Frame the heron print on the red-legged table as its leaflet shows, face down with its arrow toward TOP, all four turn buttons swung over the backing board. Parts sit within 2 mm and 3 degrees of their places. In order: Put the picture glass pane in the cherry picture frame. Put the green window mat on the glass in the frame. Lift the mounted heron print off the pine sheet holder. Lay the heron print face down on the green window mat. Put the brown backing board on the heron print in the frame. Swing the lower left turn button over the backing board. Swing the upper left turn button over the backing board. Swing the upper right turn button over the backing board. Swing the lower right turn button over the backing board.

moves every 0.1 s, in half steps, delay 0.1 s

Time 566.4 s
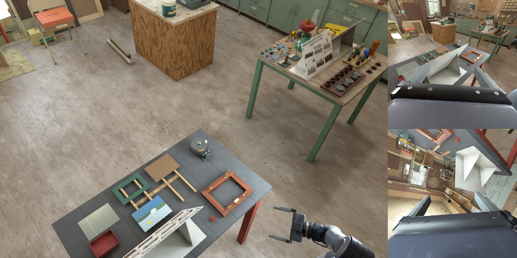C548 R596800388409523536475539411110e629724325 L487784325507527596599506491110e546728247

hold
B500499501
B499495502
B499490504
B499485506
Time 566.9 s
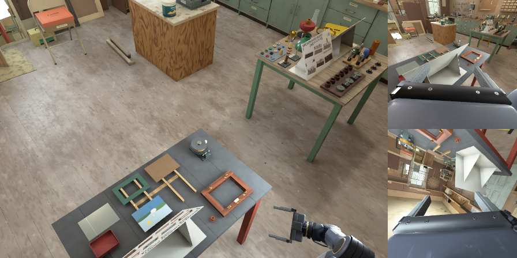C548 R597800389409523535475539411110e630724326 L488784325507527596599506492110e548728248

B498481508
B497476511
B497471513
B497467514
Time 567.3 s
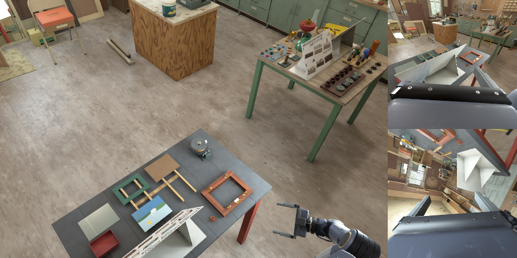C548 R603800394408523533478539411110e638724332 L496784327504527596600506495110e558728252

B497462516
B496459518
B496454520
B495450521
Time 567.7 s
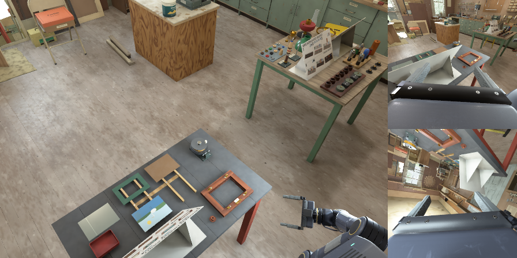C548 R613800404407523527483539410110e651724344 L510784331498527596600506500110e577728260

B495447522
B495443525
B495440526
B495438527
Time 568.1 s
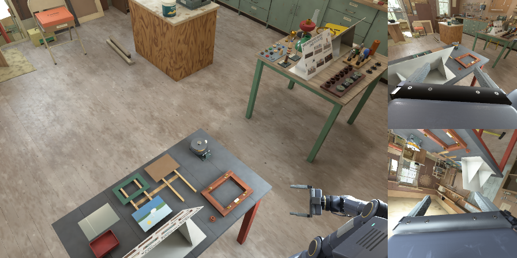C548 R626800418405523521490539408110e668724361 L529784338491527596600506507110e600728271

B495434529
B494434529
B494431529
B494429530
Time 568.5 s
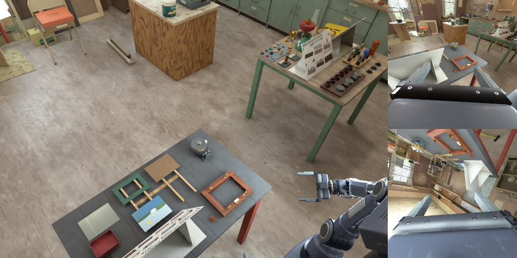C548 R639800436403523512498539408110e687724384 L550784348483527595599506516110e626728288

B494427532
B494427532
B494427532
B494424533
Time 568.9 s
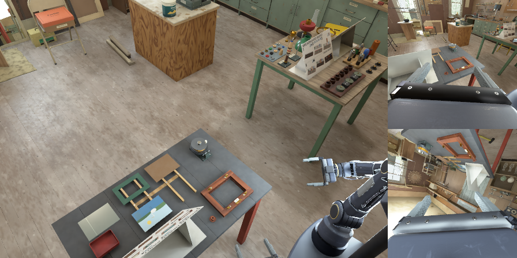C548 R652800457403523503507539408110e705724410 L572784361474527593596506526110e654728308

B494425532
B494427531
B494428531
B494427532
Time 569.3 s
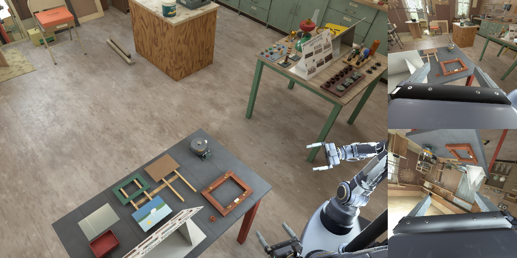C548 R664800480403523493516539409110e721724438 L593784376465527590593506535110e680728332

B495430530
B495429530
B494432529
B494435529
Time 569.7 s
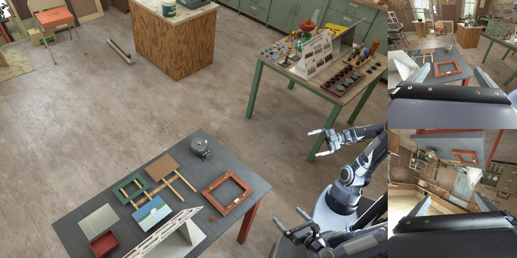C548 R672800503404523484524539411110e733724466 L611784393457527586590506543110e702728357

B495437528
B495441525
B495441525
B495446523
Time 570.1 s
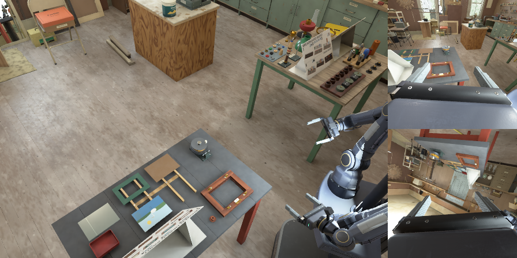C548 R678800523406523476531539413110e741724491 L626784408450527582586506551110e719728379

B495449522
B496453521
B496457519
B496461517
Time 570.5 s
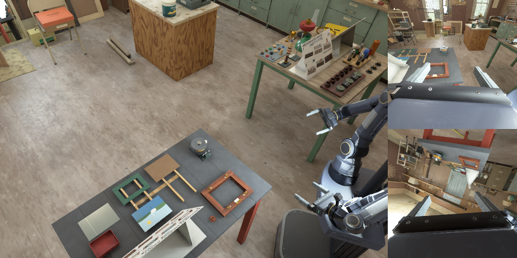C548 R681800539407523470536539415110e746724510 L636784421445527579583506556110e731728398

B497465515
B497470513
B497475511
B498479509
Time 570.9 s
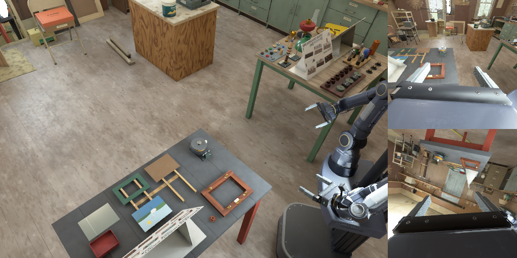C548 R682800549409523467540539417110e749724524 L643784430441527577580506559110e739728411

B499484507
B499489505
B499494502
B500497501
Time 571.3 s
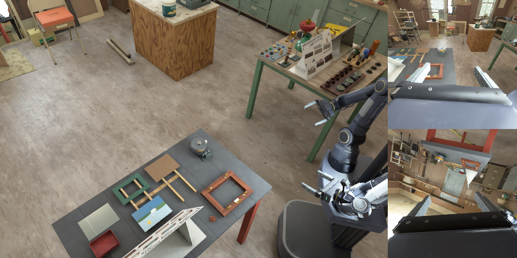C548 R683800553409523465541539418110e750724529 L645784433440527576579506561110e741728416

B501497501
B503495502
B506492502
B508488503
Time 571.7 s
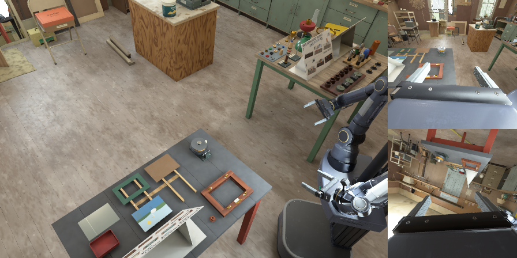C548 R682800555409523465542539418110e749724531 L645784435440527575579506561110e741728418

B510485505
R500500502 B512482506
B514479507
B516475508
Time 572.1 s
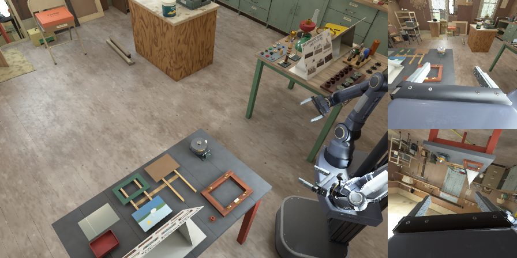C548 R677800563410523463543539419110e744724540 L642784442439527574578506562110e739728427

B517472509
B519470510
B522467511
B524464511
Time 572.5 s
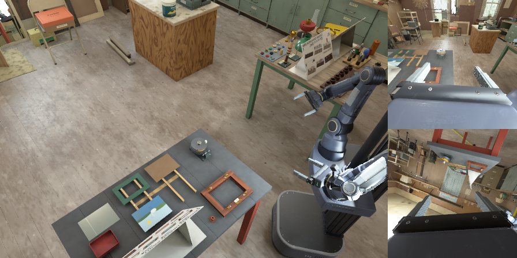C548 R669800575411523461545539420110e737724555 L638784453436527573576506565110e735728442

B525461512
B527458513
B528457514
B529456515
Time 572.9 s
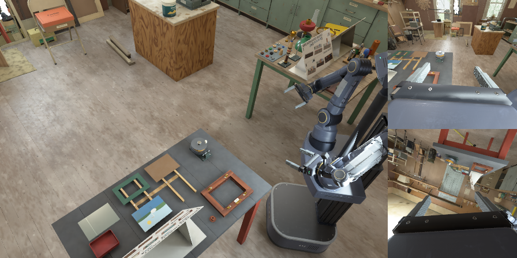C548 R658800593413523457548539422110e727724575 L631784470434527570574506567110e729728461

B532452516
B533450516
B534448517
B535446517
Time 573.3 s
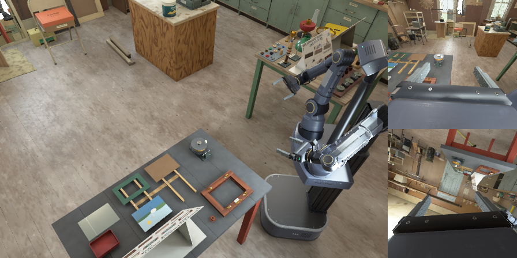C548 R643800613415523453552539424110e712724598 L623784489430527567570506571110e720728485

B536445517
B537443518
B538441519
B539441519
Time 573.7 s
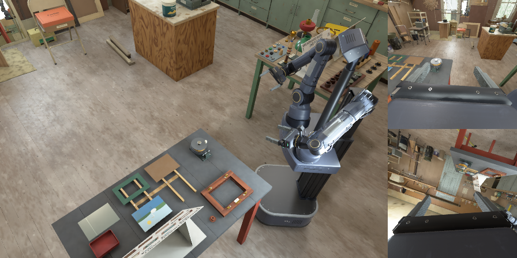C548 R625800635417523448556539427110e695724624 L611784510427527563566506575110e709728512

B540439520
B541439520
B540439520
B542437521
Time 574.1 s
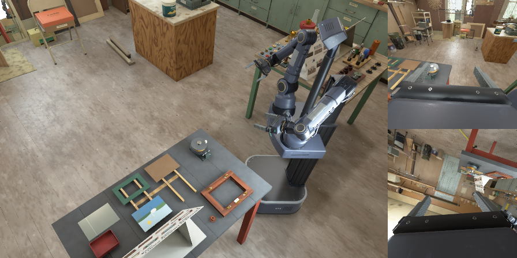C548 R604800658421523443561539431110e675724651 L598784532423527558561506579110e695728540

B542436521
B541437520
B542436520
B543436521
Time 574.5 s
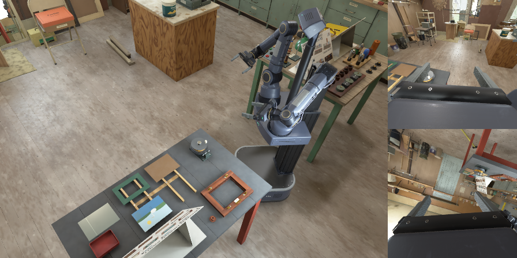C548 R581800680424523438565539435110e652724678 L583784555420527553556506582110e679728569

B541438520
B542436521
B540438520
B540439520
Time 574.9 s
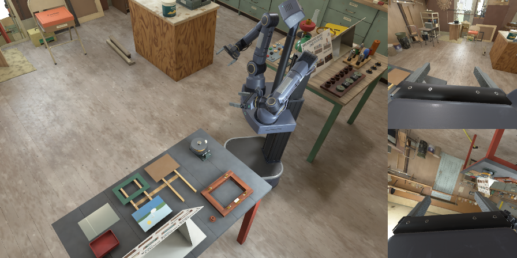C548 R556800701429523434569539439110e628724703 L566784576416527548551506586110e662728595

B540440519
B539441519
B538442519
B537443518
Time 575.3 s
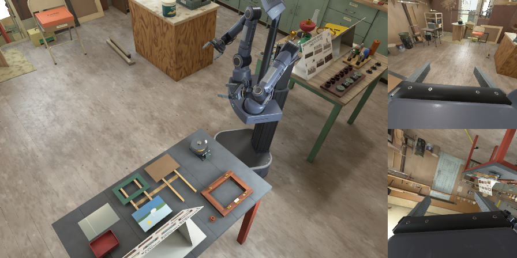C548 R532800719433523430572539443110e603724726 L549784595414527543546506589110e644728620

B536445517
B536446518
B535447518
B532451516
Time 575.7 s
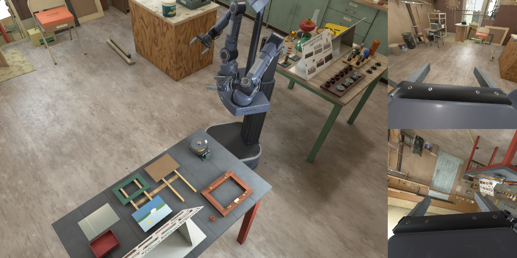C548 R509800735436523426575539447110e580724745 L533784611412527538541506591110e626728642

B531453515
B530454515
B528456514
B527458513
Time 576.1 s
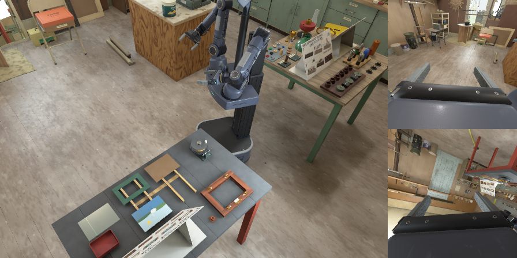C548 R489800746440523423578539451110e559724760 L519784624410527534537506593110e610728659

B526461512
B523464511
B522466511
B520469510
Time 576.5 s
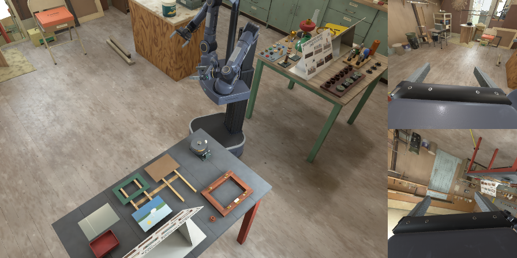C548 R473800756443523421579539453110e542724772 L506784635409527531534506594110e597728672

B518473509
B516475508
B514478507
B512481506
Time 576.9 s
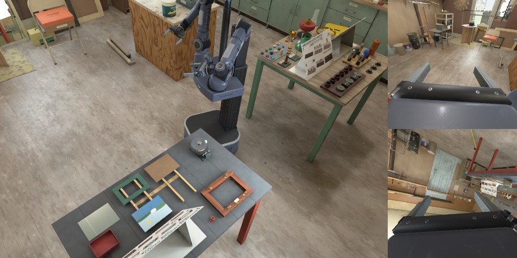C548 R462800761444523420580539455110e533724778 L499784640408527529532506595110e589728679

B510484505
B508487504
B506491503
B504494502
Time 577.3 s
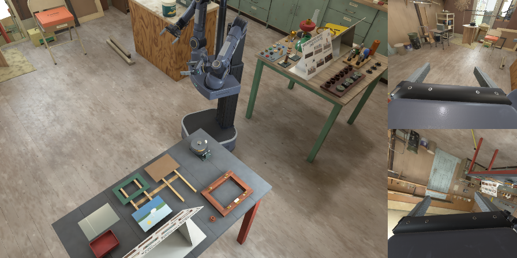C548 R455800764446523419581539456110e524724783 L494784645408527528530506595110e582728686

hold
B502499503
B507498508
B513496515
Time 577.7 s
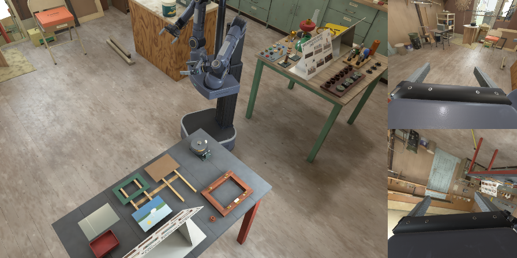C548 R454800763447523419582539457110e521724783 L493784644407526526529506596110e581728686

L496500500 B518495522
B524493529
B529492534
B535491542
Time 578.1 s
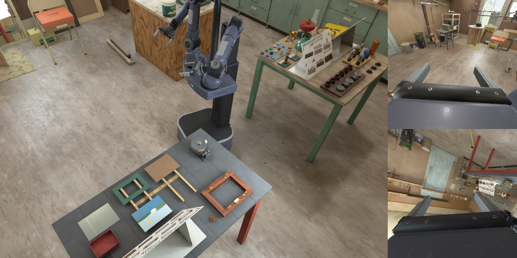C548 R440800754454523414585539464110e506724779 L490783639405526518521506598110e574728688

B539490547
B545489553
B550488560
B554487564
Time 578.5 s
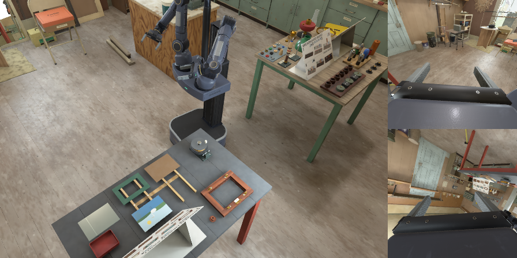C548 R418800733468523408590539478110e480724768 L485784627404527503505506600110e560728689

B558486569
B561486572
B563486574
B567485579
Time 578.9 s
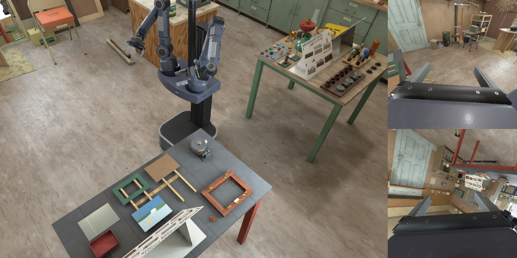C548 R393800699489523403592539498110e445724747 L482783610405527482483506598110e541728687

B567485580
B569484583
B568484582
B572484585
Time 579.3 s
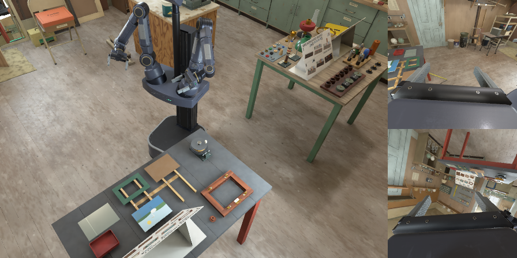C548 R375800655513523403590539521110e414724714 L483784591413527459459506591110e522728680

B572485584
B569485582
B569484583
B567485580
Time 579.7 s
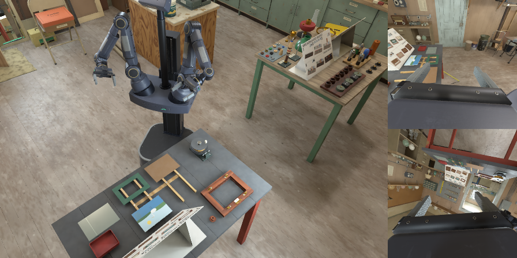C548 R368800613534523409583539540110e395724684 L488784574424527441440506580110e508728671

B566485577
B563486574
B559486570
B555487565
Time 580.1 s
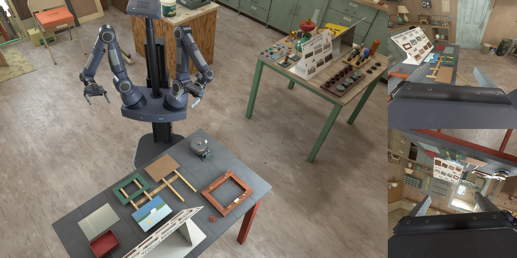C548 R372800563556523420570539560110e379724634 L498784556441527424422506562110e491728654

B551488561
B546489556
B542489551
B538490546
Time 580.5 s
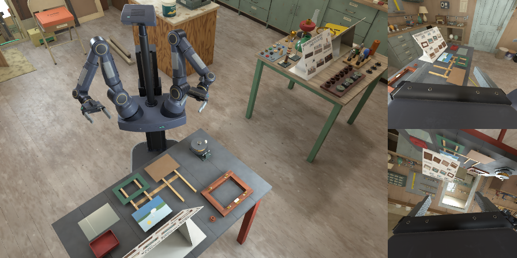C548 R382800531569523431558539571110e377724602 L507784546455527415412506548110e483728641

B532491538
B527493531
B522494526
B515496518
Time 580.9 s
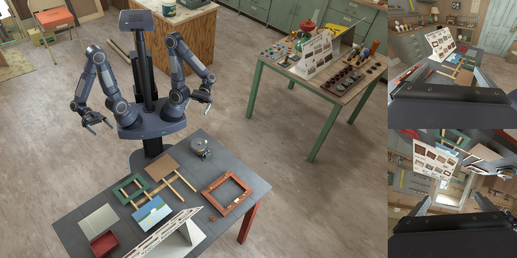C548 R390800513576523439551539577110e378724584 L513784541464527411408506538110e480728633

B509497512
hold
hold
hold
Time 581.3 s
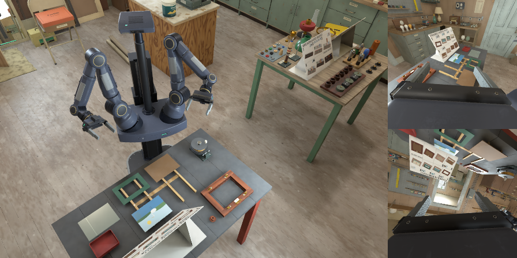C548 R392800510577523440549539578110e378724580 L514784540466527410407506536110e479728631

hold
hold
R498508480508502503460
R498518458515504508460
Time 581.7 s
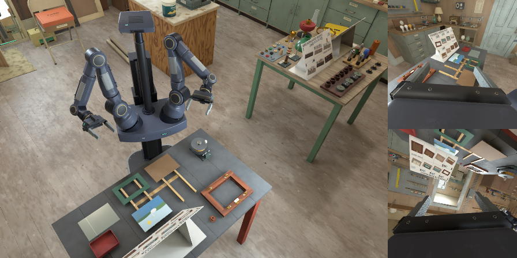C548 R392801509576525440549538579110e378724580 L514784540466527410407506536110e479728631

R497538431521506508460
R495556411523510508460
R496568401523510510462
R496570399523510510500
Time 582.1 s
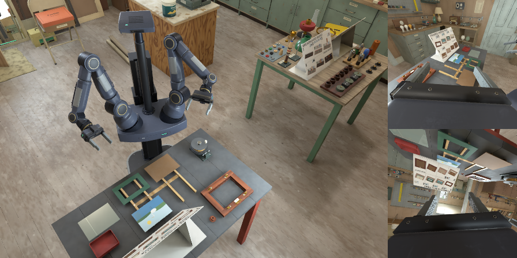C548 R392812491571539442551528581064e367726569 L514784540466527410407506537110e479728631

R494570397523510510500
R494568399521510510500
R496566397521512510500
R496566395521514512500
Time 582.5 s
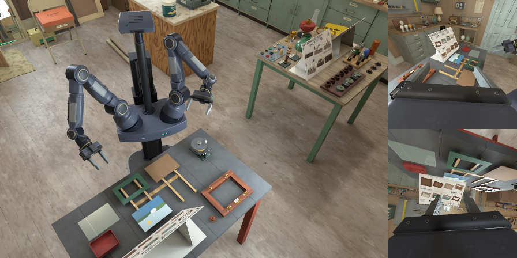C548 R391827468564554445555518582055e357734549 L514784540466527410407506536110e479728631

R496564397521514512500
R496564399523514512500
R494564395523514512500
R494562397523514514500
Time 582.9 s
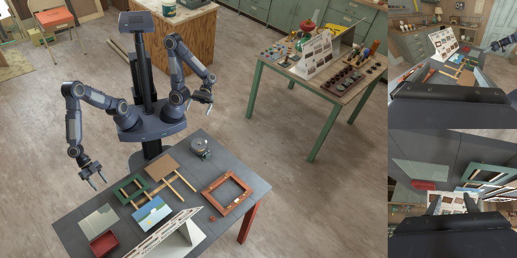C548 R390841446554568450561509578055e358744529 L514784540466527410407506536110e479728631

R494562397523516514500
R496560397525516514500
R495556407525518516500
R496552417523518516500
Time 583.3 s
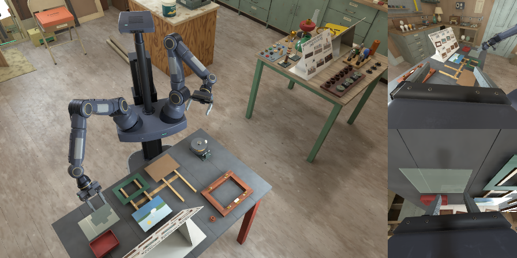C548 R390855423540582459569502572055e373757508 L514784540466527410407506536110e479728631

R495542443519514514500
R497534468513510509500
R497518488506506505500
R498504498
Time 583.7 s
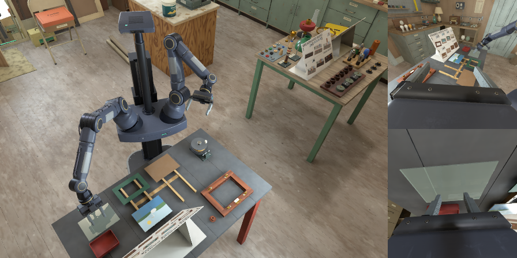C548 R389862415532588465575500567055e382767500 L514784540466527410407506536110e479728632

hold
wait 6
R500500504
R500504504
R500506504502502500500
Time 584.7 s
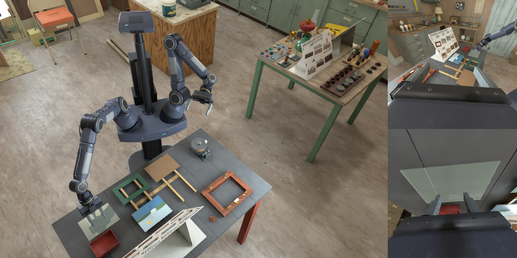C548 R389863415531588465575500566055e382767500 L514784540466527410407506537110e479728631

R500508504
R500508504
R500506502
R500504502
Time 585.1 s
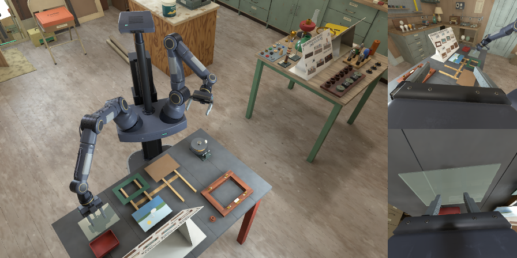C548 R389865415531589465575499566055e382768499 L514784540466527410407506537110e479728631

R500504502
R500506502
R500498502
hold
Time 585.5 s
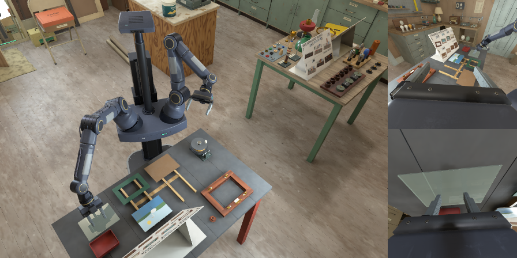C548 R389865415531588465575500566055e382769499 L514784540466527410407506536110e479728631

hold
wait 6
R498502504
R493506507498498500500
R480506524
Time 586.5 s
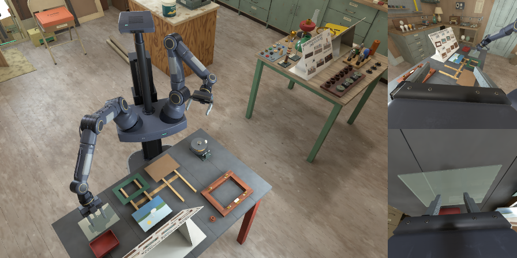C548 R389865415531588465575500566055e381768499 L514784540466527410407506536110e479728631

R464506541
R459506550
R459506550
R459506550
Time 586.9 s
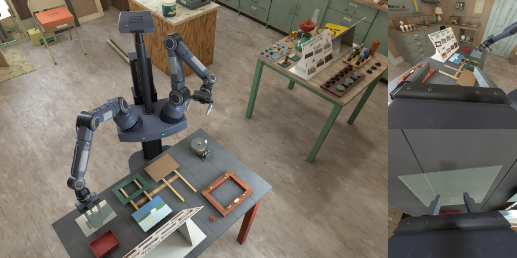C548 R382865423532588464575500566055e375763504 L514784540466527410407506537110e479728631

R459506550
R459506550
R457506550502500502500
R464506543
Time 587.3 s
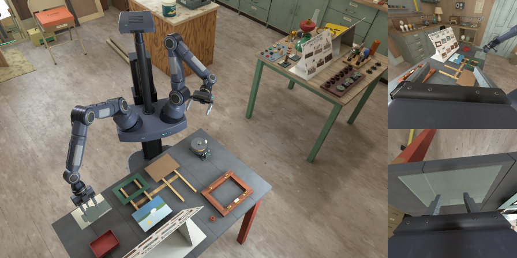C548 R374865431532588464575500566055e370760507 L514784540466527410407506537110e479728631

R470506537
R477506530
R484504521
R491494511
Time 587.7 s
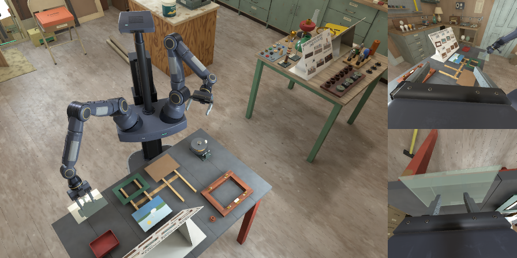C548 R368865439531588464575500566055e365757511 L514784540466527410407506537110e479728631

R500480504
R504464500
R502458502
R500470502
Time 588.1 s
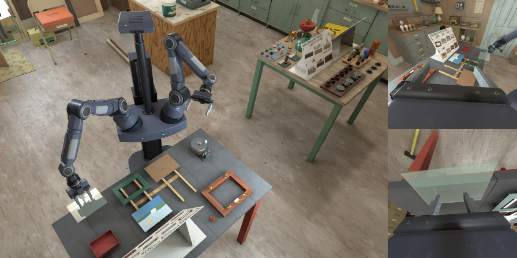C548 R367860439531588465575500566055e367753514 L514784540466527410407506537110e479728631

R500488502
hold
hold
R500484504492490501540
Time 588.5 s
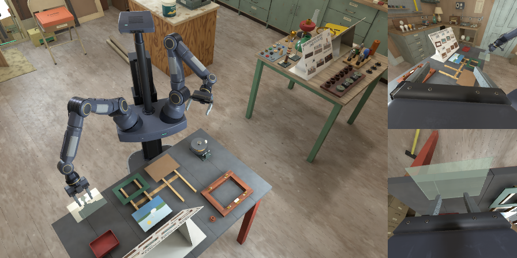C548 R367858439531588465575500566055e367752514 L514784540466527410407506537110e479728631

R495470506484478502540
R487462511476470504540
R483462514467462505540
R478466516463460506535
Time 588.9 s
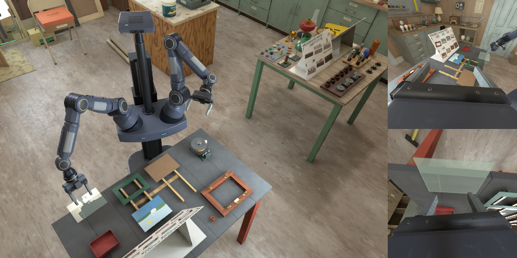C548 R365851441537582457559515580089e360749521 L514784540466527410407506537110e479728631

R476472518461460508500
R476480518461458508500
R476484518459458510500
R476490516459462510500
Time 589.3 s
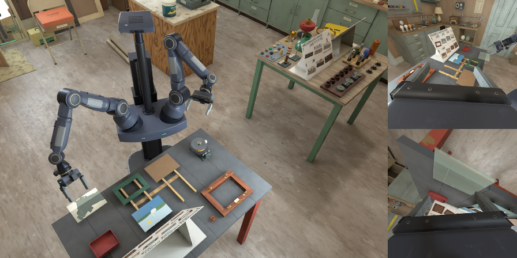C548 R360847444546572449535539585110e351750527 L514784540466527410407506537110e479728631

R474494518459462510500
R476500516459462510500
R475504514457462512500
R477508514457462510500
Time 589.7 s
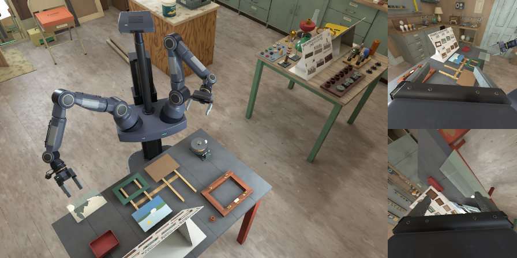C548 R354846447558557442503569572110e339757532 L514784540466527410407506537110e479728631

R479512512459462510500
R481518510457462510500
R483524506457464508500
R490530503457466506500
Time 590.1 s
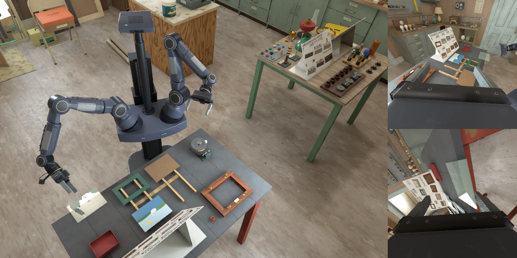C548 R349851449571543444482588544110e329769532 L514784540466527410407506537110e479728631

R498532500459468504500
R504526496470476503500
R511518495480486502500
R508508497490494501500
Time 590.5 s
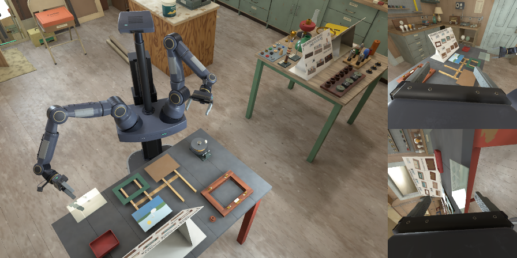C548 R350857448581532450474595518110e325783529 L514784540466527410407506537110e479728631

R504502500
hold
R502498502500500500500
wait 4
R504498500
hold
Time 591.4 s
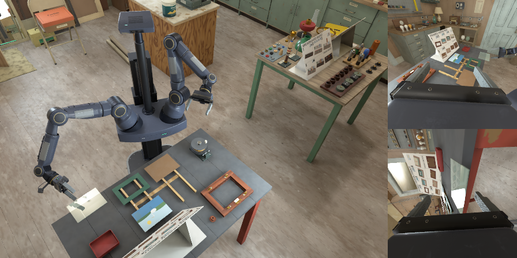C548 R350857448581531450474595516110e325784529 L514784540466527410407506537110e479728631

hold
hold
R510496497
R519494490
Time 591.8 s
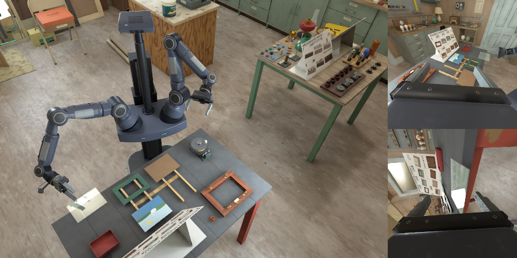C548 R350857448581531450474595516110e325784529 L514784540466527410407506536110e479728631

R521494486
R521496488
R521496490
R521496490
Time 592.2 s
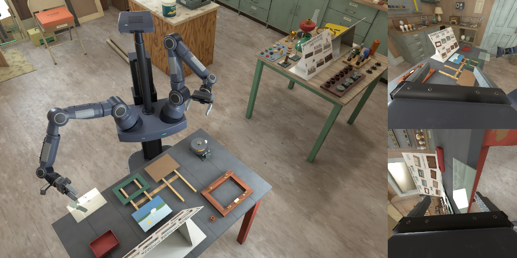C548 R355857445581531450474595516110e326784527 L514784540466527410407506536110e479728631

R521496490
R519496490
R513496495
hold
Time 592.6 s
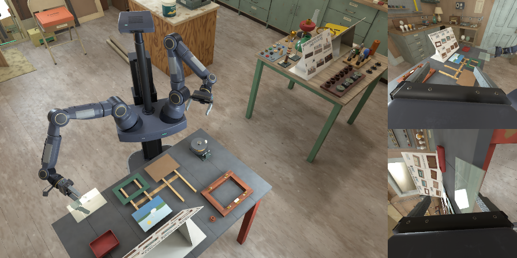C548 R359856442581531450474595516110e327783525 L514784540466527410407506536110e479728631

hold
R500498502
R500498502500500500460
R502498502500500500460
R502496502500500500460
hold
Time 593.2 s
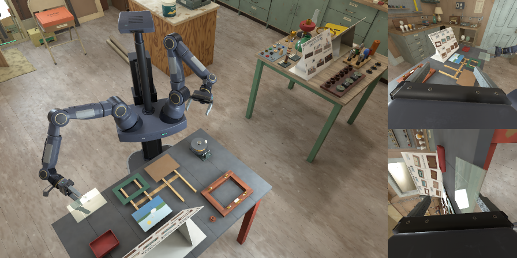C548 R359856442581531450474595517099e327783525 L514784540466527410407506537110e479728631

R502496500498500500460
R502498500498500500460
R502498502500500500460
R500498502500500500460
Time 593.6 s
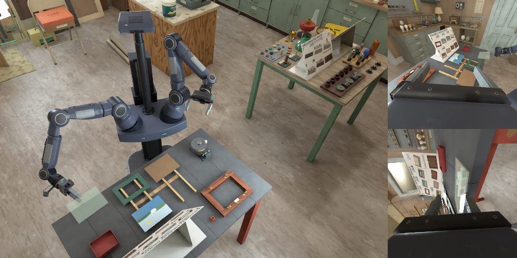C548 R359856442581530450474595516048e327783525 L514784540466527410407506537110e479728631

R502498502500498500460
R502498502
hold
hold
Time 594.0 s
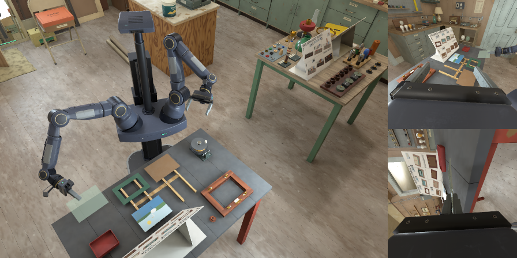C548 R359856442581531451474595516003e327784525 L514784540466527410407506537110e479728631

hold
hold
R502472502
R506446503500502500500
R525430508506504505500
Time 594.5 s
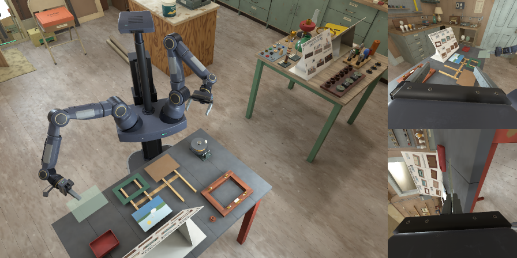C548 R359854442581531451474595516003e328782526 L514784540466527410407506537110e479728631

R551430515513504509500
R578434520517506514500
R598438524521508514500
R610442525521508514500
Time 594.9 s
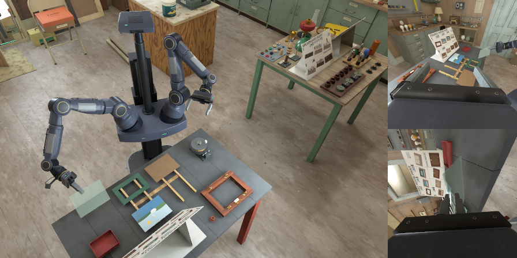C548 R372838445576543451467590527003e338757532 L514784540466527410407506536110e479728631

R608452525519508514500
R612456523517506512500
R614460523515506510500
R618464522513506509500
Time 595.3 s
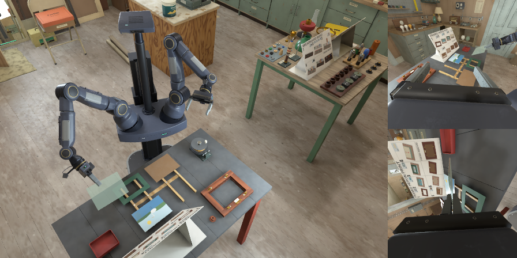C548 R396829450568557453460582542002e352743537 L514784540466527410407506536110e479728631

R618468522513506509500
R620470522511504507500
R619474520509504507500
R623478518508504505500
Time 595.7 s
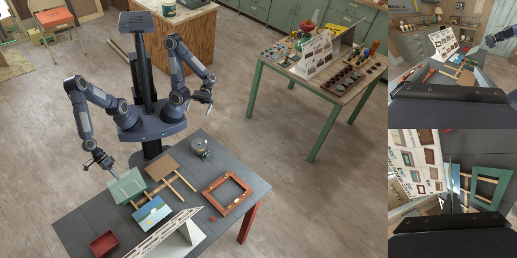C548 R422823455561566456456574551002e364736538 L514784540466527410407506536110e479728631

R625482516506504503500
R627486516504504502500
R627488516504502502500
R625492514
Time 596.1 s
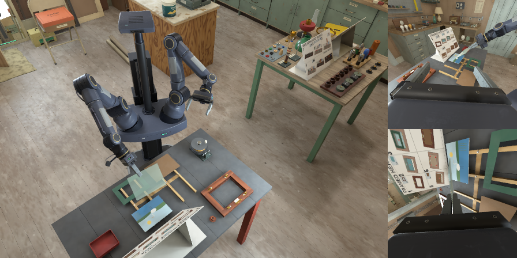C548 R446820458557570457455571555002e376734535 L514784540466527410407506536110e479728631

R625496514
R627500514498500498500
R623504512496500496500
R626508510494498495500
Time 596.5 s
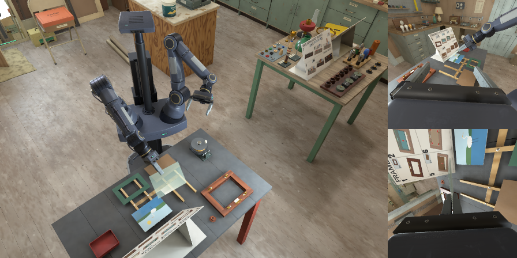C548 R477820461557570457455570556002e402734532 L515784540466527410407506536110e479728631

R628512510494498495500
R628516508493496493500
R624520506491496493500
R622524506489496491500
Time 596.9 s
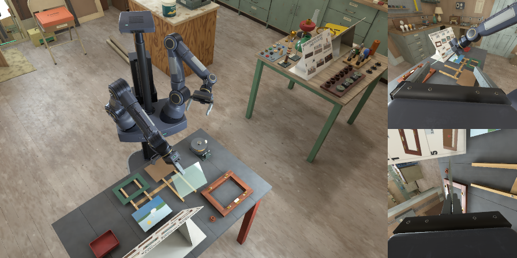C548 R504824462560566456457574551002e424741531 L515784540466527410407506536110e479728631

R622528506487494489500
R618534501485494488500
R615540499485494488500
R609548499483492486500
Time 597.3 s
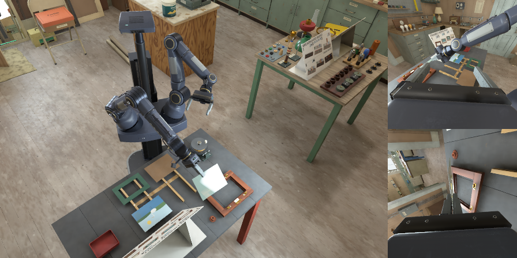C548 R531831463566558452460581542002e442755530 L515784540466527410407506536110e479728632

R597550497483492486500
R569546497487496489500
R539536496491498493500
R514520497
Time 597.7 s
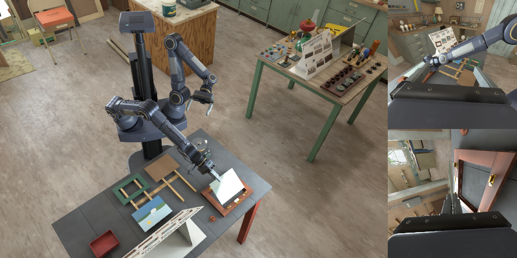C548 R550842463572547450465588532002e452772526 L515784540466527410407505536110e479728632

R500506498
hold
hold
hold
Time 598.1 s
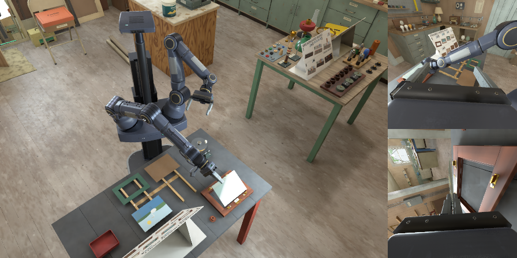C548 R552844463573546449465589531002e452773525 L515784540466527410407505537110e479728632

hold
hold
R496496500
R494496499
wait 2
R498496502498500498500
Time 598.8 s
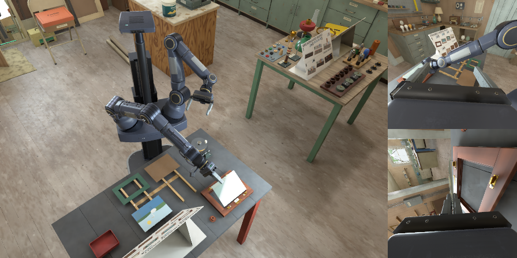C548 R551844462573546449465589531002e452773525 L515784540466527410407505537110e479728632

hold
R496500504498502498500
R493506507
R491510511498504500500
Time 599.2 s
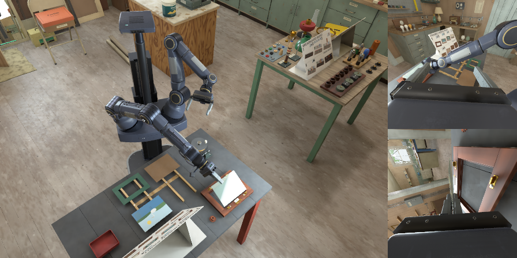C548 R551844462573545449466589531002e452773524 L515784540466527410407505537110e479728632

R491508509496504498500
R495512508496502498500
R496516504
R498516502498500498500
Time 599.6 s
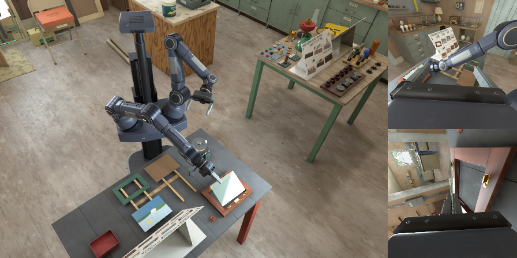C548 R550848464572544446467590529002e453774525 L515784540466527410407506536110e479728632

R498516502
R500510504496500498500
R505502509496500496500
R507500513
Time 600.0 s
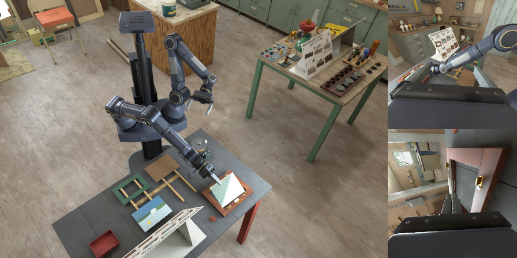C548 R550851465573542445469591528002e453776523 L515784540466527410407505537110e479728632

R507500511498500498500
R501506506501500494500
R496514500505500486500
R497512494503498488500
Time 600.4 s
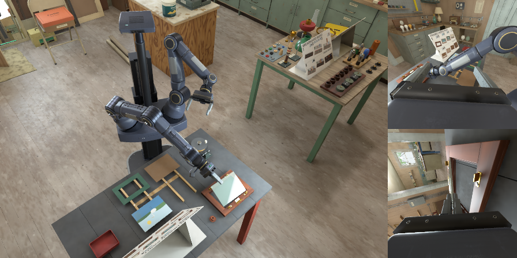C548 R551852466574540445472592529002e452779521 L515784540466527410407505536110e479728632

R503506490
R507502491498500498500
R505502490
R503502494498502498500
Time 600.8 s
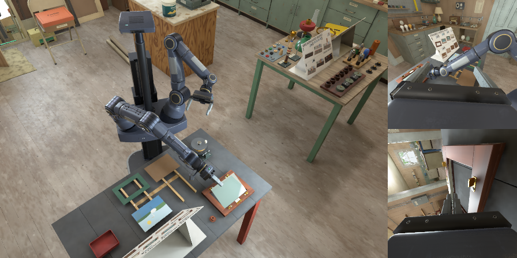C548 R552854464576537446475592529002e452783518 L515784540466527410407505536110e479728632

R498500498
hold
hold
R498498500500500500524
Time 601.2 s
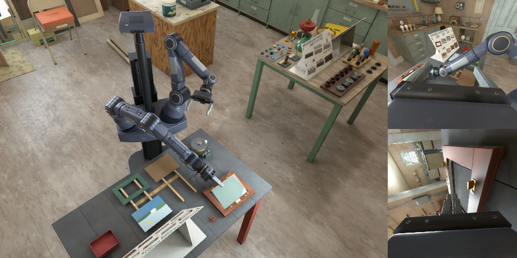C548 R553855464576536446476593529002e452784518 L515784540466527410407505536110e479728632

hold
hold
hold
hold
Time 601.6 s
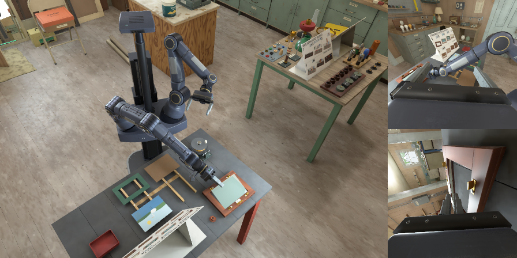C548 R553855463576536446476593529021e452784518 L515784540466527410407505536110e479728631

R498496502
R498498502502500504500
R496502504505500515500
R494504503508500521500
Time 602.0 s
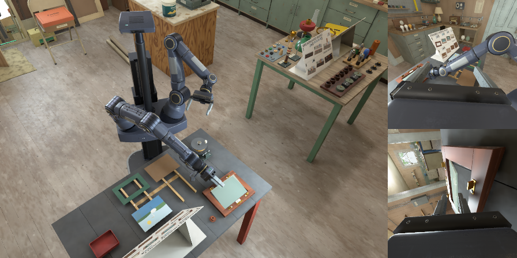C548 R552856463574541447472591530026e453782520 L515784540466527410407505537110e479728632

R493504505512500523500
R493504505512500523500
R495504506512498523500
R493504505510498523500
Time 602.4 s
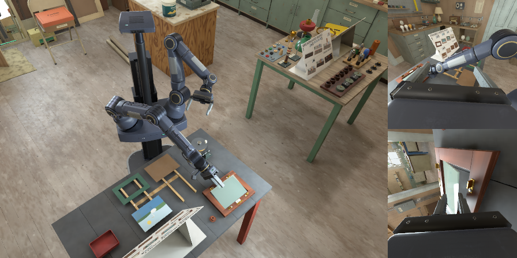C548 R552857464566558452456582538026e461780533 L515784540466527410407506536110e479728632

R493502505510500523500
R491502507508500519500
R489500509
R485498509
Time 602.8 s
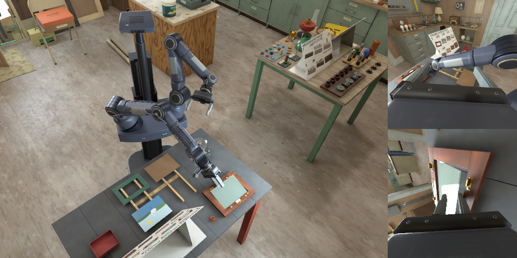C548 R550858465558568455446573542026e465782540 L515784540466527410407505536110e479728632

R487498511
R487498511
R485498513
R485486513
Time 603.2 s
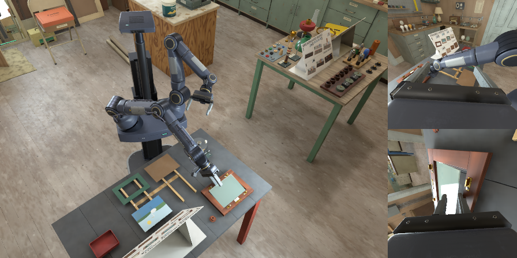C548 R548858468558568455446573541026e464778540 L515784540466527410407505537110e479728632

R483460510
R483440510
R485442511
R487458509
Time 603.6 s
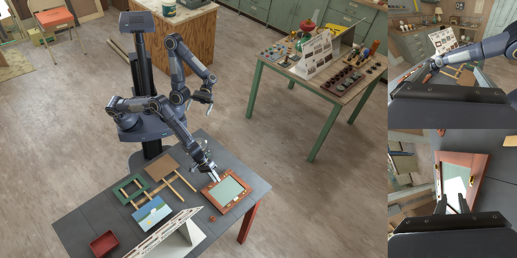C548 R545848470558568455446573541026e461769543 L515784540466527410407506537110e479728632

R491478505
hold
hold
R479484488498502498500 L490506483509506495485
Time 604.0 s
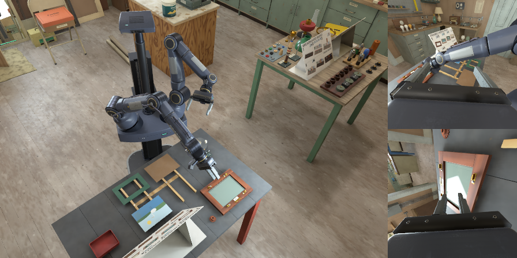C548 R544845470558568455446573541026e460767544 L515784540466527410407505537110e479728631

R456472474499504494500 L480520462517514492500
R430472457497504490500 L464544440521518488500
R411474445497502490500 L449568425521520486500
R403474440497502490500 L438576418521516486500
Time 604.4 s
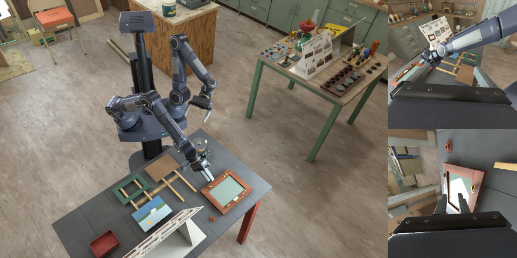C548 R533841463560564453451577541026e452760537 L510791530459540418412506547106e487727629

R404476438497502492500 L436576419519508486500
R402474438499502492500 L429576423517500488500
R402474438499502494500 L425576424517494490500
R403474440500502496500 L423572426517488490500
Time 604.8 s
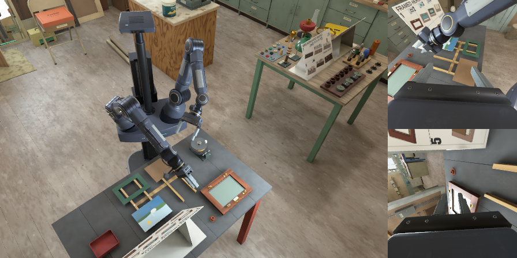C548 R510835448563559450457581541026e422754516 L494810510460557428415506552095e516728613

R402472438502502496500 L419570426515482491500
R402470436 L415568427515476493500
R406468439502500498500 L416564432515470495500
R407466439504500498500 L412560433515466495500
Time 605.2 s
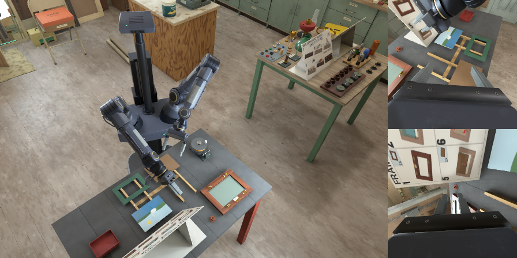C548 R489829433564559450459581542026e403753510 L476825493475567430408505538095e534740580

R406466439506500501500 L408560435514462497500
R407466441506500503500e456506494 L404560436514456499500
R417468446504500502500e465508493 L403558440512450499500
R438476460504502502500e479508492 L407554445510446501500
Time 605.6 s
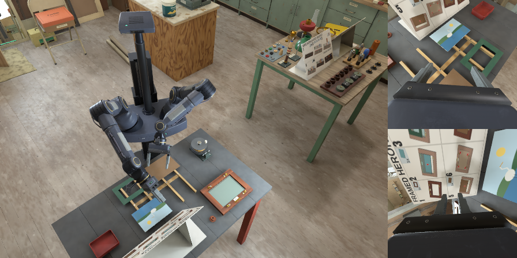C548 R471823421564561453458579545026e395753509 L459837479494574432401503512095e525751552

R458484474e489508493 L407554449510442503500
R479492488 L404552452510438503500
L411546461508438503500
L423542470506442505500
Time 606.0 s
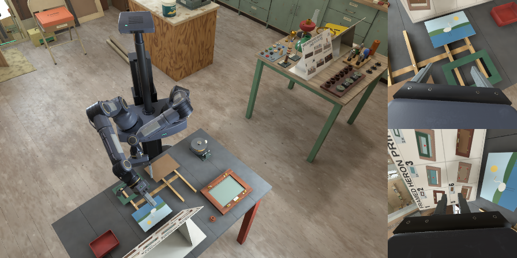C548 R463820416563562453458578547026e391754508 L436849467524579444407502463095e487770528

L434542477503446506500
R502498502 L457534486502458504500
L477526494502470504500
L490512499502484502500
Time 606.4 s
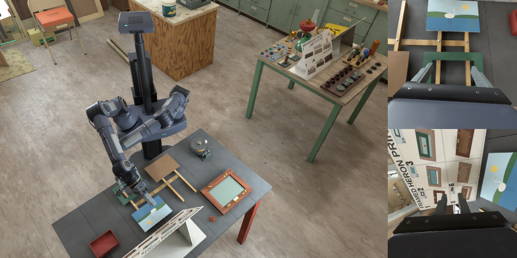C548 R463820416563562453458578547026e391754508 L425857463538582456424500435095e467783525

hold
hold
hold
hold
hold
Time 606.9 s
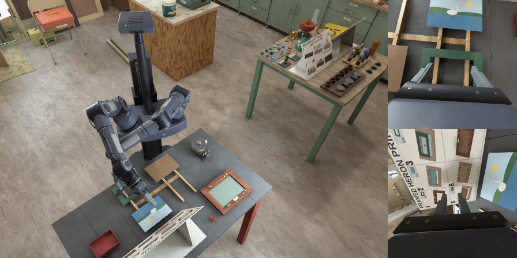C548 R463820416563562453458578547026e391754508 L425858463539582458425501433095e466784525

R504498504
R506498505 L504496502
hold
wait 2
L500508504
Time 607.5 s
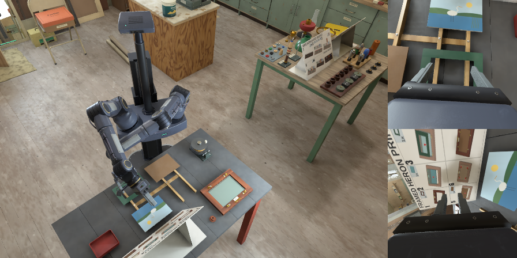C548 R464820416563562453458578547026e392754508 L425858463539582458425501433095e467784525

L500516504
L500520504498502502500
L500518502
L500510502
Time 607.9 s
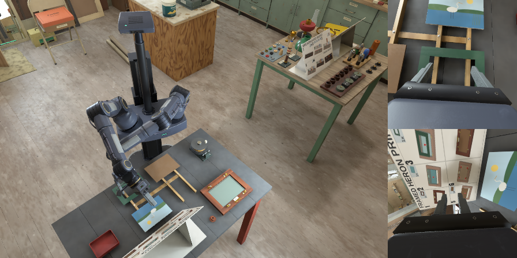C548 R464820416563562453458578547026e392754508 L425861463538582457425500434095e466786525

hold
hold
L502498502
hold
hold
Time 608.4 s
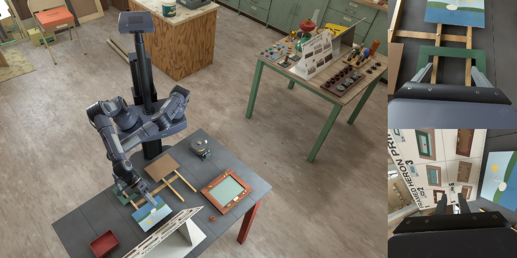C548 R464820416563562453458578547026e392754508 L425862463538582457425500434095e466786525

hold
L500498502500500500515
L500500502
hold
hold
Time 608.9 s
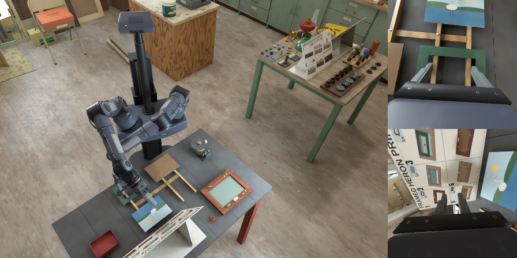C548 R464820416563562453458578547026e392754508 L424862463538582457425500434106e466786525

hold
hold
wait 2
L502480502
L506458503
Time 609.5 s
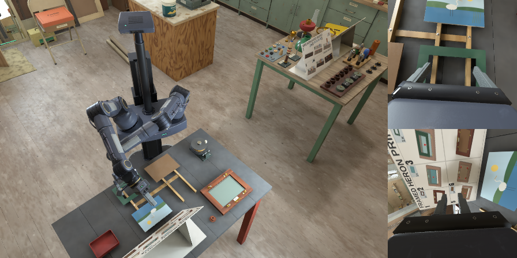C548 R464820416563562453458578547026e392754508 L425861463538582457425500434107e466785525

L526446501496500496500
L553450497493500489500
L587460490488500483500
L616470489486500481500
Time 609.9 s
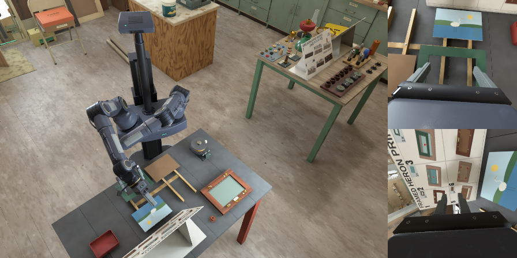C548 R464820416563562453458578546026e392754508 L432851462542578454425501434107e470779526

L632476491488500481500
L631482493490500483500
L629488494493498487500
L633490495495498489500
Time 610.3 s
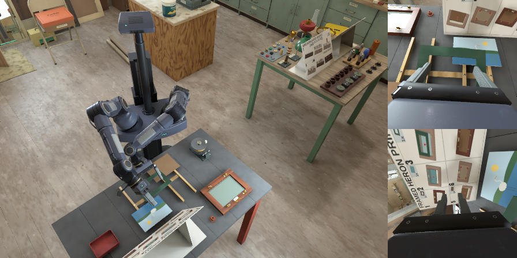C548 R464820416563562453458578547026e392754508 L464847460553566447425506434107e490769528

L633490497497500492500
L631492497499500494500
L631496499
L627498500502500500500
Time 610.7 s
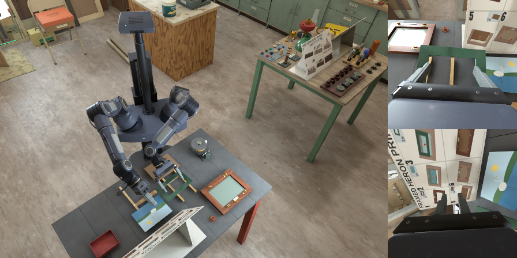C548 R464820416563562453458578547026e391754508 L493846459556563446426509434107e508763534

L625498500506500505500e583492534
L629500500507500507500
L626504502507500509500
L624506504509500511500
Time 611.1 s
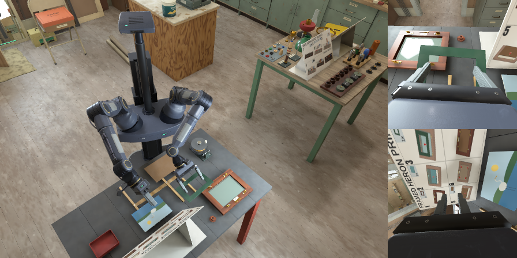C548 R464820416563562453458578546026e391754508 L521846459552568449425509434107e525761543

L624508504511500513500
L624510506513500515500
L618514507516500518500
L610518509516500520500
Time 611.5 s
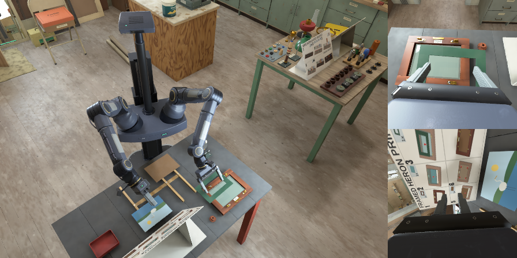C548 R464820416563562453458578546026e391754508 L548849461544579457424507435107e538763552

L582522506513500515500
L550522505509500511500
L524514504
hold
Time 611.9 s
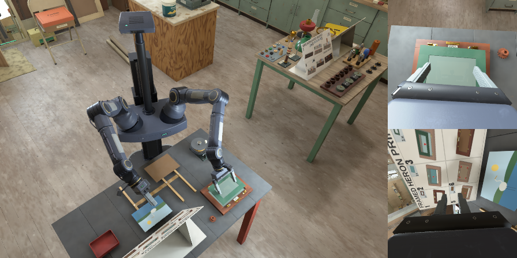C548 R464820416562562453458578547026e392754508 L561854462536585463424504435107e545769554

hold
hold
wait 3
L498498502
L496498502
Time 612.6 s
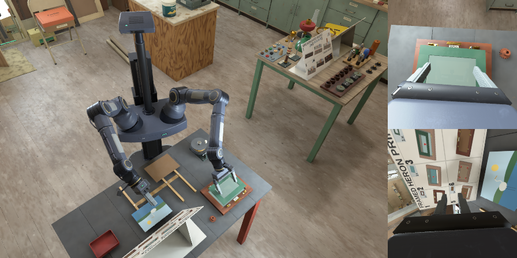C548 R464820416563562453458578546026e392754508 L561854462536585463424504435107e545769554

hold
hold
hold
L502506504502500500500
L501514508504502502500
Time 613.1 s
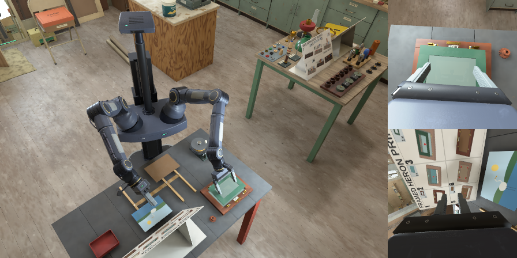C548 R464820416563562453458578546026e392754508 L560854462536586463424504435107e545769554

L501518508
L500516504
L498516502
L500514502
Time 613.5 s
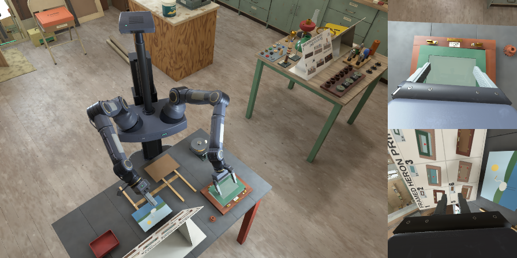C548 R464820416563562453458578546026e392754508 L560858462535586464423504436107e546771553

L500506498
L499500494
L497498492
L499498494
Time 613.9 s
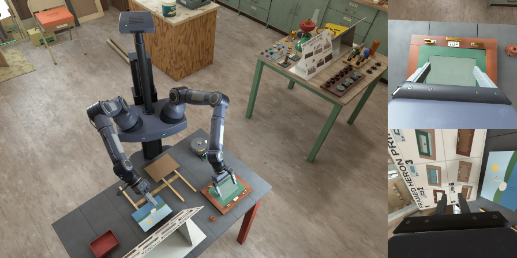C548 R464820416563562453458578546026e392754508 L561860461535586464423505436107e545772552

L498502496496500500500
L498508498490500499500
L500510502488500499500
L500508502488500499500
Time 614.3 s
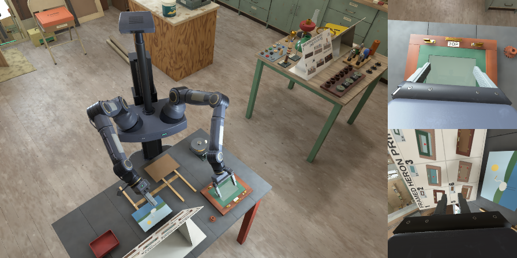C548 R464820416563562453458578546026e392754508 L561861461536584459424501436107e546772552

L498508504
L498506504
L500502502
L500500502
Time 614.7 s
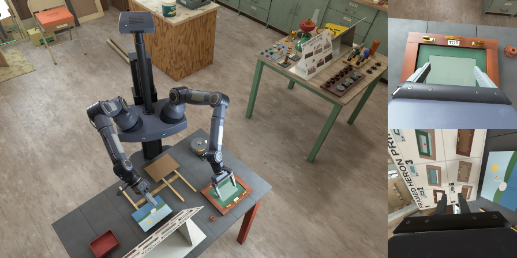C548 R464820416563562453458578546026e392754508 L560863461536583457423500436107e546772552

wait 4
L500500504
hold
hold
L500500502500500502490
hold
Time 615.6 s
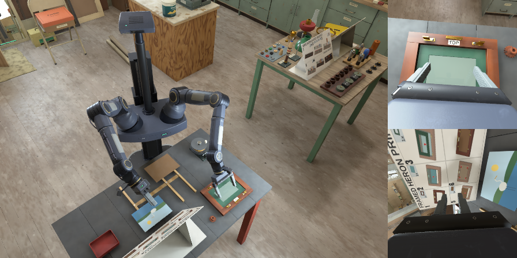C548 R464820416563562453458578546026e392754508 L560863461536582456423499436107e546772553

hold
hold
L500500502500500500500
hold
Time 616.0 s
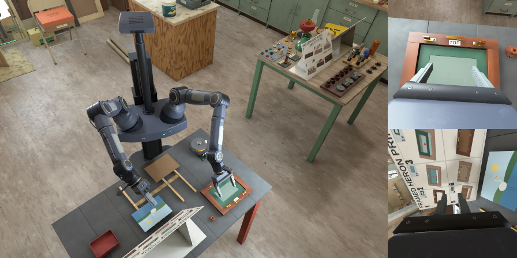C548 R464820416563562453458578546026e392754508 L561863461536583457424500436097e546772553

L498498500
L498486502
L496472502
L495458508
L493450511
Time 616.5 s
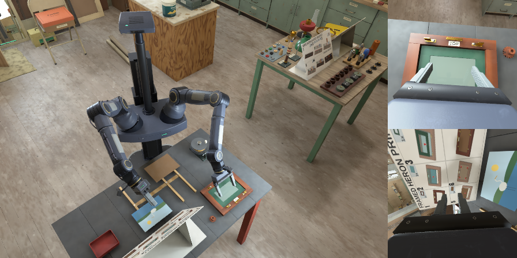C548 R464820416563562453458578547026e392754508 L560859461536583457423499436097e546769554

L493454509
L493464507
L496482504
hold
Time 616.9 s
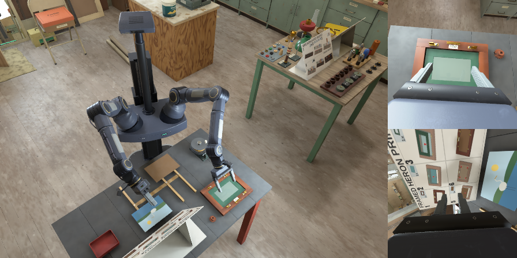C548 R464820416563562453458578546026e392754508 L559851463536583456423499436097e545765557

L500498502
hold
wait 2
R487502507500492496540 L487482511497508494500e501490510
R473510513499484494540 L474466520493516487500
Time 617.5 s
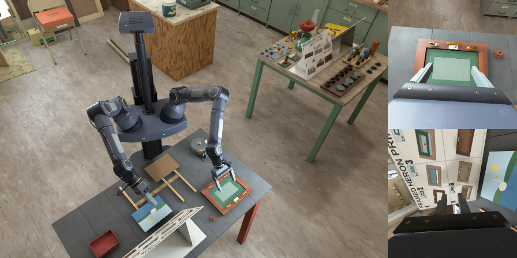C548 R464820416563562453457578546026e390755507 L559850463536582456423500436097e545764559

R448526519495476489540 L454454536490524479500
R432538519491472485540 L439452548487532473500
R416546520488470481540 L424448563485538466500
R411544522484468476540 L419450568485540466500
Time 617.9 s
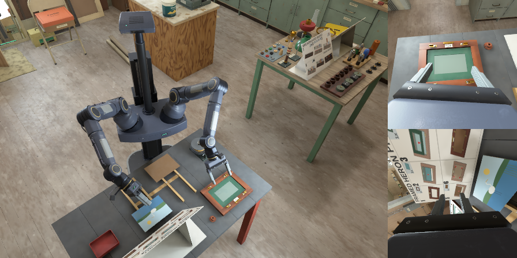C548 R452827420576554463457583535051e369766504 L548841471539572442412510453097e540750568

R410544519480466474540 L427454569485540470500e492460560
R414544518477466472538 L440460562488536475500e499470556
R438546514481470472500 L457472546492526483500
R459552510484476476500 L471482531495518491500
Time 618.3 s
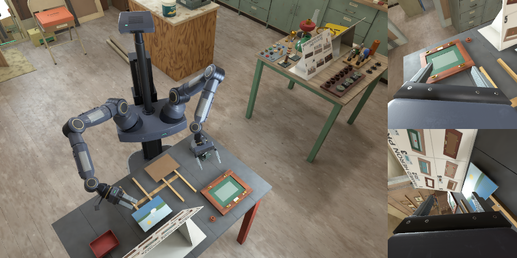C548 R434837423592533478469594513108e352788502 L533831485534557426406526477097e538743580

R483548506489484485500 L486492517498510496500
R498536504495490491500
R506516503496496496500
hold
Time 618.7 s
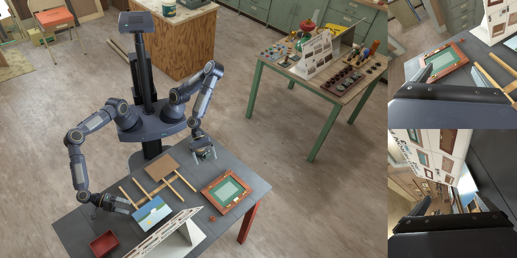C548 R430846424597522486478598503110e352800500 L530830488531555423406528482097e538742582

R500498504500500500500
hold
hold
hold
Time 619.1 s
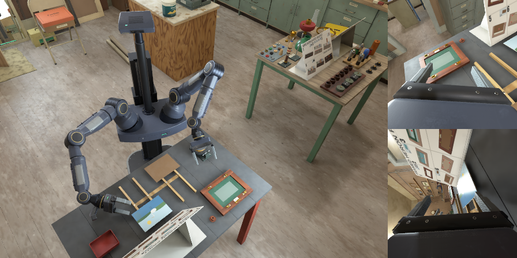C548 R430846424597522486479598503110e352800500 L530830488531555423406528482097e538742582

hold
R502498502
R502502502
R504506500
R504508500
R504508502
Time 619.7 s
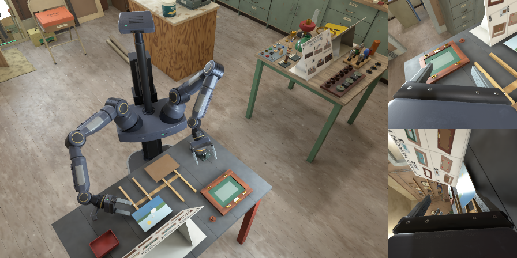C548 R431847424597522486479598503110e352801499 L530830488531555423406528482097e538742582

R502508502
R502508502
R502508500
R502508500
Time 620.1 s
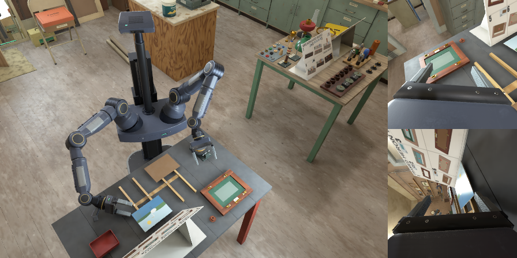C548 R431850424597522486479598503110e353803499 L530830488531555423406528482097e538742582

R502506502
R502506502
R500504502
R500504502
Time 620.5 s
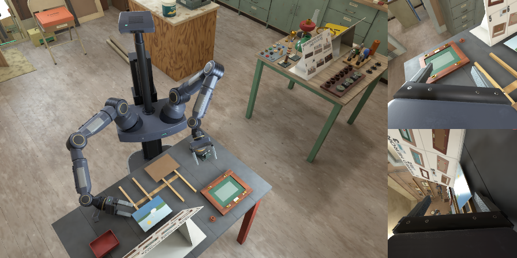C548 R432851424597522486479598503110e353804499 L530830488531555423406528482097e538742582

R500498502
hold
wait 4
R508498501
R518498500
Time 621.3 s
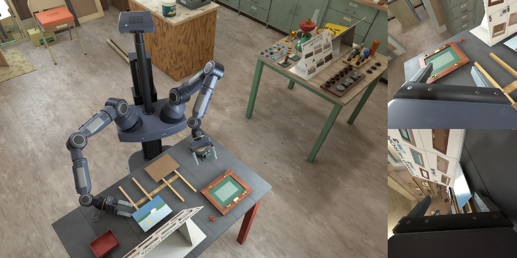C548 R432851424597522486479598503110e353804499 L530830488531555423406528482097e538742582

R524498500
R522498500
R518498500
R512498499
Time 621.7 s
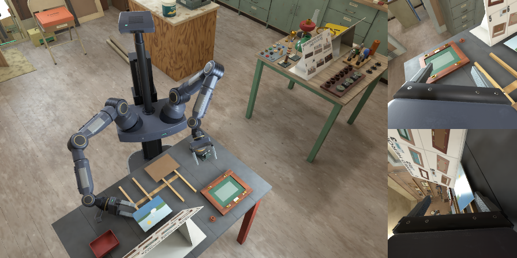C548 R436851423597522486478598503110e356804498 L530830488531555423406528482097e538742582

hold
R502498502
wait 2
R500498502500500500460
R500496502500500500460
R502496502500500500460
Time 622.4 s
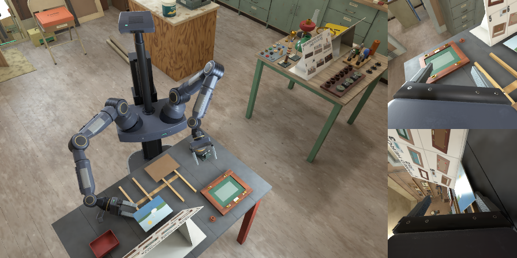C548 R437851423597522486478598503110e356804497 L530830488531555423406528482097e538742582

hold
hold
R500498502500500500460
R500498502500500500460
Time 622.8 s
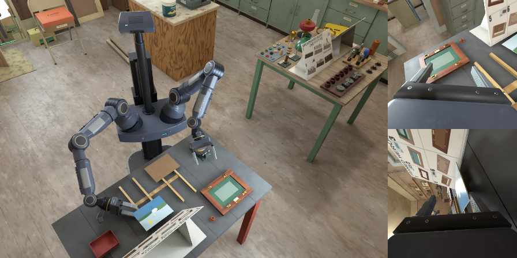C548 R438851423597522486478598503070e356804497 L530830488531555423406528482097e538742582

R500498502500500500460
R500498502500500500460
R500498502500500500460
R500498502500500500460
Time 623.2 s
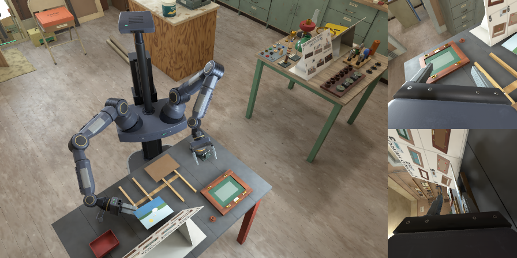C548 R437851423597522486478598503034e356804497 L530830488531555423406528482097e538742582

R500498504500500500466
hold
R500498502
hold
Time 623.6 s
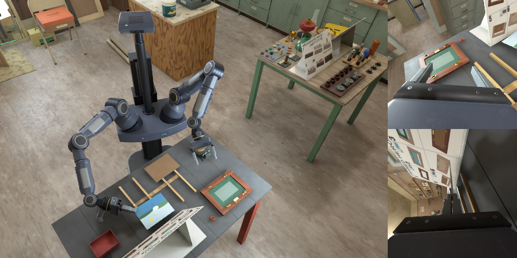C548 R437851423597522486478598503002e356804497 L530830488531555423406528482097e538742582

hold
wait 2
R500476502 L483492492503506494460
R502454502 L460488482507512487460
R507440507501500508500 L431494469510518481460
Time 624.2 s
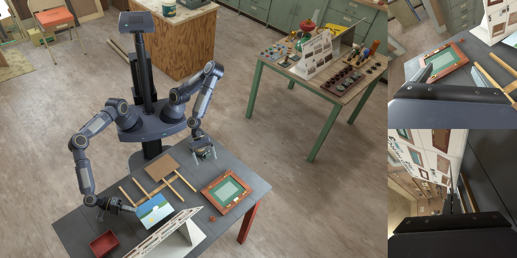C548 R437848423597522486478598504002e356801498 L527829486530556423406531485097e536741580

R519436512504498518500 L407504461512520477500
R538436518509494531500 L394508456508522475460
R554436521510490539500 L388508455505522474463
R558442522510488537500 L390506457498520476500
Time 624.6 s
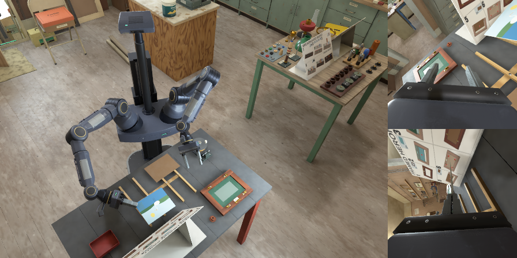C548 R443835426592539491461592507002e363780499 L507830477528556422412548503057e528745562

R550450519509490531500 L386502457494520475500
R535458513508492523500 L384496457489520473500
R515464508505494515500 L388492457483520472500
R506478505501496506500 L394490456480518474500
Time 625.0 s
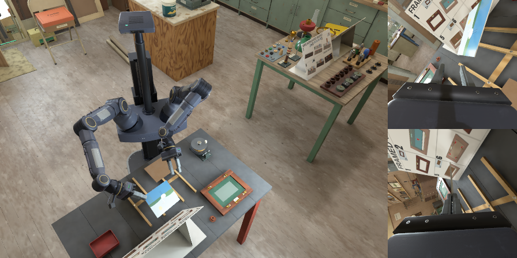C548 R452825429582557499443582509002e374772499 L485830467527548417423563511038e518750549

L406488457478516474500
L437490466482512480500
L465494472485510487500
L487496485493504493500
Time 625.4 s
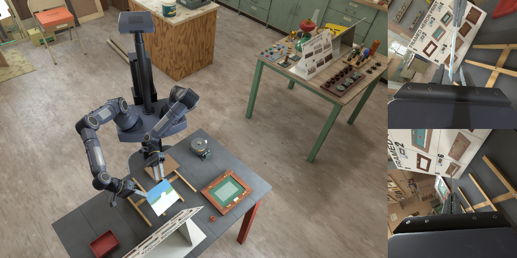C548 R453823429580559501441580509002e376770499 L465829457524530408439578509038e501758536

L498498496498502498500
hold
hold
hold
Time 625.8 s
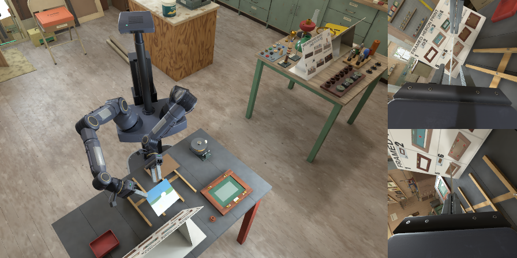C548 R453823429580559501441580508002e376770499 L464828455523528407441580509038e501758536

hold
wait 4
L507500489498500500500
L510504475
L509506471
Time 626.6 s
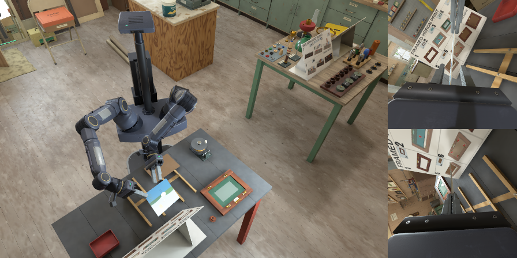C548 R453823429580559501441580508002e376770499 L465829453524527407441580508038e501758536

L506506475
L508506477
L508504479
L505502488
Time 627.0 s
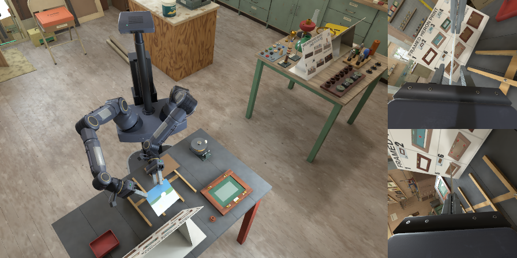C548 R453823429580559501441580508002e376770499 L466830446524527407441580508038e501762533

hold
hold
L502498502500500500462
hold
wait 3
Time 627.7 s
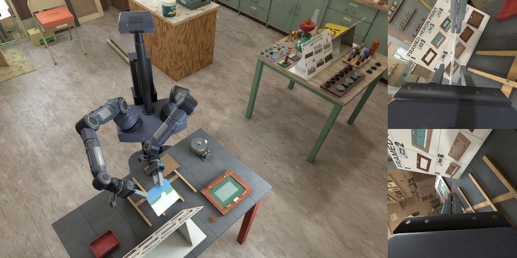C548 R453823429580559501441580508002e376770499 L467831446524527407441580508038e501762533

hold
hold
hold
hold
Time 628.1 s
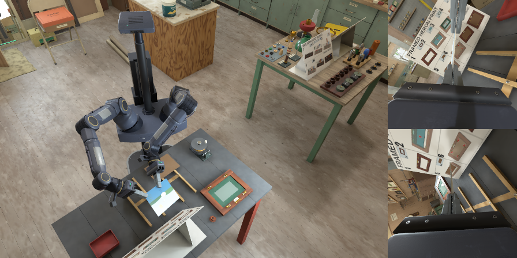C548 R453823429580559501441580508002e376770499 L467831446524527407441580508002e501762533

hold
R502498502500500500537
hold
hold
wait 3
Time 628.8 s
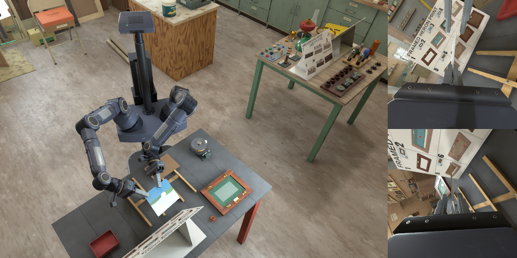C548 R453823429580559501441580509038e376771499 L467831446524527407441580508002e501762533

hold
hold
R490490503
R472478503
R462468502
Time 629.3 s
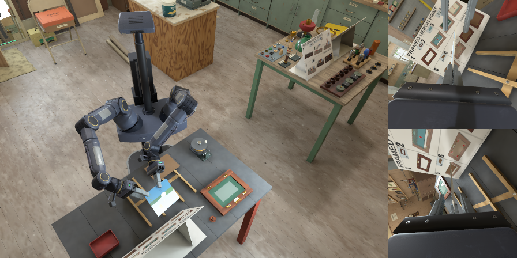C548 R450821429580559501441580509039e375769500 L467831446524527407441580508002e501762533

R462468502
R472476503
hold
hold
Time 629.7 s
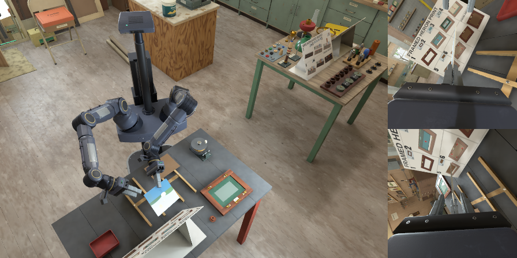C548 R444816429580559501441580509039e372767502 L467831446524527407441580508002e501762533

hold
hold
R487486505498500500500 L503490506505500486500
R475480510494502501500 L509480509513500471500
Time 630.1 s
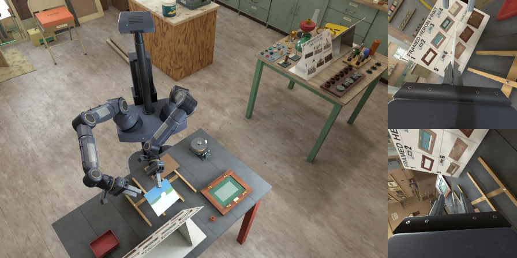C548 R443816429580559501441580508039e371767502 L467830446525528407444582510002e501761534

R472506521484508502500 L515474515522500460500
R475538534476514504500 L524472520531500455500
R474542542471514505500 L530474523537502453500e495464528
R471530545471512509500 L534476523539504454500e501468526
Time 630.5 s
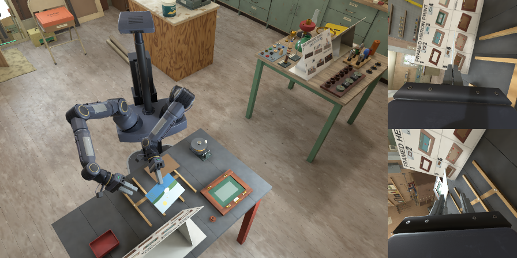C548 R437821435579560484439580500039e361759512 L471825450535538414473592529002e498753539

R476518538477508508500 L538480524541508454500
R483512527487506505500 L540482526542508456500
R492506515494502503500 L540484524542510458500
R499500508498500502500 L544486524542514460500
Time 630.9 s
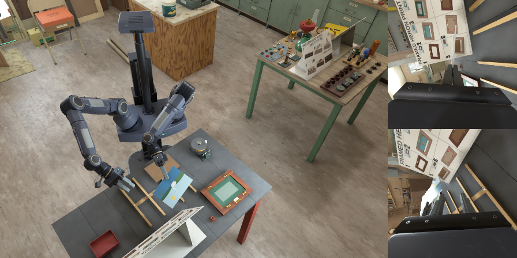C548 R433824440575561474436577494039e356754518 L478822454543549424501584555002e498748544

L548488525544516460500
L550490525544518460500
L550492523542520462500
L552496523544522464500
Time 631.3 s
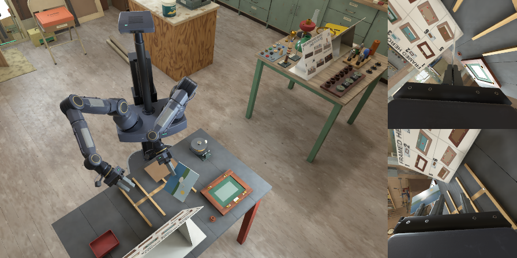C548 R432824440575561474436576494039e356754519 L490819460551560438534552578002e502744549

L554498521544524464500
L554498519544526464500
L557500518542526464500
L559504516542526464500
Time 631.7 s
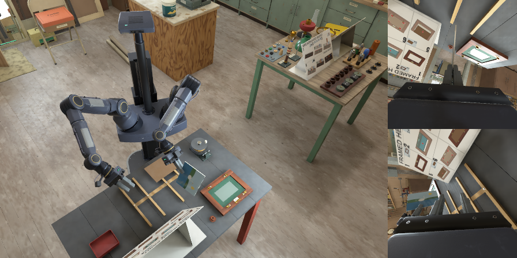C548 R433824440575561474436576494039e356754519 L501819464557564448558513580002e506743551

L561508514542526464500
L559508512542526466500
L559510512542528466500
L561514512540528464500
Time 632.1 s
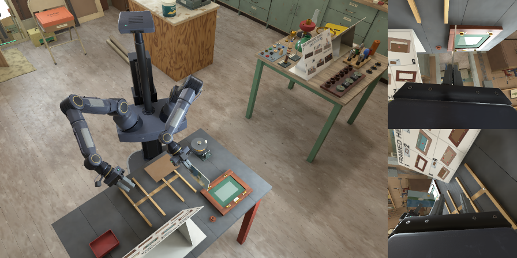C548 R433824440575561474436576494039e356754519 L514822466564564457571472564002e509744551

L563516510540526464500
L562518506542524464500
L562520504544524462500
L560524504542524464500
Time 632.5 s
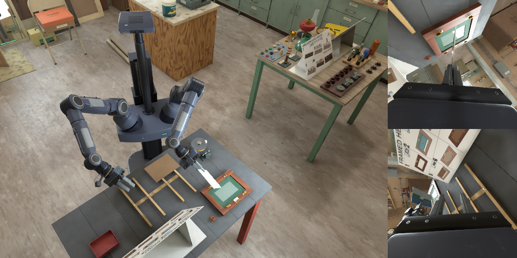C548 R433824440575561474436576494039e356754519 L528826467573558464568436535002e511747548

L560526504542522464500
L560528502544522462500
L556530499544520462500
L554536499544516462500
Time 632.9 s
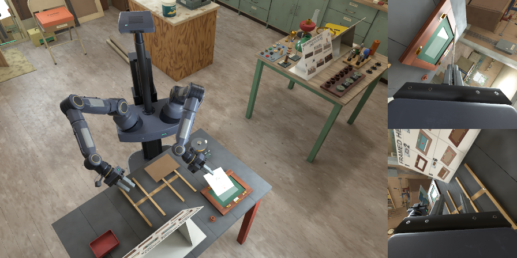C548 R433824440575561474436576494039e356754519 L541833467582548469550413499002e511753542

L546538498542514466500
L538540498541512470500
L526534499534510477500
L516526502526506484500
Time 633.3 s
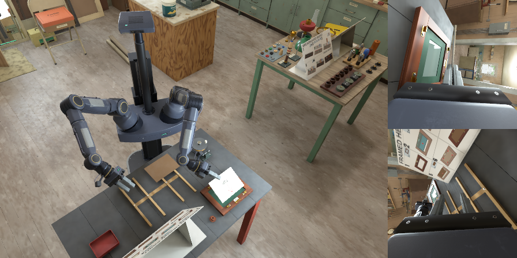C548 R433824440575561474436576494039e356754519 L549841467589538474529410468002e509762535

L508514503
L502502502502500498500
hold
hold
hold
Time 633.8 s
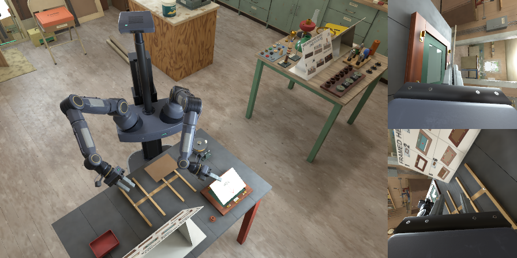C548 R433824440575561474436576494039e356754519 L550843467590536475526411463002e508764533

L501508506
L501518508498502498500
L501522506
L500520504498500498500
L500518502496500498500
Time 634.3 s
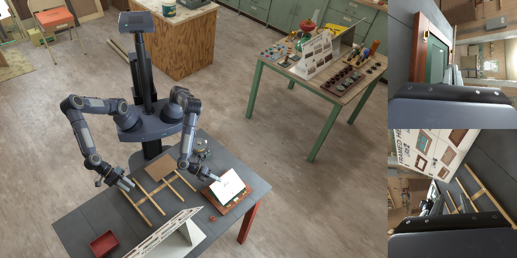C548 R433824440575561474436576494039e356754519 L550847467590535474524410463002e508766532

L500518502
L498510502498500498500
L496504500
L494500499498500498500
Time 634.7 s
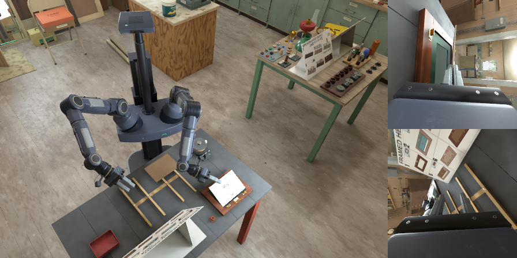C548 R433824440575561474436576494039e356754519 L550850467591533474523409464002e507769530

L496500500496500500500
L498504502492500503500
L502508504489502507500
L506508503491502505500
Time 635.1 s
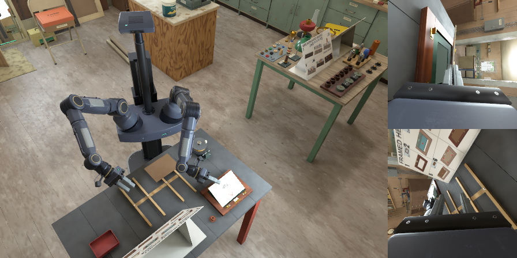C548 R433824440575561474436576494039e356754519 L549851467591533473524408468002e507770530

L506504499
L504502496498500500500
L504500496498500498500
L504500498
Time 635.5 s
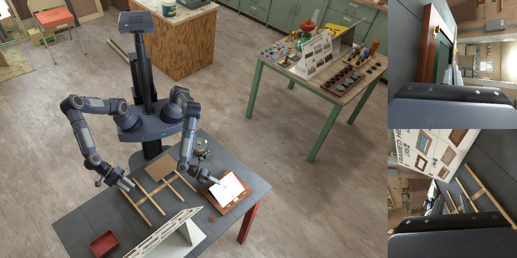C548 R433824440575561474436576494039e356754519 L550853467590533472525408471002e507771530

hold
hold
L502498500498500500524
hold
hold
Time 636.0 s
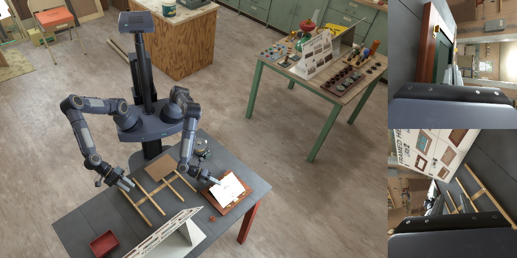C548 R433824440575561474436576494039e356754519 L551852466590532471524407472010e507771530

hold
hold
hold
L500502504499500506500
L497506506500498518500
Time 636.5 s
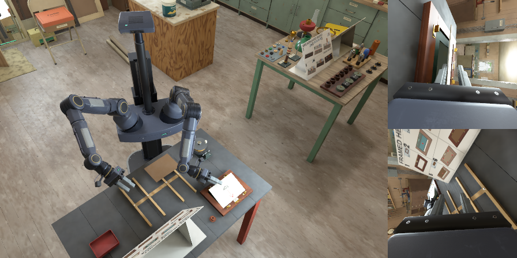C548 R433824440575561474436576494039e356754519 L551853466590533471525407472026e508771530

L497508506499496528500
L499510506497496532500
L499512506497496530500
L497512506499494530500e540492520
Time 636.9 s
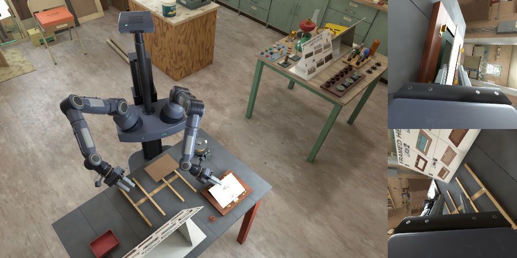C548 R433824440575561474436576494039e356754519 L550855467583549473543414474026e514766534

L495510506499496532500e540490522
L497510506499496532500e536490522
L493508507498496524500
L489502507
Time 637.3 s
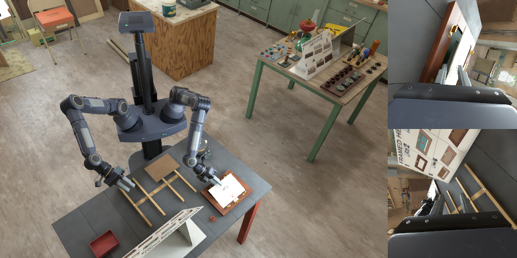C548 R433824440575561474436576494039e356754519 L549857468570567475562425477026e521764539

L483500508
L481500510
L483500510
L483500508
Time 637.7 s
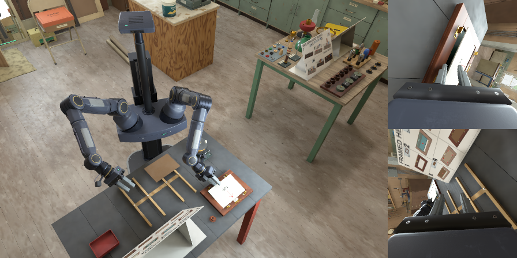C548 R433824440575561474436576494039e356754519 L546858469569568475564427477025e520763539

L483484508
L483458508
L483442508
L485444507
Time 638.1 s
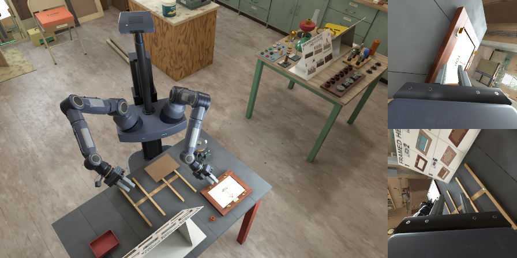C548 R433824440575561474436576494039e356754519 L542852470569568475564427477026e519758542

L489460505
L496482504
hold
L502498502
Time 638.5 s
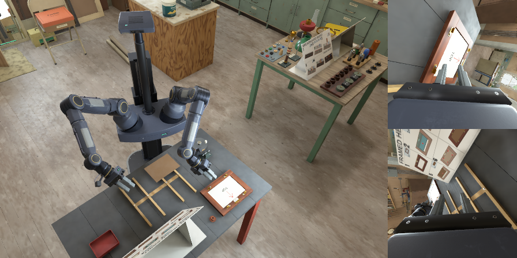C548 R433824440575561474436576494039e356754519 L540845471569568475564427477026e518756544

hold
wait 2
R509502529502498498540 L507490507496512496500
R516508560506494497540 L513484513495524491500
R517520592509490493540 L522486524491534487500
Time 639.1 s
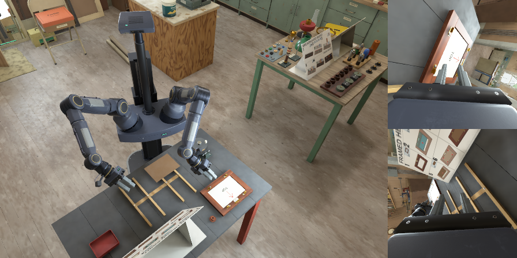C548 R434825444576560476437577494039e355753521 L541844472569566470561425475026e519753547

R515530610509488489540 L529492529487544485500
R510532620510486483540 L529486531489550487500
R504530627510484477540 L527476533493552489500
R498530628511480469538e422562519 L527466533497550490500
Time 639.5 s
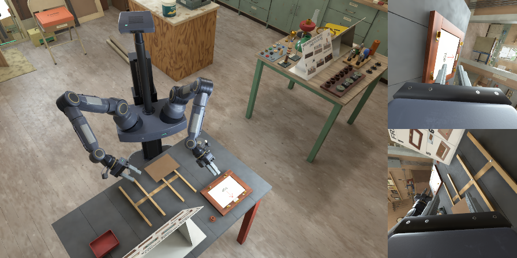C548 R436831468583554487445584494079e345756526 L547841478560556443542417463026e526745559

R498530622512478463500e419584510 L525464531501544492500
R502538607512478461500 L523472528503534494500
R508544585511478465500 L520482524500522496500
R515546554508484477500 L511494515
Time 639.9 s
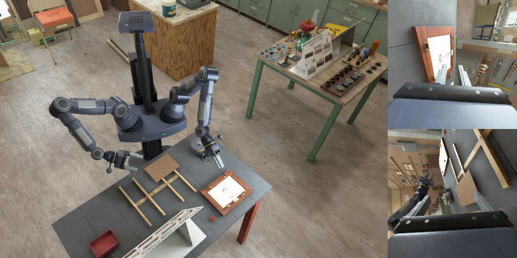C548 R436839493595530504470595496110e330776526 L552835484544554428525416452026e531740574

R517540528505490488500
R511524511
hold
R500500502500500500500
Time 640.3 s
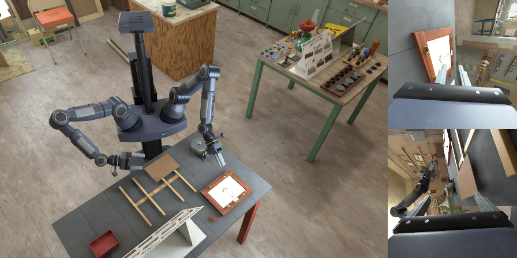C548 R439846498597522511478598497110e329785523 L553835485543553427524415452026e532740575

hold
hold
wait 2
R502504502
R502508502
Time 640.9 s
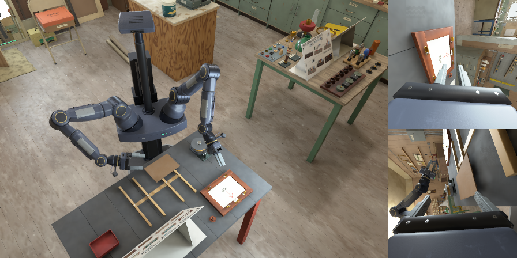C548 R439846498597522512479598497110e329785523 L553835485543553427524415452026e532740575

R502508502
R502508502
R502508502
R502508502
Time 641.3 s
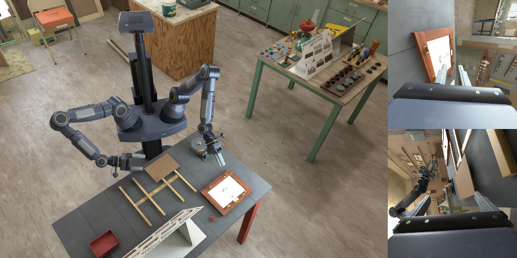C548 R439848498597521512479598497110e329787522 L553835485543553427524415452026e532740575

R502510502
R502510502
R500508502
R500506502
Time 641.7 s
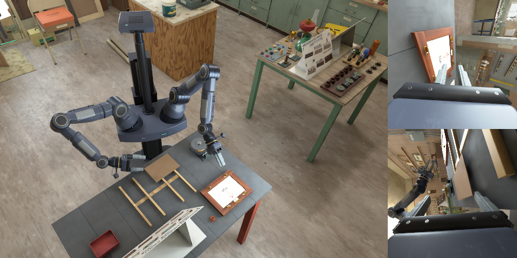C548 R439851498597521512479598498110e329789521 L553835485543553427524415452026e532740575

R500504502
R500498502
hold
hold
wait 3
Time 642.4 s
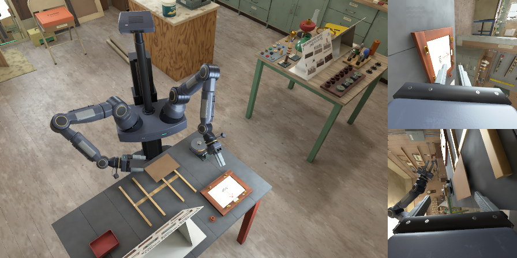C548 R439851498597521512479598498110e329790521 L553835485543553427524415452026e532740575

R510500503
R520498504
R524498504
R522498504
R518498504
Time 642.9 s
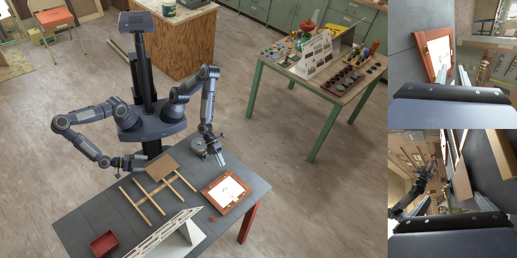C548 R443851499597522512479598497110e330791519 L553835485543553427524415452026e532740575

R512498503
R506500503
hold
hold
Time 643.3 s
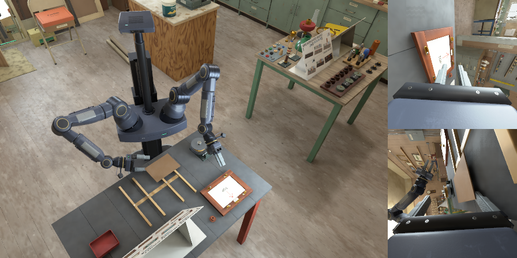C548 R445851499597522512479598497110e331792518 L553835485543553427524415452026e532740575

R502498502500500500460
R502498502500500500460
R500498502500500500460
R500498502500500500460
R500498502500500500460
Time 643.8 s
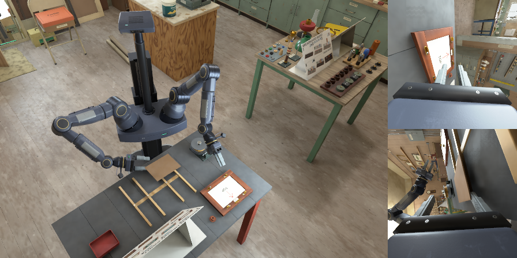C548 R445851499597522512478598498074e331792518 L553835485543553427524415452026e532740575

R500498502500500500460
R500498502500500500460
R500498502498500500460
R500498502498500500460
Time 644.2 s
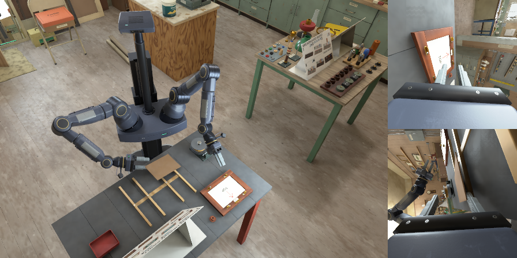C548 R445851499597522511479598497060e331792518 L553835485543553427524415452026e532740575

R500498502500500500460
R500498502500500500460
R500500502500500500469
hold
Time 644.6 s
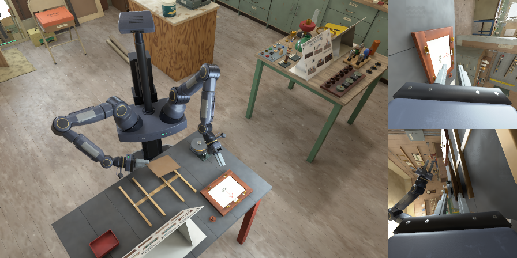C548 R445851499597522511479598497018e331792518 L553835485543553427524415452026e532740575

hold
hold
hold
R502472502
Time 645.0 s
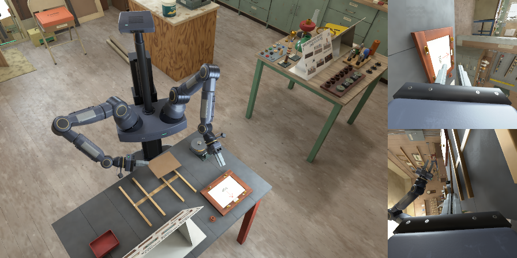C548 R445851499597522511478598497002e331792518 L553835485543553427524415452026e532740575

R504446498500502502500
R522434480495506510500
R544432458490508515500
R568440440488510521500
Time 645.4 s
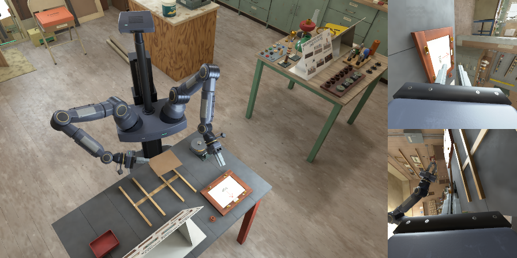C548 R448840496596527508473596496002e333782519 L553834485543553427524415452026e532740575

R583450430488512525500
R594456427490510523500
R595464429490510521500
R601472433490508517500
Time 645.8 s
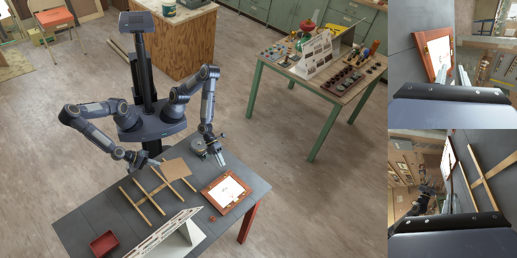C548 R470829478589546497454588490002e358761511 L553835485543553427524415452026e532740575

R607478438493504513500
R612484443495502512500
R613490449493500507500
R617498457494498503500
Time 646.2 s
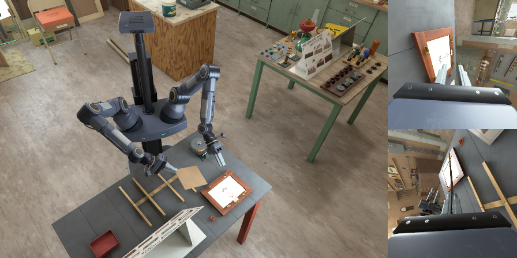C548 R491825467585552494447584487002e379757507 L553835485543553427524415452026e532740575

R620506463496496498500
R623514472497492492500
R623526480497488488500
R615536491498486484500
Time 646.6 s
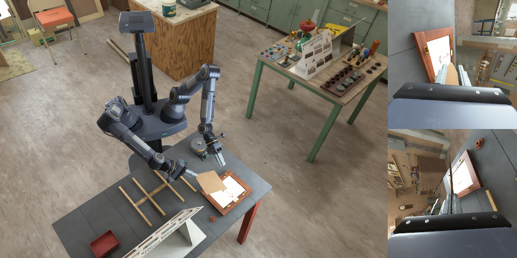C548 R522827460587549498452586481002e409769500 L553835485543553427524415452026e532740575

R600544500498486482500
R568548503500490484500
R536544505501494490500
R512526503
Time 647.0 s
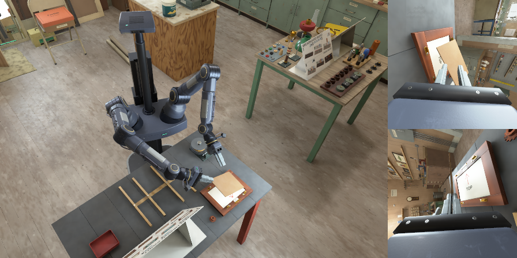C548 R538837461592539506463590478002e421788497 L553835485543553427524415452026e532740575

R502510502
R498502502498500498500
hold
hold
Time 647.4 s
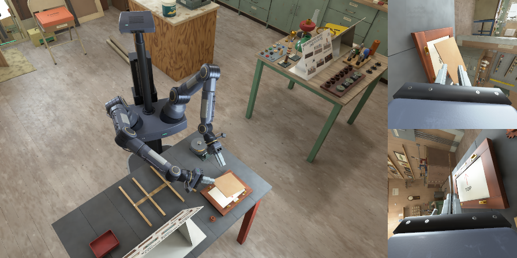C548 R539838460592538505464590477002e421789496 L553835485543553427524415452026e532740575

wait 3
R496498502
hold
R496496502
hold
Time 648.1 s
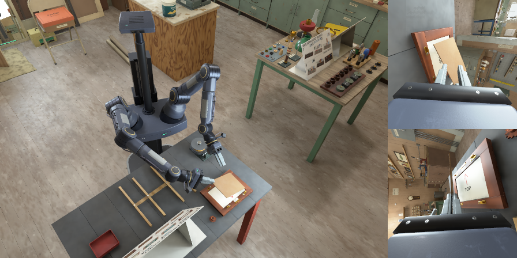C548 R538838461592538506464590477002e421789496 L553835485543553427524415452026e532740575

hold
hold
R496506502500498498500
R494516501
R494520499500498496500
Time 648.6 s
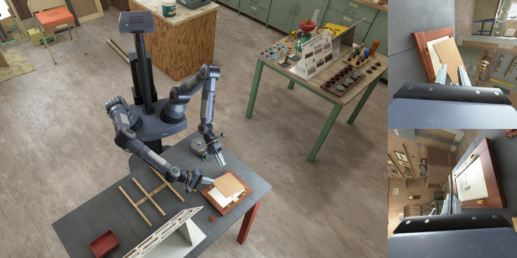C548 R538840461592538507465591477002e421791496 L553835485543553427524415452026e532740575

R496518500
R496518500502500498500
R496516502502500498500
R498510498502500496500
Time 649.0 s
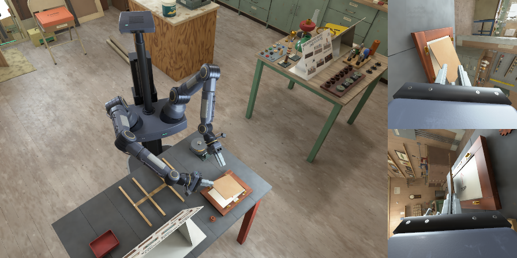C548 R538844460593536507466591478002e421795495 L553835485543553427524415452026e532740575

R500504496
R500502498
R500500498500502496500
R496508502497502492500
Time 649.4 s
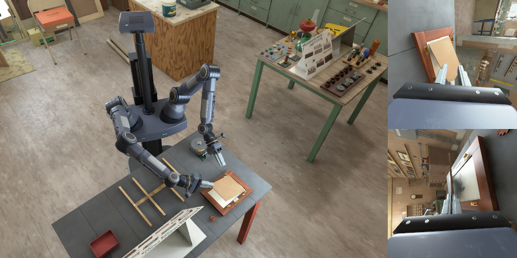C548 R538845459594534507468592479002e421798495 L553835485543553427524415452026e532740575

R491516505493500489500
R495512506495500491500
R501504506
R503502508500500498500
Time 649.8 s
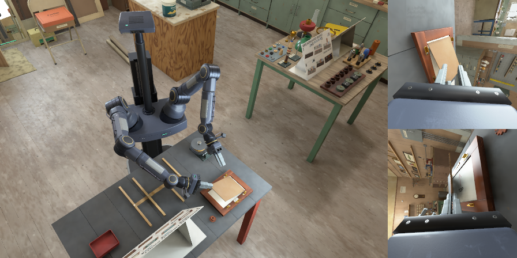C548 R538848460595529506473593476002e418802493 L553835485543553427524415452026e532740575

R501502506502500498500
R500500504
hold
hold
R500498502500500498524
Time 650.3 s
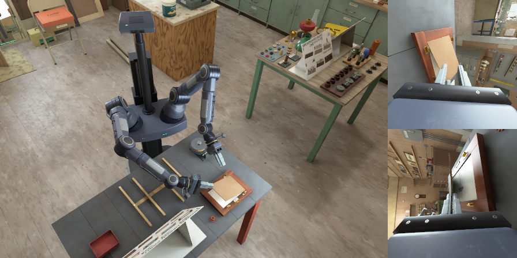C548 R538849461596529507474594477002e418803493 L553835485543553427524415452026e532740575

hold
R500498502500500500500
hold
R498496502
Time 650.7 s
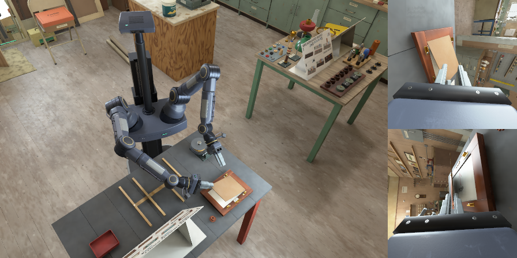C548 R538849461596528507474594477022e419804493 L553835485543553427524415452026e532740575

hold
R496502502501500506500
R496512500506502519500
R496518500509506529500
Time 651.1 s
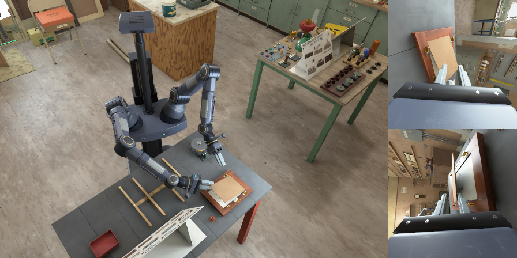C548 R538849461595532507470593478026e421800494 L553835485543553427524415452026e532740575

R496520500509506531500
R496518500509506531500
R494518497509506531500
R494518497511506531500
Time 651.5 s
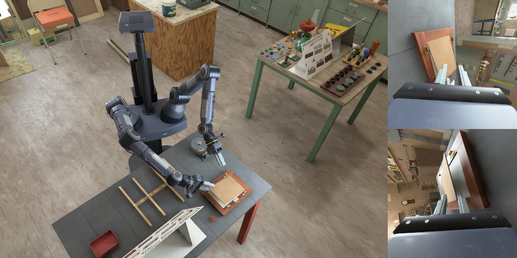C548 R538854460585553506448585486026e430792500 L553835485543553427524415452026e532740575

R494520499511506531500
R492514501508504525500
R490504501
R488498501
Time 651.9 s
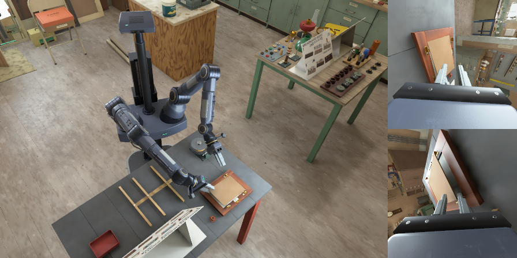C548 R536858460573568507432573494026e437791504 L553835485543553427524415452026e532740575

R486498501
R486498499
R484498500
R480482500
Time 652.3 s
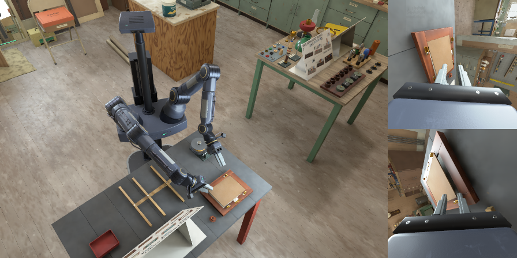C548 R534858459573568507432573494026e435789503 L553835485543553427524415452026e532740575

R478456500
R480440500
R482444502
R486460501
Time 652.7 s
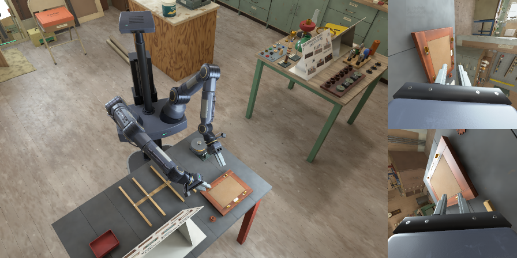C548 R530849459573568507433574493026e431780503 L553835485543553427524415452026e532740575

R492480501
hold
hold
hold
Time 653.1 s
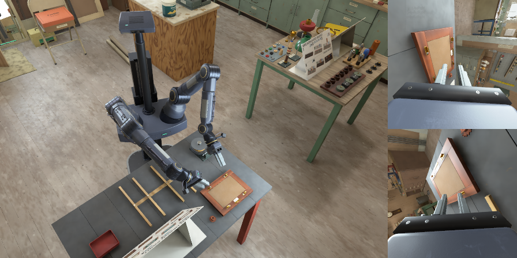C548 R529845459573568507432573494026e430779503 L553835485543553427524415452026e532740575

R478492494494506499500 L496492504503510490474
R457488484490512497500 L495486506506522478500
R428494477486518495500 L493484509509534469500
R410508477482522496500 L493488511510540463500
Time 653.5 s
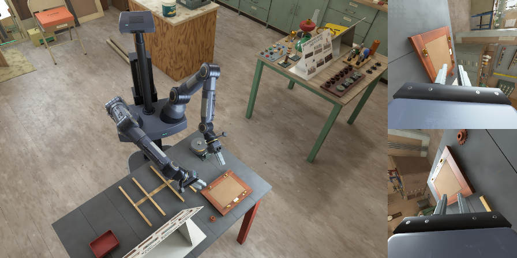C548 R521844456575566497433574494026e421772502 L552833486539551423504416446012e532739577

R392514477478528498500 L495494514508542459500
R387512481476532500500 L495500514506542456500
R383508487474534503500 L495504512506542456500
R380506490473536507500 L497508512506542456500
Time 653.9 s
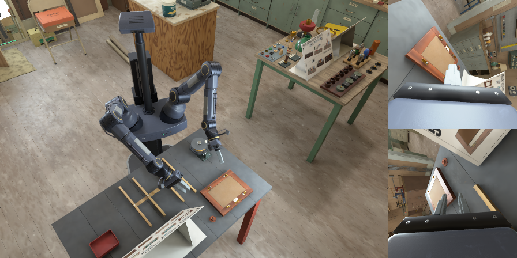C548 R497847451571563468433574496026e401763502 L551833489529545415461425447000e534740581

R392502498477534510500 L501510510506542458500
R409500501481530508500 L503514510508542459500e527516509
R434502500487522507500 L507518509508542459500e527518509
R454504500491514505500 L507522507508544459500
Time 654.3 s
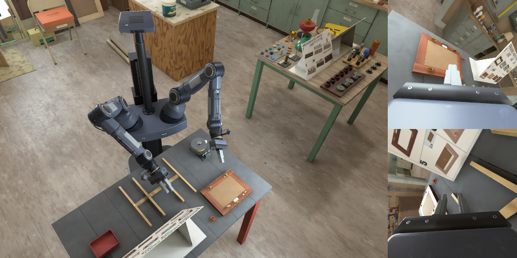C548 R477847450558560445428570501026e392757505 L552836491515544411425446461000e540743583

R476502500496508504500 L512526503508544459500
L514528501510544459500
L518534500512544461500
L518538498514544463500
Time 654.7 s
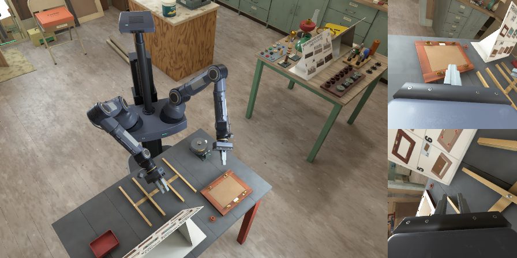C548 R474848450555560442427569502026e392756506 L556843491499549413404475487000e545748582

L520544496515544465500
L523548494517542470500
L517544496514532477500
L506534499508522485500
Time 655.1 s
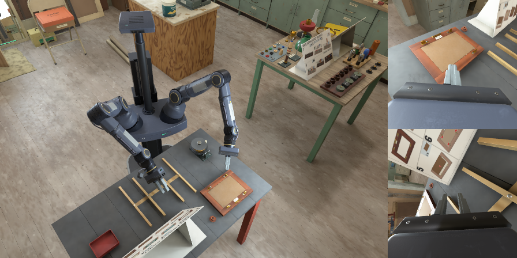C548 R474848450555560442427568502026e392756506 L561853489486560421401497515000e548754576

L500518502503512492500
hold
hold
hold
hold
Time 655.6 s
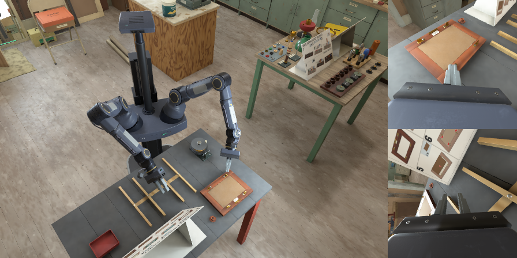C548 R474848450555560442427568502026e392756506 L561855489484561423402500520000e549755575

hold
L496498500
L494496499
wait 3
L500508502
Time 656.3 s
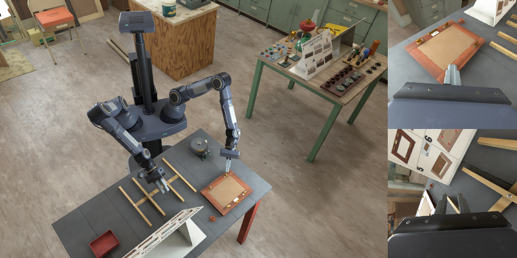C548 R474848450555560442427568502026e392756506 L560855489484561423402500520000e549755575

L500518502
L502520498
L505514494
L507506491
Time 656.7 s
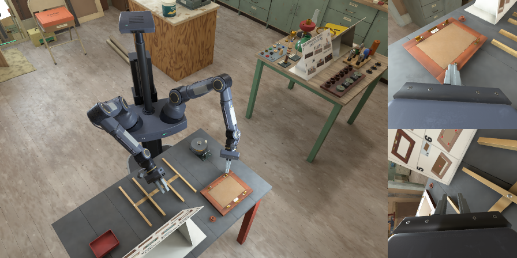C548 R474848450555560442427568502026e392756506 L561859489484561423402500520000e550758573

L509502487
L510500483
L510500481
L506498480
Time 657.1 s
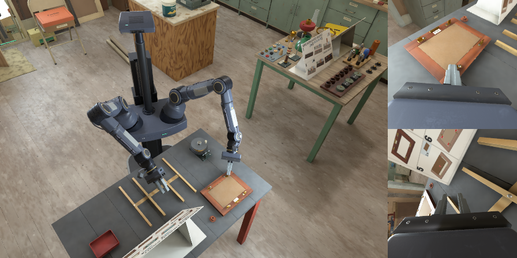C548 R474848450555560442427568502026e392756506 L563859486484561423402500520000e550759572

L500498480
L494498481
L491498485
L493496491
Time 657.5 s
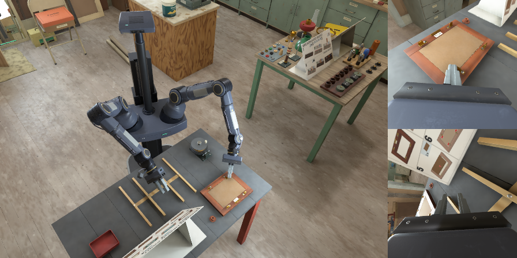C548 R474848450555560442427568502026e392756506 L564859482484562423402500520000e550761569

L497492494
L505480488
L520470478
L549478454
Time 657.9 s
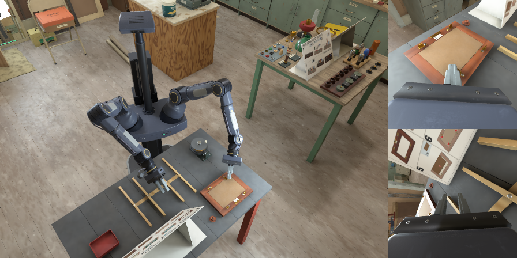C548 R474848450555560442427568502026e392756506 L564857479484561423402500520000e548760567

L575494431
L586500418
L586500418
L566506438
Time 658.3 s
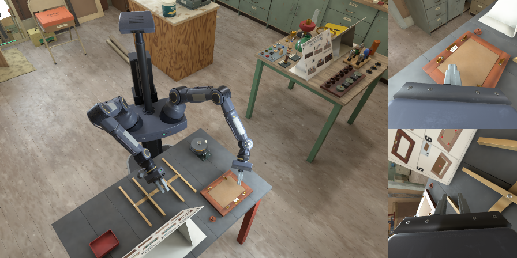C548 R474848450555560442427568502026e392756506 L581855463484562423402499520000e548775554

L542512460
L520514482
L502514498
L493508509
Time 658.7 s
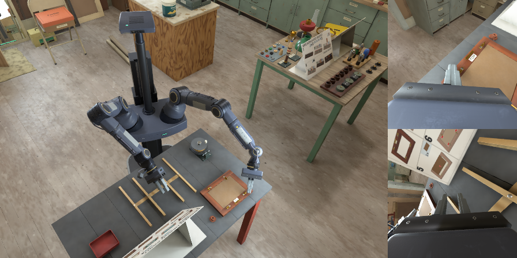C548 R474848450555560442427568502026e392756506 L589858456484562423402499520000e549784549

L487502515
L484498517
L480498516
L477498510
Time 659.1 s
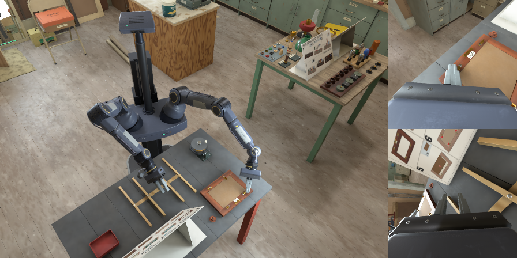C548 R474848450555560442427568502026e392756506 L587859458484561423402500520000e549780551

L476498504
L476498498
L480496496
L488494499
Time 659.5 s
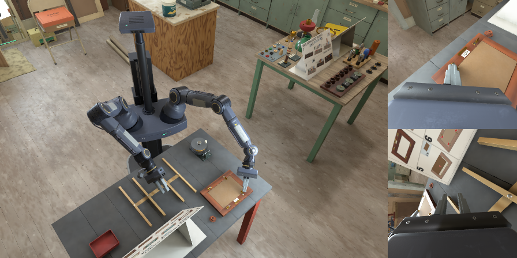C548 R474848450555560442427568502026e392756506 L582859459484561423402500520000e548777552

L492488499
L485480487
L471474469
L444480438
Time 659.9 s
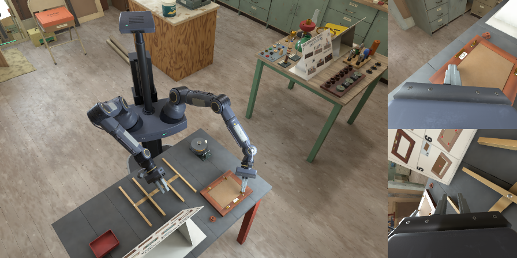C548 R474848450555560442427568502026e392756506 L580857456484562423402500520000e546775550

L426494416
L417500407
L424498414
L436498432
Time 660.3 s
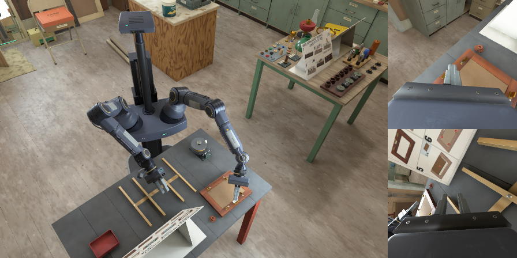C548 R474848450555560442427568502026e392756506 L565856438484562423402500520000e535780539

L458498456
L478498478
hold
hold
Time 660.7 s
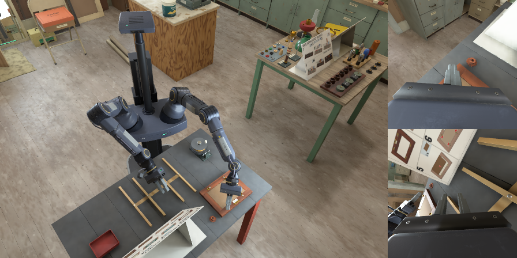C548 R474848450555560442427569502026e392756506 L557856429484562423402500520000e531783535

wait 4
L500498502
hold
hold
hold
L490506501
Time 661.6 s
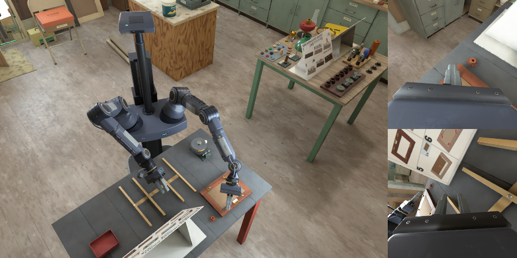C548 R474848450555560442427569502026e392756506 L557856429484561423402500520000e532783535

L482514498500500498500
L484516500
L489512507
L491506513
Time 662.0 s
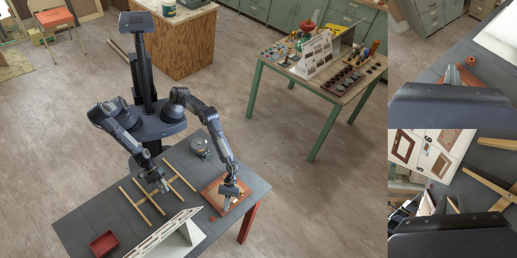C548 R474848450555560442427569502026e392756506 L555859429485562423402501520000e531783535

L488502517e509488511
L488502521
L490502523
L494500523
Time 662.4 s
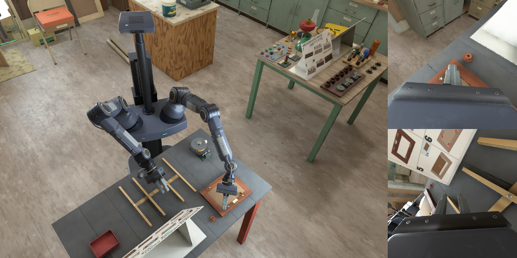C548 R474848450555560442427569502026e392756506 L552860433485562423402501520000e533779537

L500498522
L504498520
L506498517
L505496511
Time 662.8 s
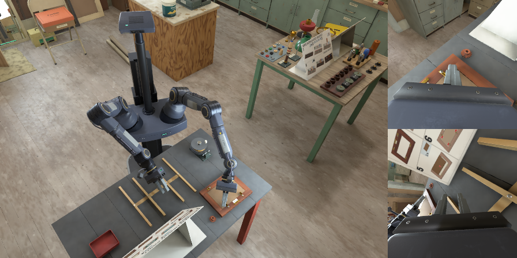C548 R474848450555560442427569502026e392756506 L553859437485562423402501520000e535777540

L501492508
L493480511500502500500
L482470520500510500500
L458476542500524500500
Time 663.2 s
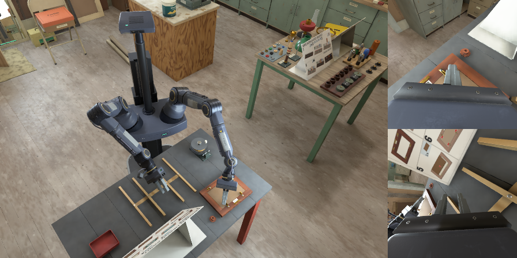C548 R474848450555560442427569502026e392756506 L552856439482562423403501523000e535773542

L434492564500536500500
L418500580500546500500
L413500586500550500500
L424502581502546500500
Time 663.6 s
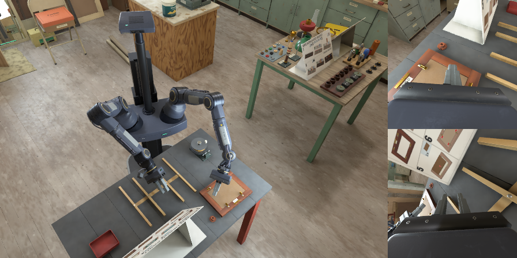C548 R474848450555560442427569502026e392756506 L537855453463562431412501548000e538768547

L442504561502534502500
L464512537500520502500
L485520515500510500500
L498518500
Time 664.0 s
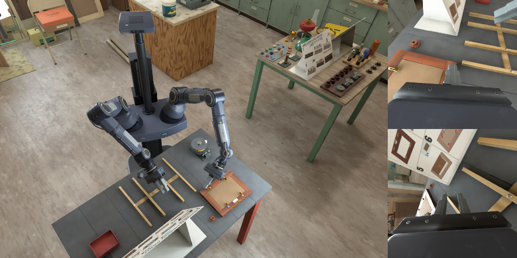C548 R474848450555560442427569502026e392756506 L527858463449562441425500566000e539765550

L507510493
L513502491
L517500490
L519498494
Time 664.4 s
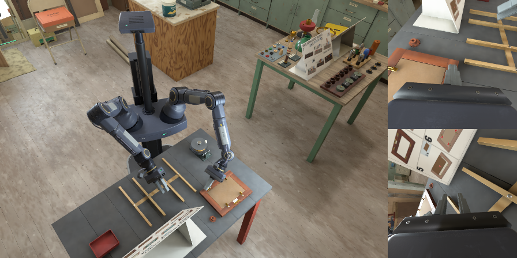C548 R474848450555560442427569502026e392756506 L530860461448562441425500566000e539768548

L520498498
L520498502
L516500506
L508498505
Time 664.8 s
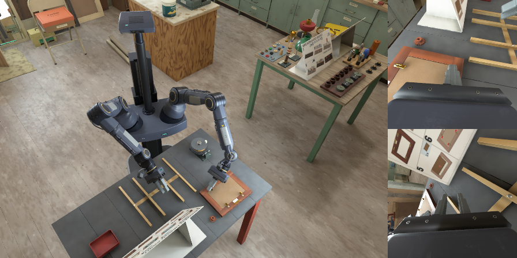C548 R474848450555560442427569502026e392756506 L533859461448562441425500566000e540770548

L504492502
L502480502
L498470502
L498478502
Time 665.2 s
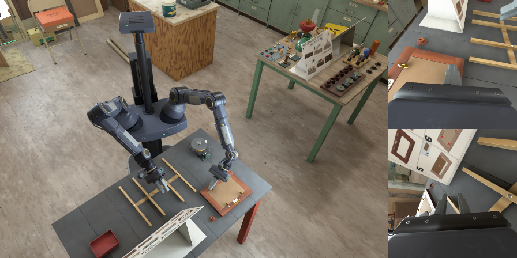C548 R474848450555560442427569502026e392756506 L534856461448562441425500566000e540767549

L498492502
hold
hold
hold
L495470510498500502540
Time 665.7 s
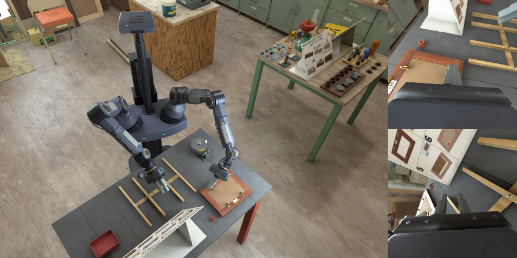C548 R474848450555560442427569502026e392756506 L534855461448562441425500566000e539767549

L490442523498500502540
L481420546498500502540
L476410564496500504540
L473404570496500504540
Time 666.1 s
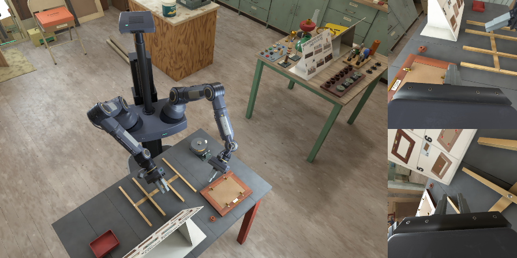C548 R474848450555560442427569502026e392756506 L531840470448560439425501566010e537753560

L476408564498502504540
L484426543498502504540
L492444523498500502540
L495470512500500500540
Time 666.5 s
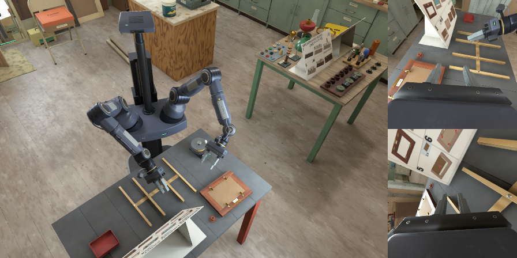C548 R474848450555560442427569502026e392756506 L527825479446557438425500566061e533743571

L496488504500502500540
L498498502500502500527
L500500502500500500500
L500498502
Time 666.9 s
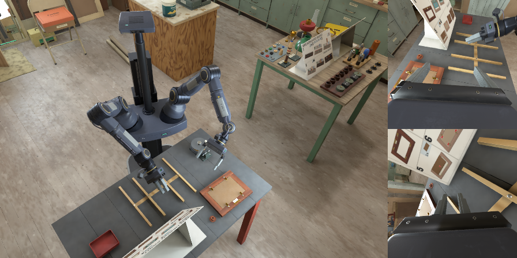C548 R474848450555560442427569502026e392756506 L527822480446557438425500566109e532741573

hold
hold
hold
hold
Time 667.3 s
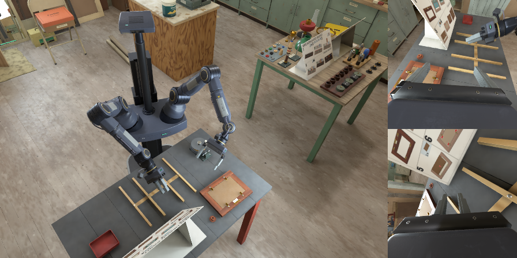C548 R474848450555560442427569502026e392756506 L527822480446557438425500566109e532741573

hold
hold
hold
hold
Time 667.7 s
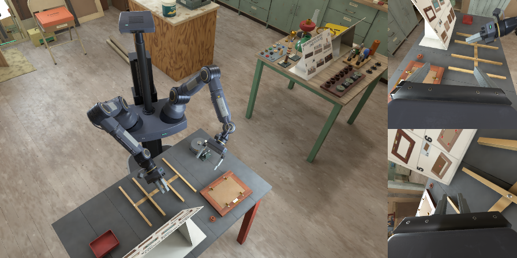C548 R474848450555560442427569502026e392756506 L527822480446557438425500566109e532741573

done
